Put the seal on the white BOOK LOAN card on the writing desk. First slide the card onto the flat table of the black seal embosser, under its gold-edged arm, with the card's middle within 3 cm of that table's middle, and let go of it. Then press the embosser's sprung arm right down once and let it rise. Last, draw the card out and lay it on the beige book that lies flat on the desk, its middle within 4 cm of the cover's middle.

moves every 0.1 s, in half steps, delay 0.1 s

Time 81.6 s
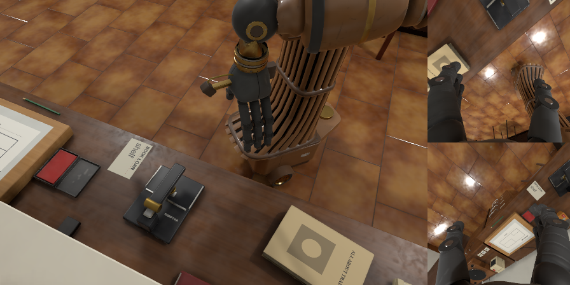C553 R422578442500600500535500406126t500425645i523574647m500574647r477574647e480549498 L516624361500600500465500594126t500576645i523426647m500426647r477426647e601553363

hold
Li500498499r500498499
Li500490495r500490495
Li500486493r500486493
Li500480489r500480489
Li500485491r500485491
L500500500i500487491r500487491
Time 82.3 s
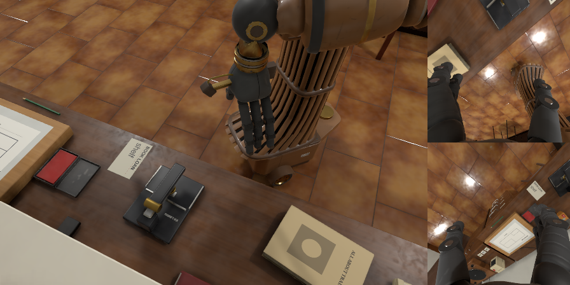C553 R422578442500600500535500406126t500425645i523574647m500574647r477574647e480549498 L516624361500600500465500594126t500576645i523412640m500426647r477412640e601553363

Li500491493r500491493
hold
R502498500
R502494500e502490500 L502494500
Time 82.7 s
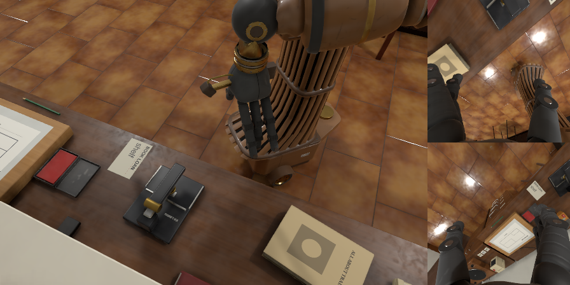C553 R422579442500600500535500406126t500425645i523574647m500574647r477574647e480550498 L516624361500600500465500594126t500576645i523399630m500426647r477399630e601553364

R502482500e502478500 L502482500e502486500
R500468500e500468500 L500468502e500470500
R500456502e498464500 L500456502e500456500
R500448502e496464499 L502448500e499450504
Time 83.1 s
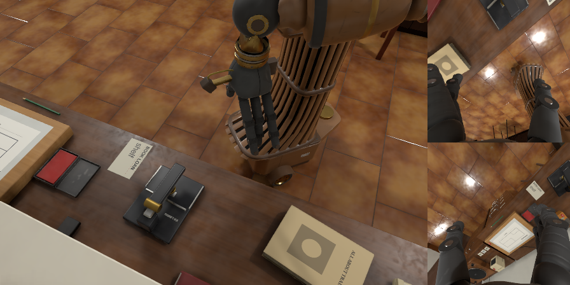C553 R422575442500600500535500406126t500425645i523574647m500574647r477574647e480546498 L516620361500600500465500594126t500576645i523398630m500426647r477398630e601550363

R500444500e500458500 L500444500e501448504
R500448500e502454500 L500448500e500450502
R500454500e500456500 L502456500e500456500
R500458500e500458500 L500458500e500460500
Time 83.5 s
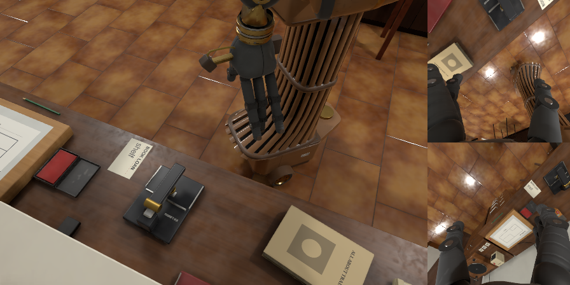C553 R422562442499600500535500406126t500425645i523574647m500574647r477574647e480534498 L516607361500600500465500594126t500576645i523398630m500426647r477398630e601536364

R500458500e500458500 L500458500e500458500
R500458500e500458500 L500458502e500458500
R500464500e500458500 L500464502e500464498
R500478500e504462501 L502478500e501478496
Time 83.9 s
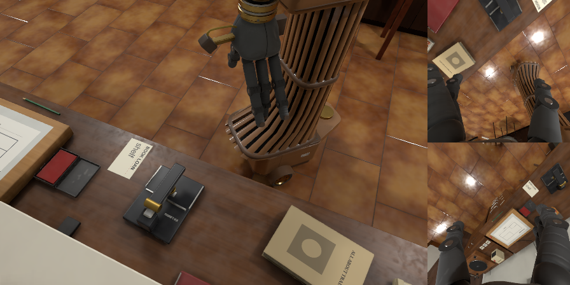C553 R422553442500600500535500406126t500425645i523574647m500574647r477574647e480526498 L516598361500600500465500594126t500576645i523398630m500426647r477398630e601528364

hold
L500500500
hold
hold
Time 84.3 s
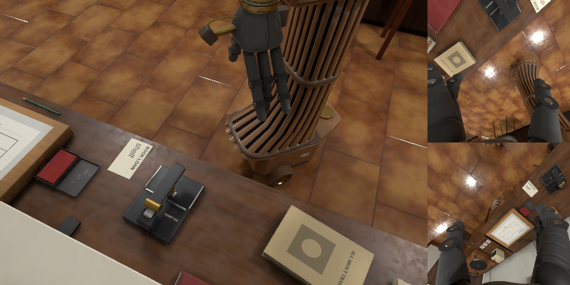C553 R422551442500600500535500406126t500425645i523574647m500574647r477574647e480521498 L516596361500600500465500594126t500576645i523398630m500426647r477398630e601526363

hold
L486506499508488502500t500493500m500507500
L472518495517474504500t500488500m500512500
L463522491519470507500t500489500m500511500
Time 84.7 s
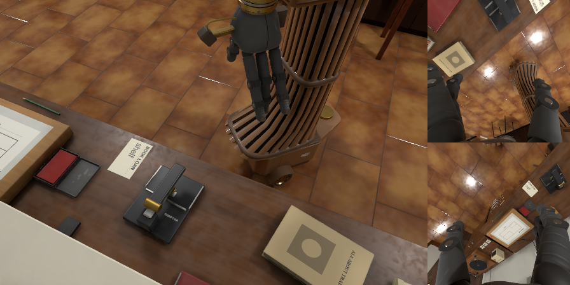C553 R422551442500600500535500406126t500425645i523574647m500574647r477574647e480521498 L514597361499600504459496591123t500572646i523398630m500430647r477398630e597521364

L456524487517470508500t500491499m500511499
L452524484517470508500t500493500m500511500
L452522486514468510500t500494500m500511500
L450524486514468512500t500494500m500512500
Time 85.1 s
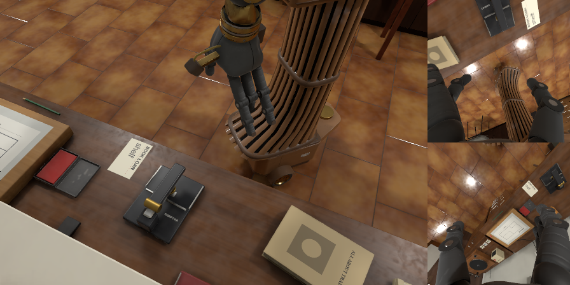C553 R422551442500600500535500406126t500425645i523574647m500574647r477574647e480521498 L505602359493598516442483580100t500561645i523398630m500444647r477398630e589516365

L448526485513470514500t500493499m500512500
L447528483513470514500t500492499m500512500
L447528483515470514500t500492500m500512500
L449528483515470516500t500491500m500512500
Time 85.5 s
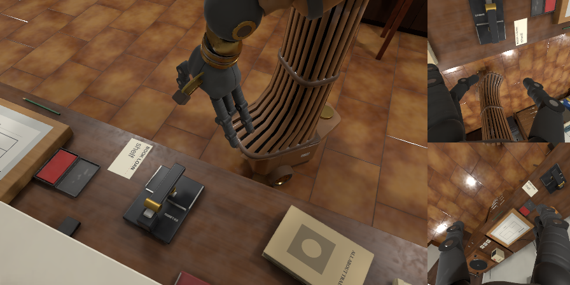C553 R422551442500600500535500406126t500425645i523574647m500574647r477574647e480521498 L493608355480595523427470561078t500554645i523398630m500458647r477398630e578515366

L451530482513470515500t500491500m500512500
L455530481513470515500t500490500m500512500
L460530480513470515500t500491500m500511500
R504498501 L466530479513470515500t500489500m500505500
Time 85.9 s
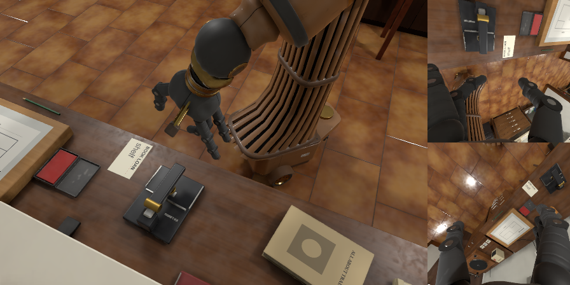C553 R422551442500600500535500406126t500425645i523574647m500574647r477574647e481520498 L480616351462589527419454536052t500543645i523398630m500473647r477398630e567518365

L468530478513470515500t500489500m500505500
L473530477513468514500t500488500
L477530476514468512500t500488500m500502500
Re504496501 L482528479515470514500t500497499m500506498
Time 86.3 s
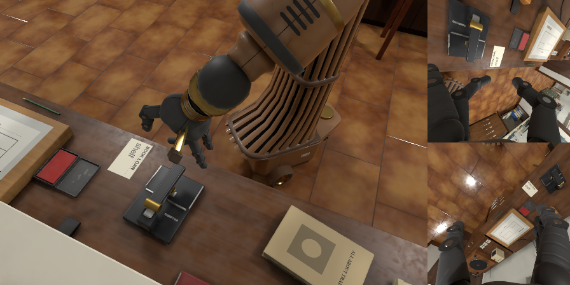C553 R422551442500600500535500406126t500425645i523574647m500574647r477574647e480523498 L473623346447581525418444511034t500531645i523398630m500479647r477398630e563524363

L487526486515470514500t500487496i500501501m500520492r500501501
L494520499513470514500t500496500i500499499m500501500r500499499
L502516515511470513500t500488497i500501501m500511496r500501501
L516516529505468512500t500500502i500499499m500489504r500499499
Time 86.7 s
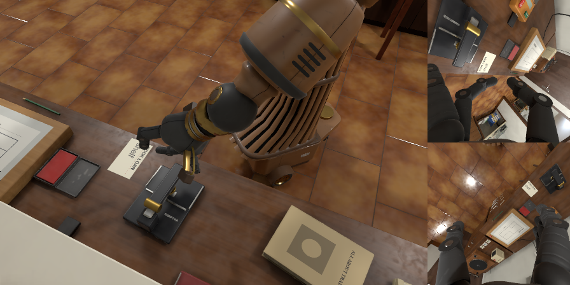C553 R422551442500600500535500406126t500425645i523574647m500574647r477574647e480522498 L470628343436574521423437489014t500523644i523399631m500491643r477399630e563527362

L528514536500468510500t500501501i500498498r500498498
L529510532499476506500i500498498r500498498
R502498500 L519506521500486502500
L509500515499488504500
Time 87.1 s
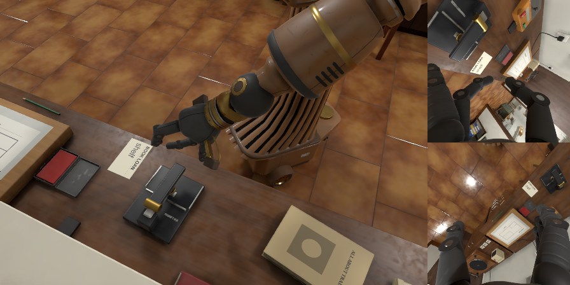C553 R422551442500600500535500406126t500425645i523574647m500574647r477574647e481520498 L475631350428569507433432471022t500522645i523399631m500481646r477399631e579533358

L501494511498488508500i500497497r500497497
L504494509496488507500
L513502514497490503500
Re500502500 L523504524500484502500e557552495
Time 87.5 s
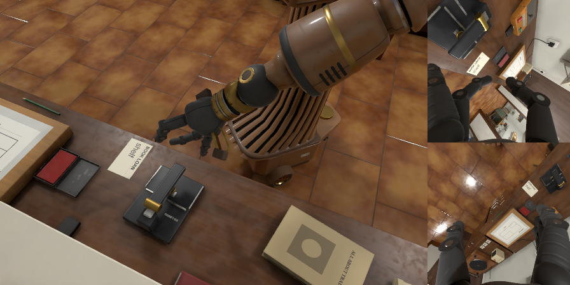C553 R422551442500600500535500406126t500425645i523574647m500574647r477574647e480521498 L476631352424566498439429466024t500522645i523399631m500480647r477399631e586538357

L529500532499474504500
L529496540499466504500
L525490541499466504500
L520486534501466504500e543602517
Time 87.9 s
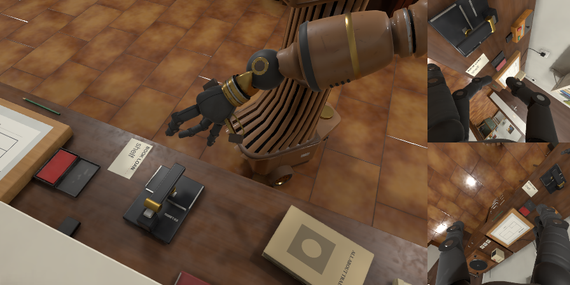C553 R422551442500600500535500406126t500425645i523574647m500574647r477574647e480522498 L481631358425564484448427456024t500522645i523399631m500480647r477399631e602556357

L516482527503468503500e535620525
L511484521505468503500
L510486517510468502500
L507488512512468503500
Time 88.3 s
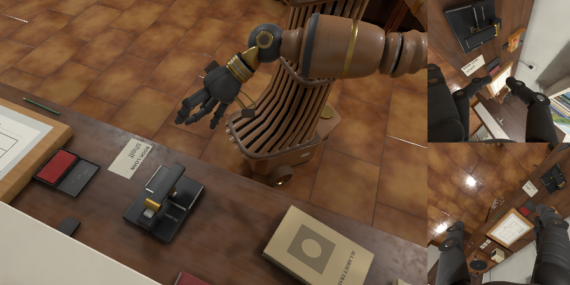C553 R422551442500600500535500406126t500425645i523574647m500574647r477574647e480522498 L485627365430563466464428441024t500522645i523399631m500480647r477399631e609589365

L501492506514466503500
L494496501516466502500
L491502496516468502500
L488506491516470502500
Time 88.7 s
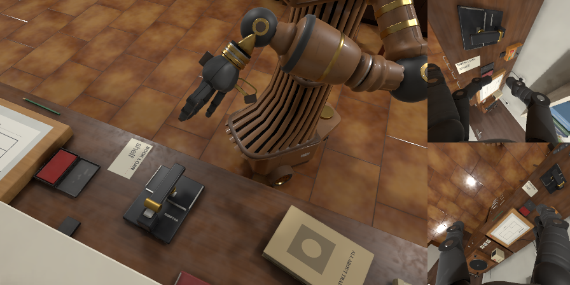C553 R422551442500600500535500406126t500425645i523574647m500574647r477574647e480522498 L485626365438566458480434428024t500522645i523399631m500480647r477399631e603610375

L482510487518470502500
L479514485518470502500
L475516484518470502500
L473518483518468500500
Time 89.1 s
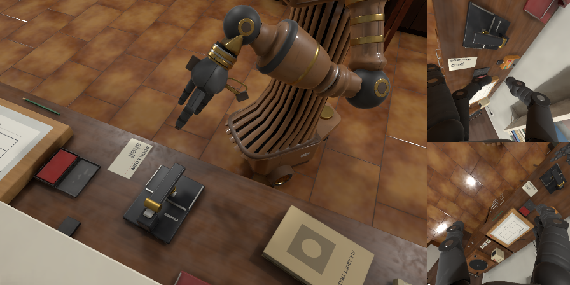C553 R422551442500600500535500406126t500425645i523574647m500574647r477574647e480522498 L482628363447571454499445417024t500522645i523399631m500480647r477399631e589626386

L471522483518468500500
L467526482516470500500
L466530481516468500500
L465532483515468499500
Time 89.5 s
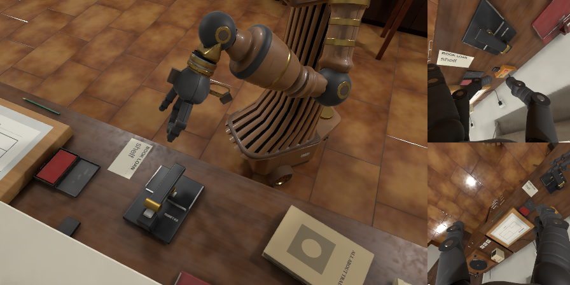C553 R422551442500600500535500406126t500425645i523574647m500574647r477574647e480522498 L475633358458578453520457412024t500522645i523399631m500480647r477399631e572633396

L463534485513468497500
L460536486513468497500
L460540488511466497500
L459542492508466494500
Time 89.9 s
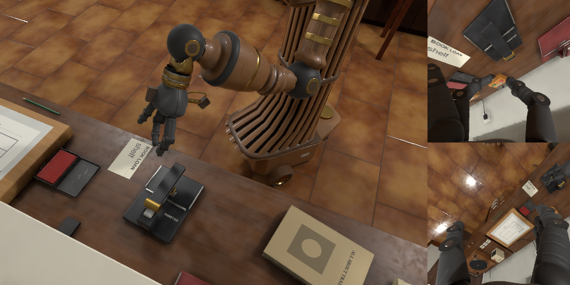C553 R422551442500600500535500406126t500425645i523574647m500574647r477574647e480522498 L467642355471584453541467415024t500522645i523399631m500480647r477399631e556634404

L456542495506466491500
L454542501505468489500
L452542509501470488500
L460534513499476489500
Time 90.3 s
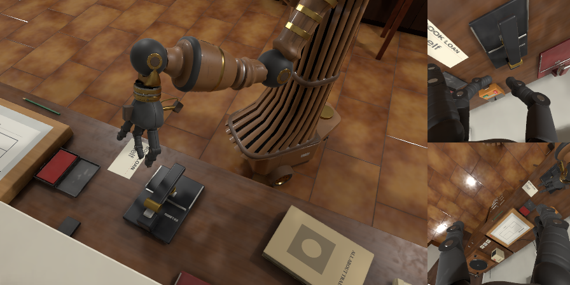C553 R422551442500600500535500406126t500425645i523574647m500574647r477574647e480522498 L457652354489588453560468427024t500522645i523399631m500480647r477399631e538630411

L477516511499486494500
L493504504
hold
hold
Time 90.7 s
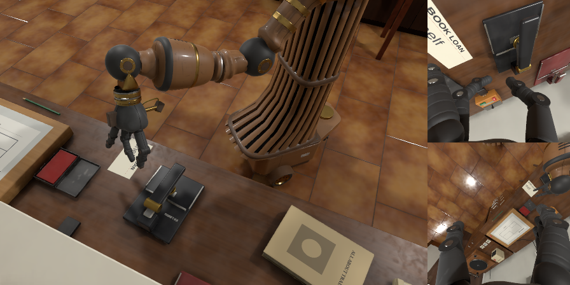C553 R422551442500600500535500406126t500425645i523574647m500574647r477574647e480522498 L452657356500588452567464435024t500522645i523399631m500480647r477399631e528626416

hold
hold
L500528500498500500500
L500558500
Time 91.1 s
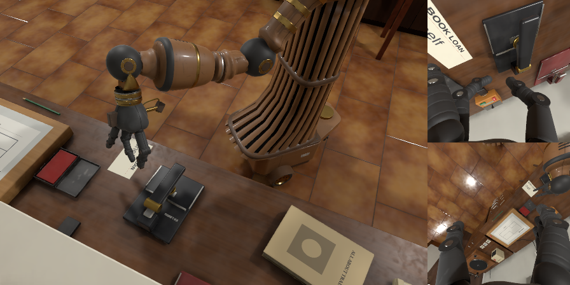C553 R422551442500600500535500406126t500425645i523574647m500574647r477574647e480522498 L452657356500588452567465434024t500522645i523399631m500480647r477399631e529626416

L500570500
L500566500
L500554500
L500538502
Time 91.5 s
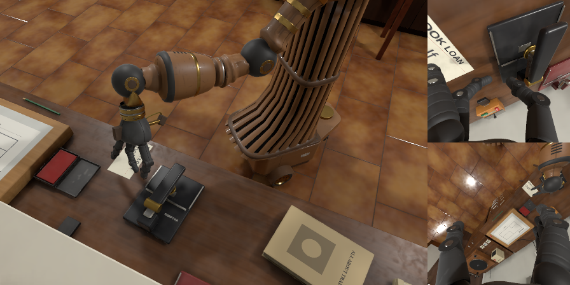C553 R422551442500600500535500406126t500425645i523574647m500574647r477574647e480522498 L452671355500588452567464435024t500522645i523399631m500480647r477399631e530628417

L501518502
L505504505i500498498
L509504515
L512504526
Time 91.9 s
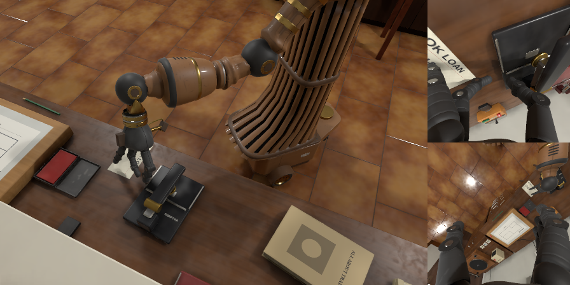C553 R422551442500600500535500406126t500425645i523574647m500574647r477574647e480522498 L452676356500588452567465435024t500522645i523399631m500480647r477399631e531628417

L518504535i500497497
L522502543
L523502541
L519504533499500498500i500497496
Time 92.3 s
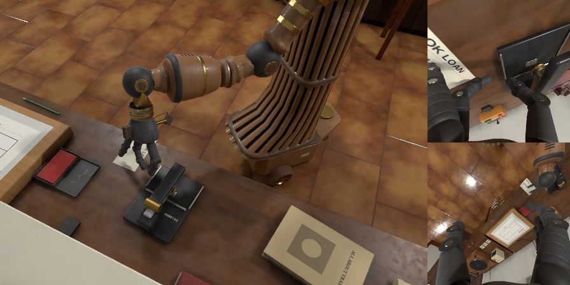C553 R422551442500600500535500406126t500425645i523574647m500574647r477574647e480522498 L455676363499588452567465435024t500522645i523399631m500480647r477399631e535633422

L514504520
L507500512i500497496
L504488507501500502500i500497496
L503478505506498508500i500496495
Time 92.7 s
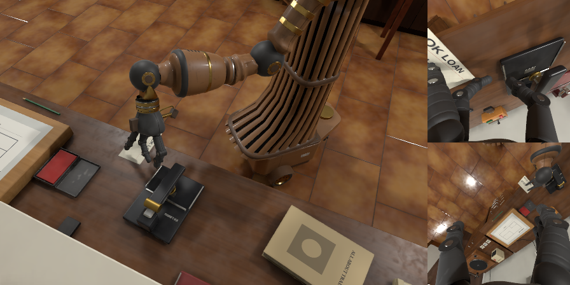C553 R422551442500600500535500406126t500425645i523574647m500574647r477574647e480522498 L458675368499588453567466435024t500522645i523399631m500480647r477399631e538636426

L503482513512494517500i500497497
L503492528516492527500i500498498
L504496534519492530500
L504498536519494530500
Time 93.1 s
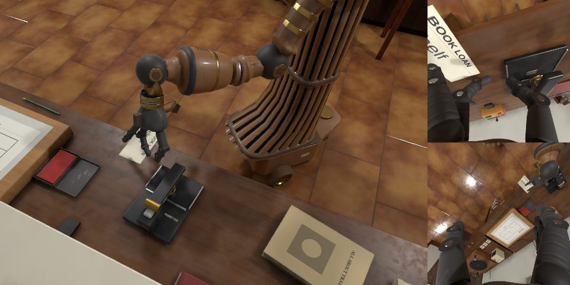C553 R422551442500600500535500406126t500425645i523574647m500574647r477574647e480522498 L458673373487591462574484435024t500522645i523400631m500480647r477399631e545639425

L502500535519494531500
L502500533521492532500
L502500533521492530500i500498498
L502500533519492530500
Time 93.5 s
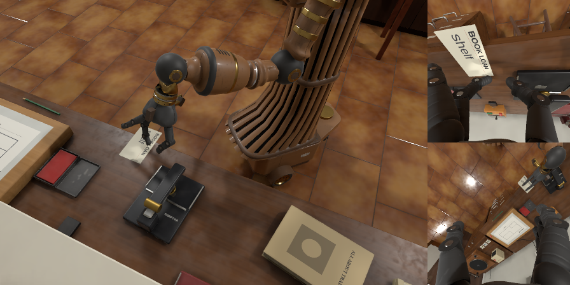C553 R422551442500600500535500406126t500425645i523574647m500574647r477574647e480522498 L458673380469591473578508439024t500522645i523400632m500480647r477399631e554642424

L502500533519492530500
L502502533521494532500
L503504532521494532500
L501504531521492530500i500497498
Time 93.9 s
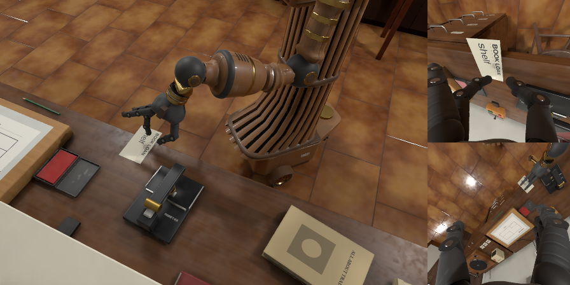C553 R422551442500600500535500406126t500425645i523574647m500574647r477574647e480522498 L458673388450585484577536447024t500522645i523401633m500480647r477399631e566644424

L501504531519492530500
L501504531519494531500i500496496
L501506531519494531500
L499508529521492532500
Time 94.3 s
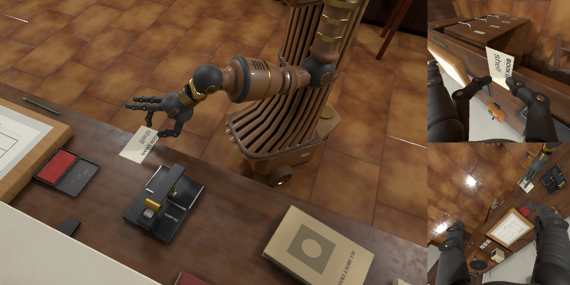C553 R422551442500600500535500406126t500425645i523574647m500574647r477574647e480522498 L458674395432573494568560459024t500522645i523399631m500480647r477399631e578646425

L499508529521492532500
L499508529519492531500
L497508528519494531500
L497508528519494531500
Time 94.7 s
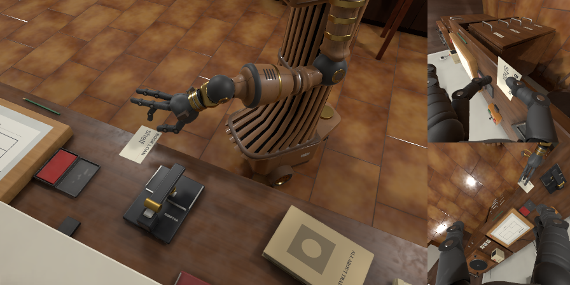C553 R422551442500600500535500406126t500425645i523574647m500574647r477574647e480522498 L457675401417555499553580474024t500522645i523397629m500480647r477399631e587646430

L499508529519492530500
L499508529519492530500
L498508526518494527500
L497506522517494525500
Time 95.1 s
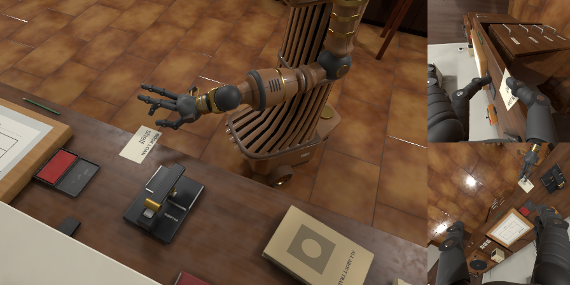C553 R422551442500600500535500406126t500425645i523574647m500574647r477574647e480522498 L456676408406534501534593490024t500522645i523397629m500480647r477399631e591647436

L498504516512496519500
L500502508506498510500
L501500504
hold
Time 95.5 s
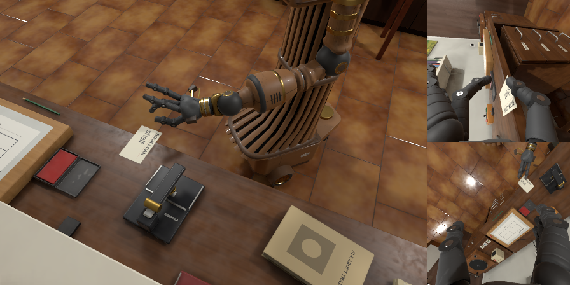C553 R422551442500600500535500406126t500425645i523574647m500574647r477574647e480522498 L456677411402521500521598499024t500522645i523397629m500480647r477399631e591647440

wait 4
L500498500
hold
hold
L499510498501500506500
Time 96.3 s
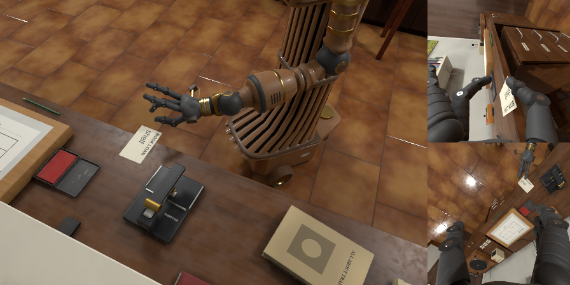C553 R422551442500600500535500406126t500425645i523574647m500574647r477574647e480522498 L456677411402521500521598499024t500522645i523397629m500480647r477399631e591647441

L497522495501500513500
L496526491499500514500
L496526491499500514500
L494524484499500512500
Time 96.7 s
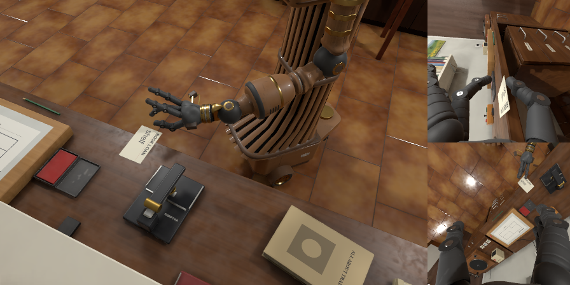C553 R422551442500600500535500406126t500425645i523574647m500574647r477574647e480522498 L455682410401513501513599499024t500522645i523397629m500480647r477399631e589647440

L489518477500500508500t500498500m500503500r500498498
L486510472501500504500i500501501m500503499
L486504472t500495499i500503503m500508498r500501500
L492500482t500497500i500500501m500502500r500498498
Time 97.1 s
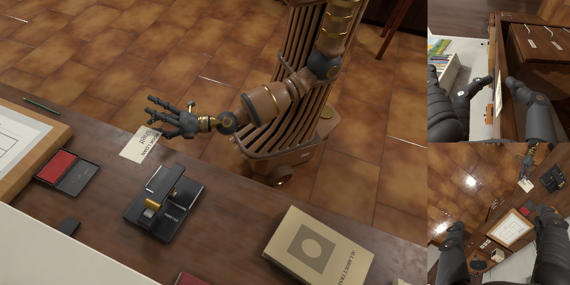C553 R422551442500600500535500406126t500425645i523574647m500574647r477574647e480522498 L452685405400507501507600500021t500521645i523398629m500482646r477400631e584647435

L499498494t500498499i500501501m500503499
Lt500500501i500499499m500499501
Lt500499500m500502500
Lt500500501m500499501
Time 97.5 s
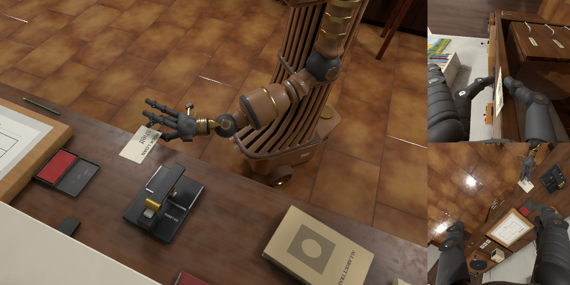C553 R422551442500600500535500406126t500425645i523574647m500574647r477574647e480522498 L452685403400507501507600500016t500519645i523400632m500485646r477401632e583647433

Lt500496500m500504500
L500500500t500496500
Lt500495500m500504500
Lt500495500m500504500
Lt500496500m500504500
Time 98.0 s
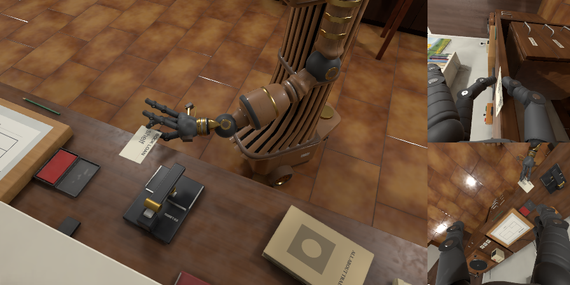C553 R422551442500600500535500406126t500425645i523574647m500574647r477574647e480522498 L452685403400507501507600500006t500514645i523400631m500489646r477401632e583647433

Lt500495500m500504500
Lt500495500m500504500
Lt500495500m500504500
Lt500499500m500501500
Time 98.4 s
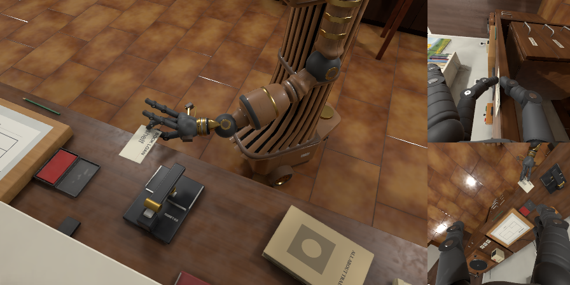C553 R422551442500600500535500406126t500425645i523574647m500574647r477574647e480522498 L452685403400507501507600500000t500510645i523400631m500493647r477401632e583647433

Lt500497498i500499499m500506497r500498498
Lt500495497i500503502m500510495r500502502
L500490500i500506505r500505504
L502476500t500494498i500507505r500506505
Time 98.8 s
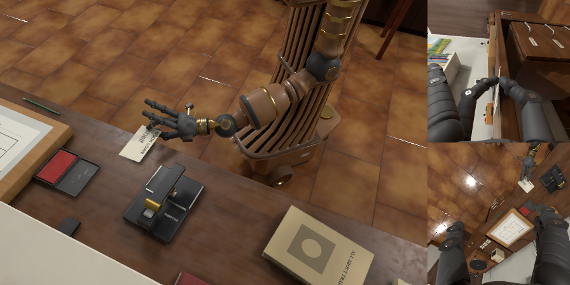C553 R422551442500600500535500406126t500425645i523574647m500574647r477574647e480522498 L452684403400507501507600500000t500509644i523404635m500494646r477403634e583647433

L515456498502500499500i500505504r500506505
L531436493505502497500r500505504
L548436487505502495500i500501501m500509496
L562452482507502496500
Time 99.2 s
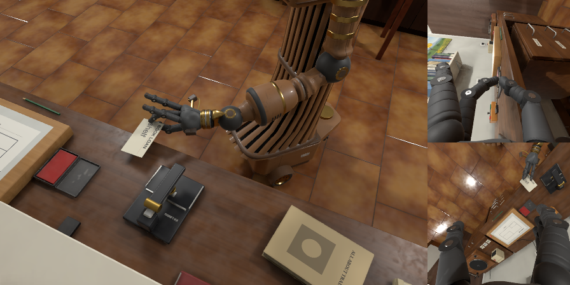C553 R422551442500600500535500406126t500425645i523574647m500574647r477574647e480522498 L456674402400509502509600502000t500508645i523411640m500494646r477409639e589647432

L573472479507504498500
L584488477507504498500
L590498477507502496500
L591502475507502496500
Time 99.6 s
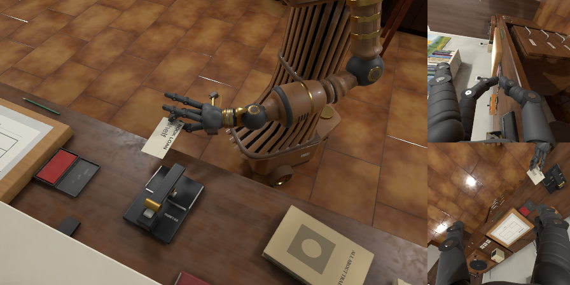C553 R422551442500600500535500406126t500425645i523574647m500574647r477574647e480522498 L474669397401513505513599507000t500508645i523411640m500494646r477410640e608641422

L588502476507504498500
L584502477505502497500
L558502483503500497500
L524500494502500500500
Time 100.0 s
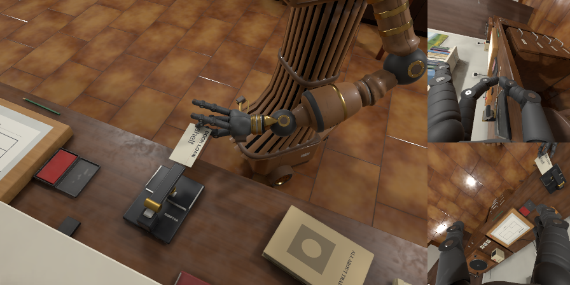C553 R422551442500600500535500406126t500425645i523574647m500574647r477574647e480522498 L493670392402517507517598511000t500508645i523411640m500494646r477410640e625628409

L506500499
hold
hold
hold
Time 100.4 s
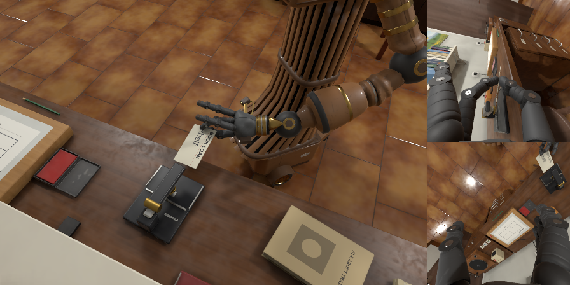C553 R422551442500600500535500406126t500425645i523574647m500574647r477574647e480522498 L494670391402516507517598511000t500508645i523411640m500494646r477410640e627625408

L485504469
L469510441
L463512433
L466512436
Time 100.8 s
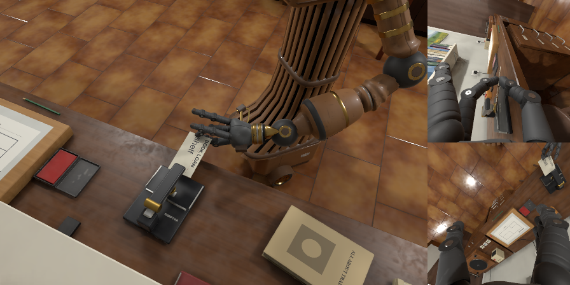C553 R422551442500600500535500406126t500425645i523574647m500574647r477574647e480522498 L490671383402516508516598512000t500508645i523411640m500494646r477410640e623626405

L472508446
L479506458
L482504465
L484504471501500496500t500496498m500507497r500501500
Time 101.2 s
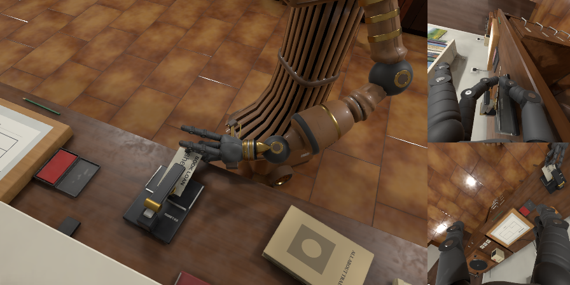C553 R422551442500600500535500406126t500425645i523574647m500574647r477574647e480522498 L484673372402516508516598512000t500508645i523411640m500494646r477410640e613629401

L490504483499500485500t500499499m500502499r500501500
L495506495498498475500t500501500m500499500r500499500
L500504500500494475500t500502500m500498500r500499500
L500500500500490482500t500503500m500497500r500500501
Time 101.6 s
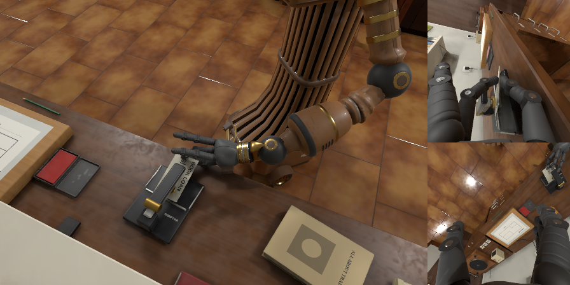C553 R422551442500600500535500406126t500425645i523574647m500574647r477574647e480521498 L482675368404528507529595511000t500509645i523411640m500493646r477411639e611628398

L500502502501488486500t500504500m500496500r500500501
L500502502503488486500t500512500i500494495m500488500r500494496
L500502502503490486500i500490492r500494496
L498500500501490488500i500489492r500492494
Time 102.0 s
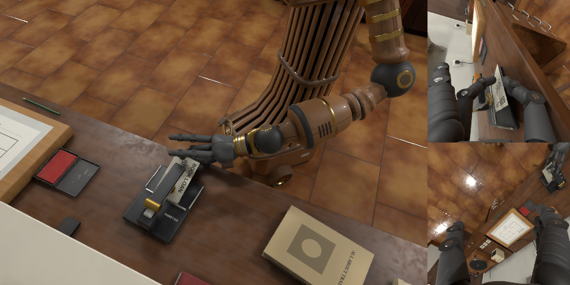C553 R422551442500600500535500406126t500425645i523574647m500574647r477574647e480522498 L482675369408539499538591516013t500516645i523409638m500485646r477408638e612627397

L498500501501488486500i500492493r500493495
L498502501501488486500i500495496r500493494
L496504499502486484500i500497497r500496496
L496504499503484480500r500496497
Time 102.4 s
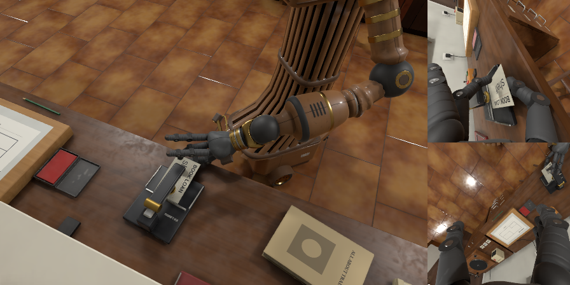C553 R422551442500600500535500406126t500425645i523574647m500574647r477574647e480522498 L481676369414549491547586521024t500522645i523400631m500480646r477400631e611628398

L496504499504482476500
L497502497504478474500i500497497
L497504497504476474500
L496502499503478472500
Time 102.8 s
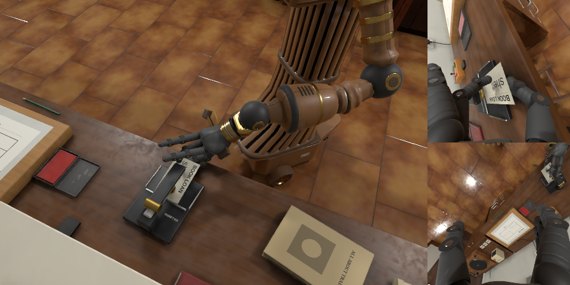C553 R422551442500600500535500406126t500425645i523574647m500574647r477574647e480522498 L480678368427565480558575532024t500522645i523400631m500480646r477398629e606633402

L496500501503478472500
L498500500503476472500
L498502500505478472500
L496500499505478472500
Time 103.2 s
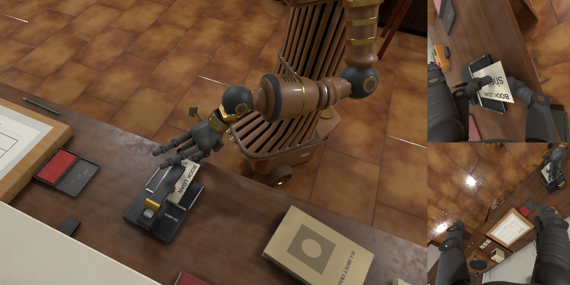C553 R422551442500600500535500406126t500425645i523574647m500574647r477574647e480522498 L480678367447579471566561545024t500522645i523400631m500480646r477398629e594639407

L499500512504482476500
L505500536504492484500
L510498544504498493500
L508496527
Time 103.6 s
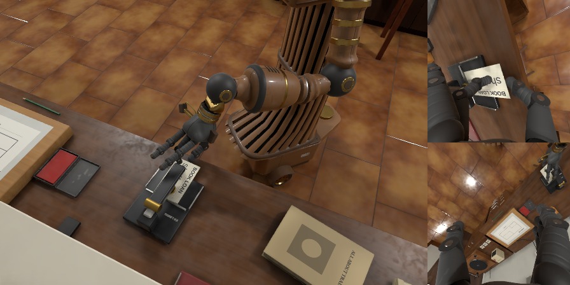C553 R422551442500600500535500406126t500425645i523574647m500574647r477574647e480522498 L482679373460586469569551552024t500522645i523400631m500480646r477398629e587643415

L504498509500500498500
L499500504
hold
hold
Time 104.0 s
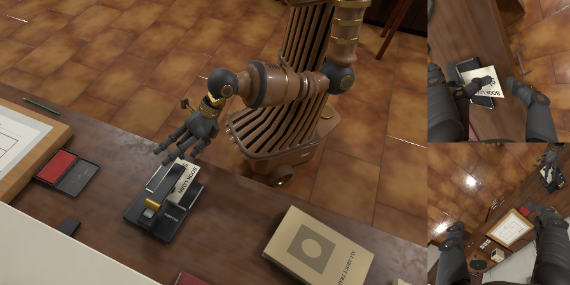C553 R422551442500600500535500406126t500425645i523574647m500574647r477574647e480521498 L482679374460586469569550552024t500522645i523400631m500480646r477398629e586643416

hold
L500454498t500495500i500497498m500504500
L500410492500502500500
L497408481m500504500
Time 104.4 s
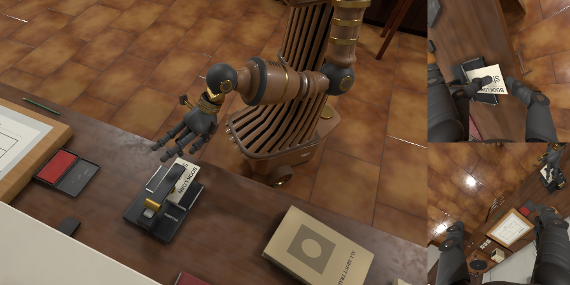C553 R422551442500600500535500406126t500425645i523574647m500574647r477574647e480521498 L481671374460586469569551552021t500520645i523399631m500482646r477398629e586643414

R500500498 L491426469t500495500m500504500
L480454448t500495500m500504500
L474482430m500504500
L476504432t500495500m500504500
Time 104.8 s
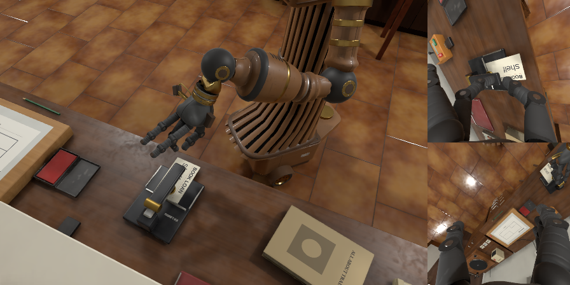C553 R422551442500600500535500406126t500425645i523574647m500574647r477574647e480522498 L478658365460587470570550551011t500515645i523398629m500486646r477398629e581637401

L480518446t500495500m500504500
L489530469t500495500m500504500
L498538491t500495500m500504500
L502542500t500495500m500504500
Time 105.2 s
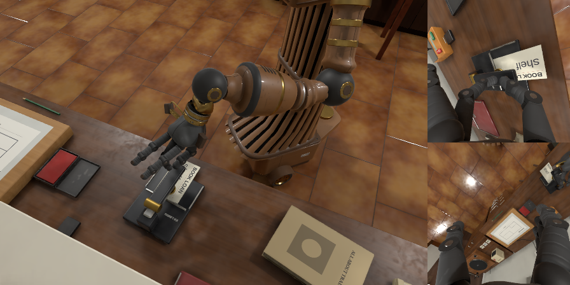C553 R422551442500600500535500406126t500425645i523574647m500574647r477574647e480522498 L475663355460587470570550552001t500510645i523397629m500491646r477398629e577634396

L502544500m500505500
L502544500t500497499i500501501m500506498
L502544500t500489494i500505504m500522488r500504503
R497502497 L499542498t500482489i500506505m500538474r500506505
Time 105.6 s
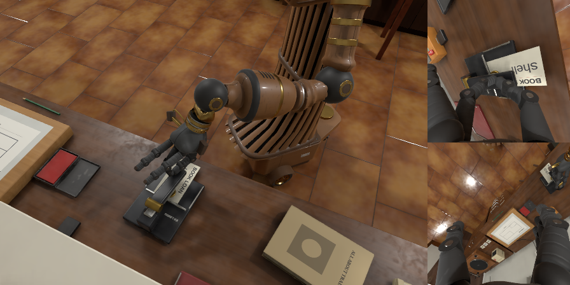C553 R423550443500600500535500406126t500425645i523574647m500574647r477574647e480521498 L475670356459586469569551551000t500501641i523398629m500489648r477398629e578636400

R492508492 Lt500477485i500506505m500548463r500506505
Li500506505m500547465r500506505
Lt500479486i500506505r500506505
Li500507505r500507505
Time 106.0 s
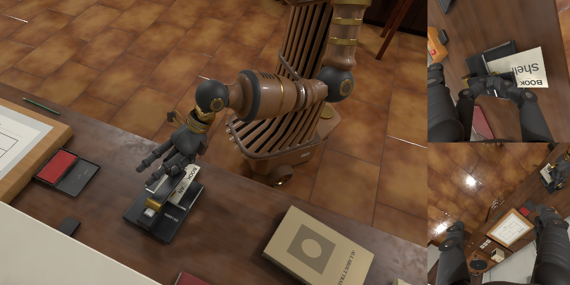C553 R423550443500600500535500406126t500425645i523574647m500574647r477574647e480522498 L475671355458585468568553550000t500498640i523406636m500490646r477406636e579636401

L501538496i500507504r500507504
R493502494 L500540498i500505503r500504503
Li500505503r500505503
L501540496i500506504r500505503
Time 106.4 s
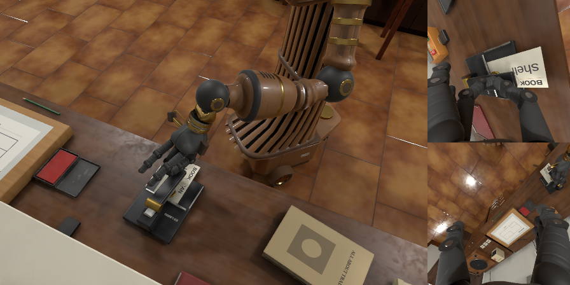C553 R423550443500600500535500406126t500425645i523574647m500574647r477574647e480521498 L475671355458585467568553550000t500498640i523413640m500490646r477411640e579636401

Li500505503r500502501
Lr500502501
R494504490 Li500500499r500502501
L501544496i500500499
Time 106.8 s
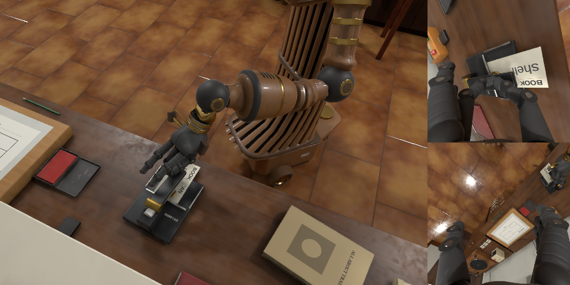C553 R423550443500600500535500406126t500425645i523574647m500574647r477574647e480521498 L475671355458584467568554550000t500498640i523418644m500490646r477416642e579636401

L501546496i500501500r500502501
L501546496508500494500i500504502
Lr500502501
hold
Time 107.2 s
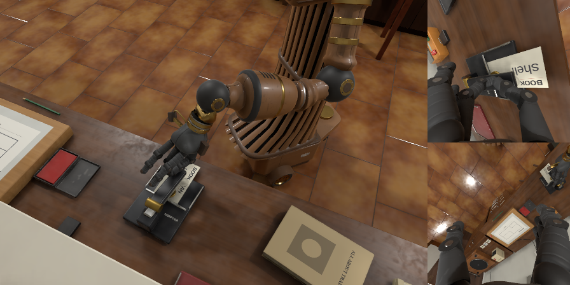C553 R423550443500600500535500406126t500425645i523574647m500574647r477574647e480521498 L475671355457584467568554550000t500498640i523420644m500489646r477418643e579636401

hold
L499522496
L499496496t500480486m500546467
L499474496t500490493i500494497m500536478r500495497
L500452498t500509501i500486492m500511493r500485491
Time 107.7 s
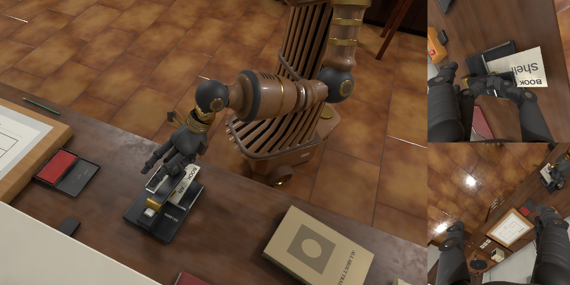C553 R422551442500600500535500406126t500425645i523574647m500574647r477574647e480522498 L475670355459586469569551551000t500498640i523422645m500490647r477419644e579636400

L504442509t500522504i500483490m500492499r500484490
L509448523t500521504i500484489m500489500r500488492
L519466548i500487490r500494495
L527488573r500495496
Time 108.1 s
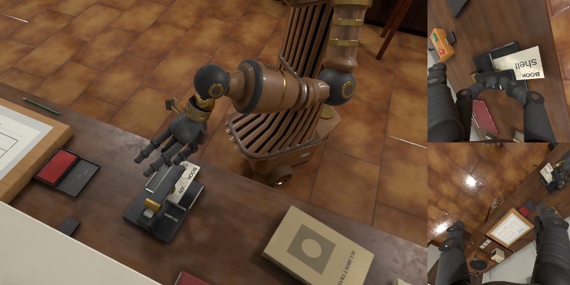C553 R422550442500600500535500406126t500425645i523574647m500574647r477574647e480522498 L475659357460586470570550551009t500513643i523405636m500486646r477404635e578634396

L527512575
L522534561
L514562536r500496496
L507584514r500497497
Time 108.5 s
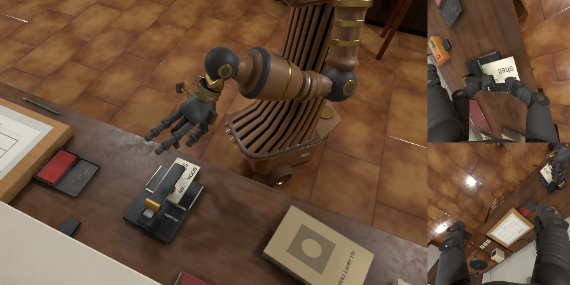C553 R422551442500600500535500406126t500425645i523574647m500574647r477574647e480522498 L481661372460586470570550551023t500521645i523398629m500480647r477400632e584639406

L503578505
L501558502r500496496
L501532502
L501510502
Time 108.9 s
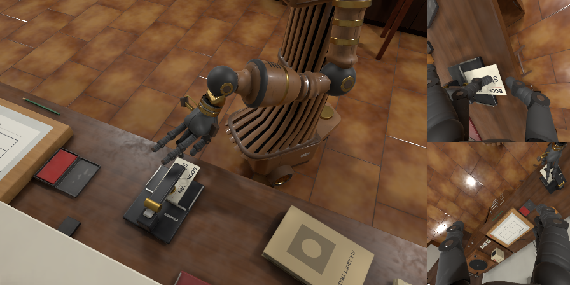C553 R422551442500600500535500406126t500425645i523574647m500574647r477574647e480522498 L482677374460587470570550551024t500522645i523397629m500480647r477400632e587642414

hold
L500500500
hold
hold
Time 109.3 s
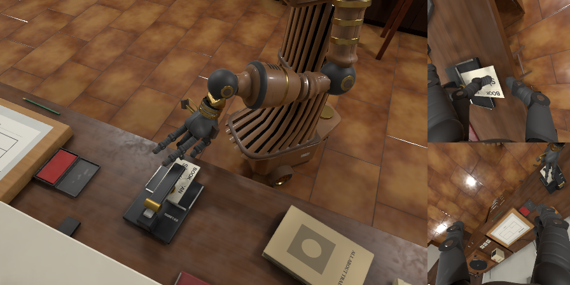C553 R422551442500600500535500406126t500425645i523574647m500574647r477574647e480522498 L482679374460587470570550551024t500522645i523397629m500480647r477400631e587643415

L489500487
L479500476498502501500
L484500482493502511500
L496500491487500518500
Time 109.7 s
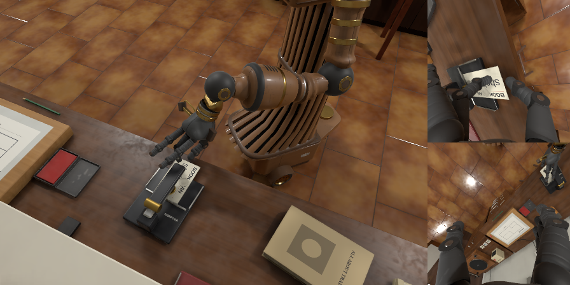C553 R422551442500600500535500406126t500425645i523574647m500574647r477574647e480522498 L479679371458585469569552550024t500522645i523397629m500480647r477400631e585642414

L503496497482500522500
L503492497479500526500m500501500r500498498
L501494496479500528500t500495499i500502502m500506498r500499499
L500494498478500530500t500495499i500506505m500508498r500502502
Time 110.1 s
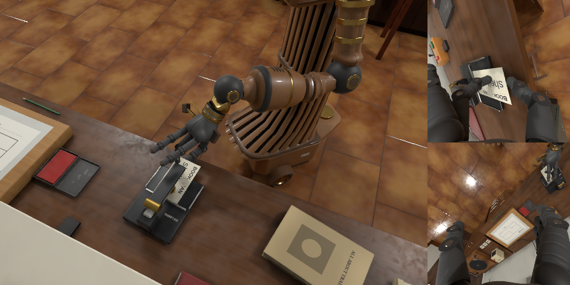C553 R423550442500600500535500406126t500425645i523574647m500574647r477574647e480522498 L479678370446574460560567544025t500523645i523397629m500480647r477400631e592643417

L502490499478500530500t500497500i500500499m500501500r500497497
L504488499478500530500t500499500i500499499m500501500
L505488497478500530500t500496499i500502501m500505499r500499499
L505490497478500530500t500501501i500498499m500499501r500496497
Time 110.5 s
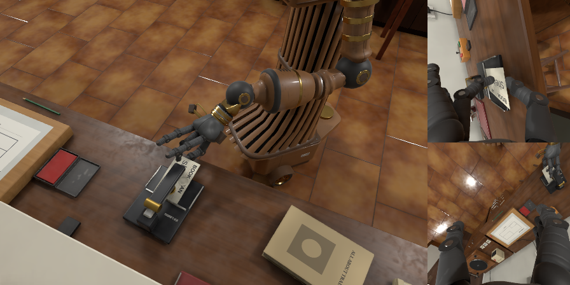C553 R422551442500600500535500406126t500425645i523574647m500574647r477574647e480522498 L479676369432553450543585531017t500519644i523399630m500485646r477401632e601643423

L506496499481500526500t500497499i500500501m500503499r500497497
L508500502482500522500t500499501i500497498m500498502r500496496
L505502503486500517500t500499500i500500499m500502500r500498498
L503502505493500511500t500496499i500502502m500506498r500503503
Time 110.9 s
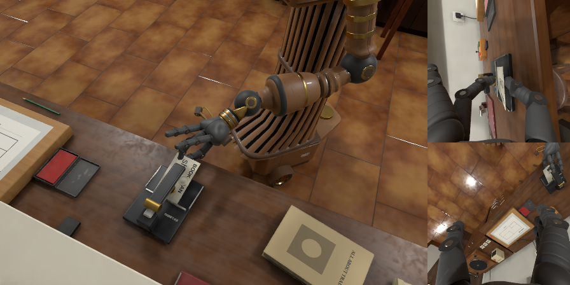C553 R422551442500600500535500406126t500425645i523574647m500574647r477574647e480521498 L480674369423529443524596517013t500517644i523398630m500486646r477399630e606643429

Lt500499500i500500499m500502500r500499500
Li500496497m500497501
Lt500497501i500497497m500501502
Lm500503501
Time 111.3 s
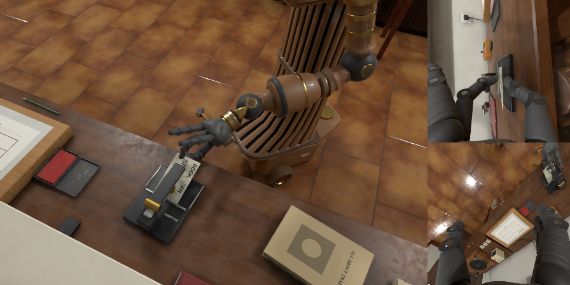C553 R422551442500600500535500406126t500425645i523574647m500574647r477574647e480521498 L480674369422526443521597515010t500516644i523400632m500488646r477399631e606643429

Lt500496500
Lt500495500m500506500
Lt500495500m500506500
Lt500495500
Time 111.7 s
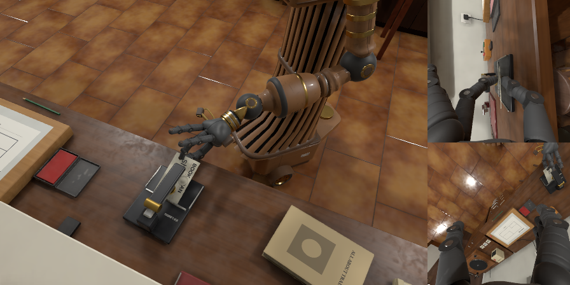C553 R422551442500600500535500406126t500425645i523574647m500574647r477574647e480521498 L480674369422526443521597515003t500512645i523398629m500492647r477399631e606643429

L501498502t500497500m500501499
L509496513500502500500t500497499i500501501m500506497r500499499
L519496525500504500500t500495497i500505504m500511494r500502502
L532492539500508500500i500506505r500506505
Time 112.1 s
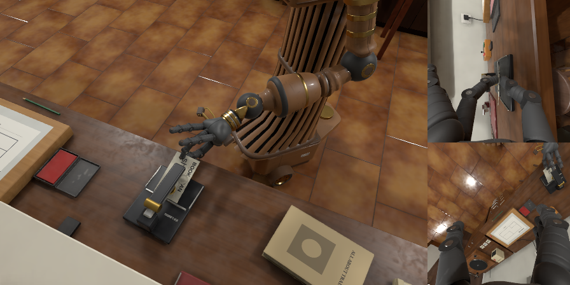C553 R422551442500600500535500406126t500425645i523574647m500574647r477574647e480521498 L482674371421526444521597515000t500509645i523398630m500494647r477400631e609642431

L543488550500512500500t500494497i500506505m500511495r500508506
L549480553498516500500i500506505r500507506
L551474554498518500500i500507505m500510496r500506504
L553470554500518502500i500507505r500505503
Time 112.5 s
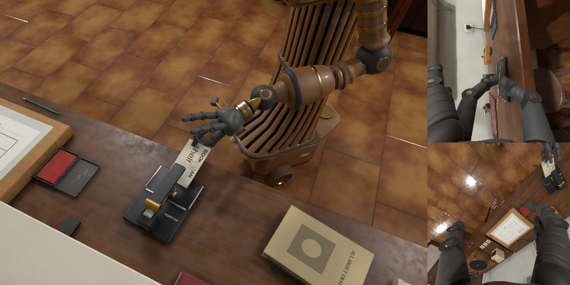C553 R422551442500600500535500406126t500425645i523574647m500574647r477574647e480521498 L490671381417526450523597513000t500509645i523404635m500495646r477407637e619638433

L548470549500516502500i500507504r500503502
L528480530500510500500i500507504
L506494508500504500500i500507504
R502498500 Li500507504
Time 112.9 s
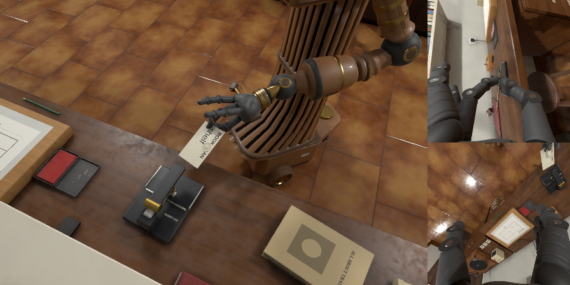C553 R422551442500600500535500406126t500425645i523574647m500574647r477574647e481520498 L499666391412526460524597510000t500509645i523414641m500495646r477414642e632630431

L500500500
R500502498
hold
Li500502501
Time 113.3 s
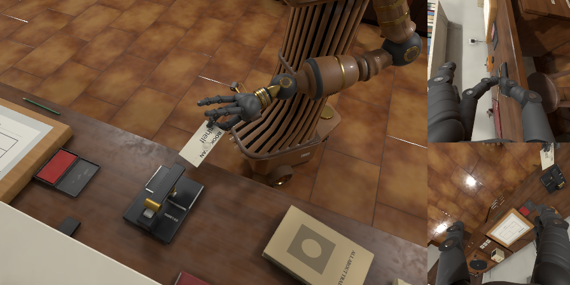C553 R422551442500600500535500406126t500425645i523574647m500574647r477574647e480522498 L499666391412526460524597510000t500509645i523419644m500495646r477414642e632630431

L505496495500498500500
R500498500 L515490479500484500500
R500498500 L524486463500470500500
L525484459500466500500
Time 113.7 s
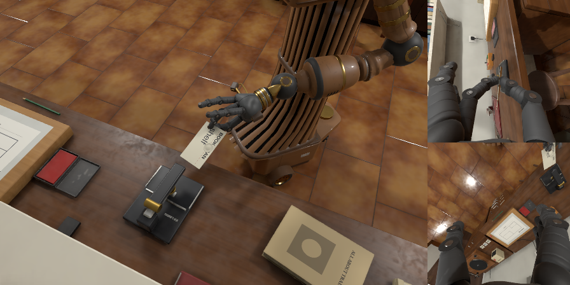C553 R422551442500600500535500406126t500425645i523574647m500574647r477574647e480522498 L501665388414526456523597511000t500509645i523421645m500495646r477414642e633630431

L525482457498464500500
L528482455498464500500
L528482455500464502500
L526484455500464502500
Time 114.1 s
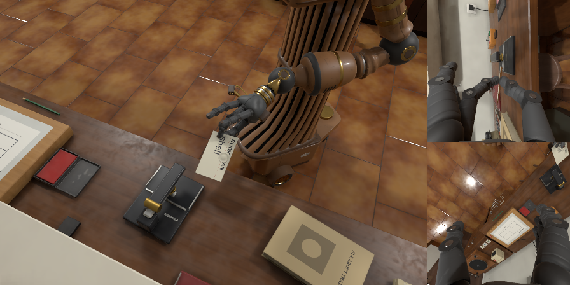C553 R422551442500600500535500406126t500425645i523574647m500574647r477574647e480521498 L507661378429526435520597517000t500509645i523421645m500495646r477414642e631631434

L526486453500464500500
L528488451500464500500
L528488451498464500500
L529490449498464500500
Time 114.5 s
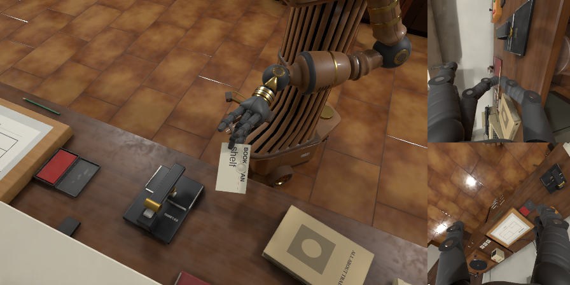C553 R422551442500600500535500406126t500425645i523574647m500574647r477574647e481520498 L513658367449525418513597522000t500509645i523421645m500495646r477413642e627634433

L529492448500464500500
L527494447500464500500
L528494445498464500500
L530496444499464498500
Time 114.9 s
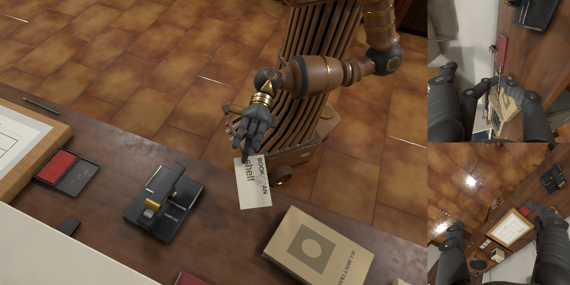C553 R422551442500600500535500406126t500425645i523574647m500574647r477574647e481520498 L520656355473525407507597524000t500509645i523421645m500495646r477413642e620637427

L532498444500464500500
R504498501 L535498443500464500500
L533500442500464500500
L527500441500464500500
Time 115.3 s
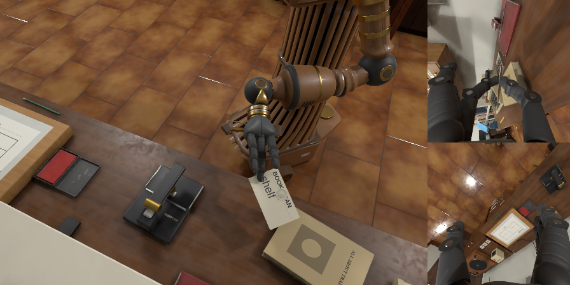C553 R423551442500600500535500406126t500425645i523574647m500574647r477574647e481520498 L529656342499524403500597524000t500509645i523421645m500495646r477413642e613637417

R495500503 L527500441500464500500
L531500442500464500500
L533498442500464500500
L533498442500466500500
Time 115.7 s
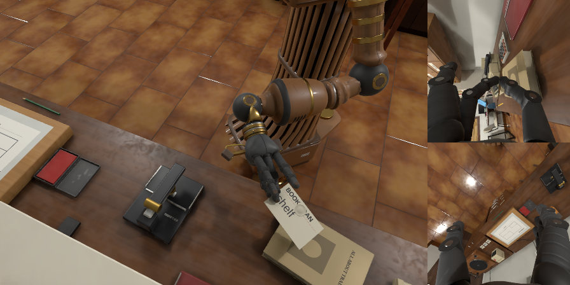C553 R421551442500600500535500406126t500425645i523574647m500574647r477574647e480521498 L535656329525524406493597523000t500509645i523421645m500495646r477413642e603636407

L533500442500466500500
R502500499 L531506448500468500500
L525512457500474500500
L520522470502484500500
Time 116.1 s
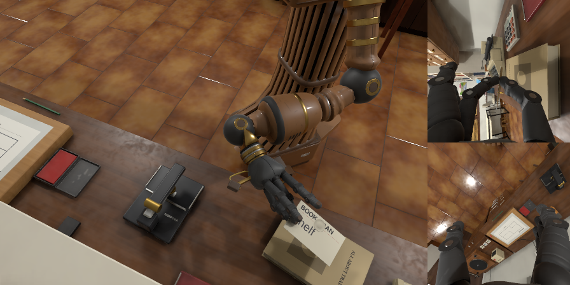C553 R422551442500600500535500406126t500425645i523574647m500574647r477574647e481520498 L544657315551524417487597520000t500509645i523421645m500495646r477413642e592633396

L513530481502492500500
L508538492500496500500
L505538497
L502524500
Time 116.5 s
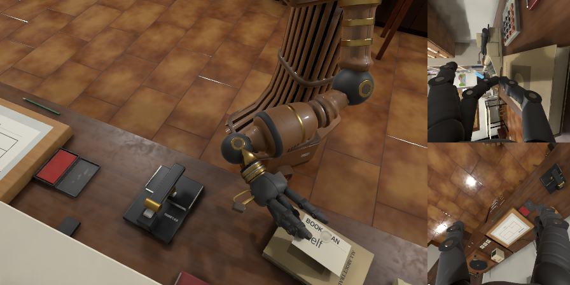C553 R422551442500600500535500406126t500425645i523574647m500574647r477574647e481520498 L546663311556524421486597520000t500509645i523421645m500495646r477413642e588633396

L502506500
hold
R501496502
R500498500 L500498500
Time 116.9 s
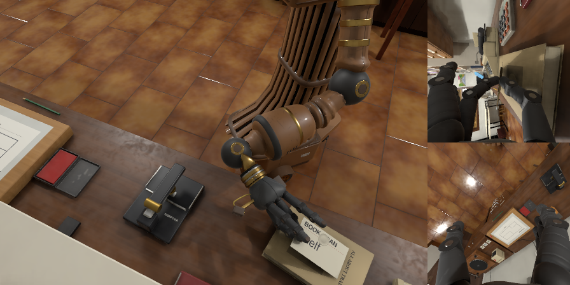C553 R422551442500600500535500406126t500425645i523574647m500574647r477574647e480521498 L547666311556524421486597520000t500509645i523421645m500495646r477413642e588634397

R499502498 L500500500
hold
hold
L502500499511500507500t500496498m500507497r500499499
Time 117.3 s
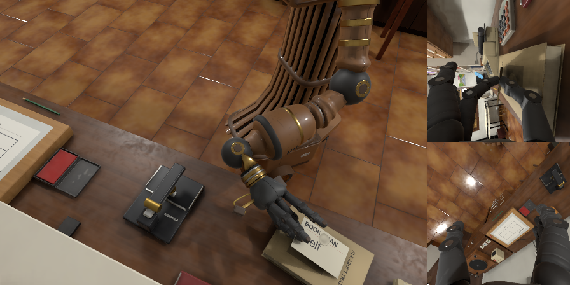C553 R422551442500600500535500406126t500425645i523574647m500574647r477574647e480523498 L547667311556524421486597520000t500509645i523421645m500495646r477413642e588634397

L502504499521500515500t500499499m500502499
L502506499528500521500t500501500m500499500r500499500
L501508496532500522500t500502500m500498500
L501508494532500522500t500503500m500497500
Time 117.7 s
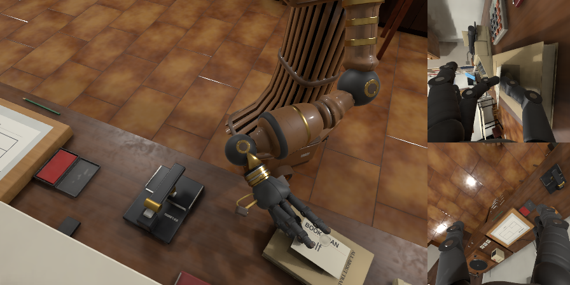C553 R422551442500600500535500406126t500425645i523574647m500574647r477574647e480522498 L547668311552540425476592533000t500510645i523421645m500494647r477416643e592630392

L503508495532500522500t500504500i500498499m500495500r500498499
L504504493532500522500t500514500i500488493m500484500r500491494
L506502493532500522500t500515500i500483490m500483500r500490493
L506500493532500522500t500511500i500484489r500490492
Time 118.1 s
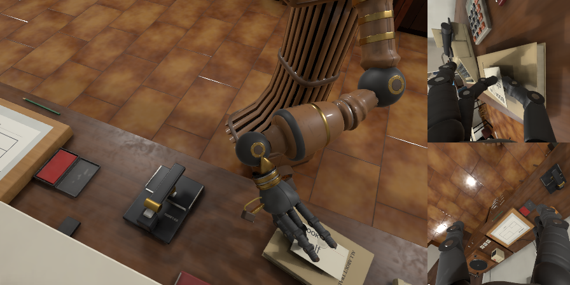C553 R422551442500600500535500406126t500425645i523574647m500574647r477574647e481520498 L547670309544565438463576553010t500516645i523418643m500488647r477411640e599620382

L506498493532500522500i500489492r500492493
L506498493532498522500i500492493r500493494
L503498495530498522500r500492493
L487496509519500515500
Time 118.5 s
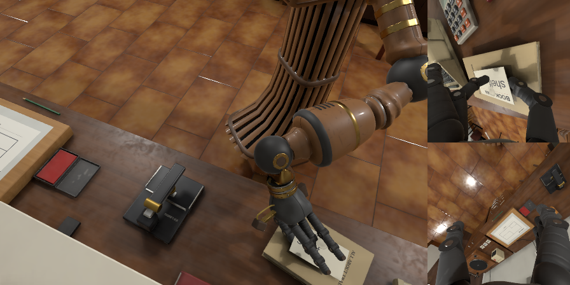C553 R422551442500600500535500406126t500425645i523574647m500574647r477574647e481520498 L548671308532584455452555569033t500526645i523401632m500475647r477403634e605605372

L471490524509500506500t500504500i500498498m500496500r500496496
L466472529507500506500t500513500m500488500r500498498
L473452524511500507500t500518500m500483500r500498498
L484434515513500507500r500497497
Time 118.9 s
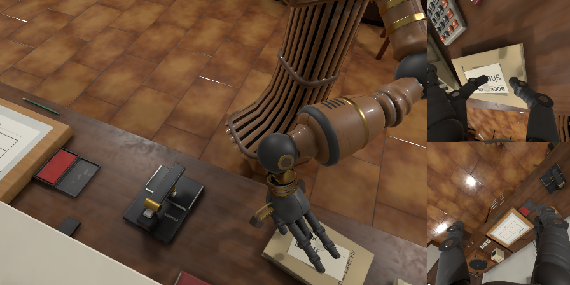C553 R422551442500600500535500406126t500425645i523574647m500574647r477574647e481520498 L543668312524590464448543574041t500530645i523398629m500471647r477399631e606600369

L494426507512500509500
L499446504
L500478502
L500496500502500500500
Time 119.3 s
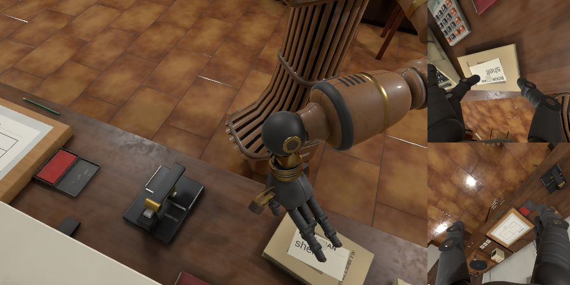C553 R422551442500600500535500406126t500425645i523574647m500574647r477574647e481520498 L541654315520594471446535576068t500544645i523398629m500458647r477399631e607580362

hold
L498500500
R498500501
hold
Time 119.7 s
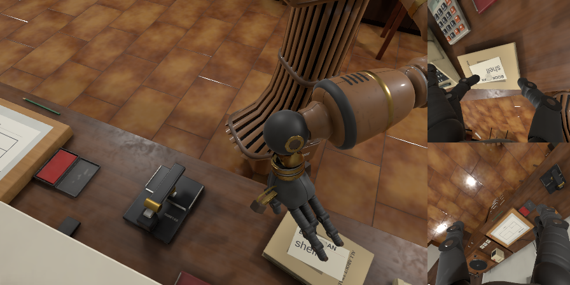C553 R422551442500600500535500406126t500425645i523574647m500574647r477574647e481520498 L541654315519594472446534577069t500545645i523398629m500457647r477399631e608580362

hold
L502500500
hold
hold
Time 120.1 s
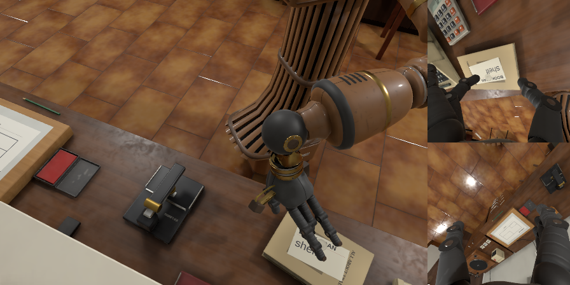C553 R422551442500600500535500406126t500425645i523574647m500574647r477574647e481520498 L541654315520594472446534577069t500545645i523398629m500457647r477399631e607581362

hold
R500498500
hold
hold
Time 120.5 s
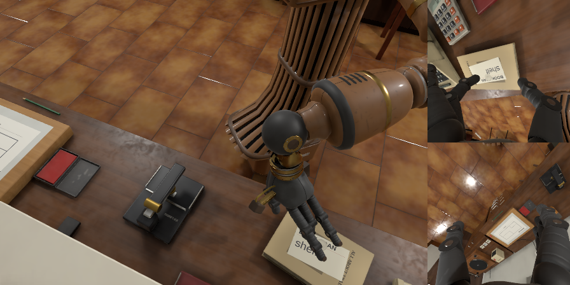C553 R422551442500600500535500406126t500425645i523574647m500574647r477574647e480521498 L541654315520594472446534577069t500545645i523398629m500457647r477399631e607580362

hold
hold
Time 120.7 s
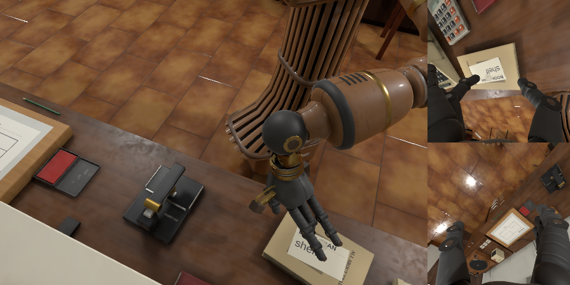C553 R422551442500600500535500406126t500425645i523574647m500574647r477574647e480522498 L541654315520594472446534577069t500545645i523398629m500457647r477399631e607580362

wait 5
L502498500
hold
R500502500
hold
hold
R502498500
hold
hold
hold
hold
R500498502
done
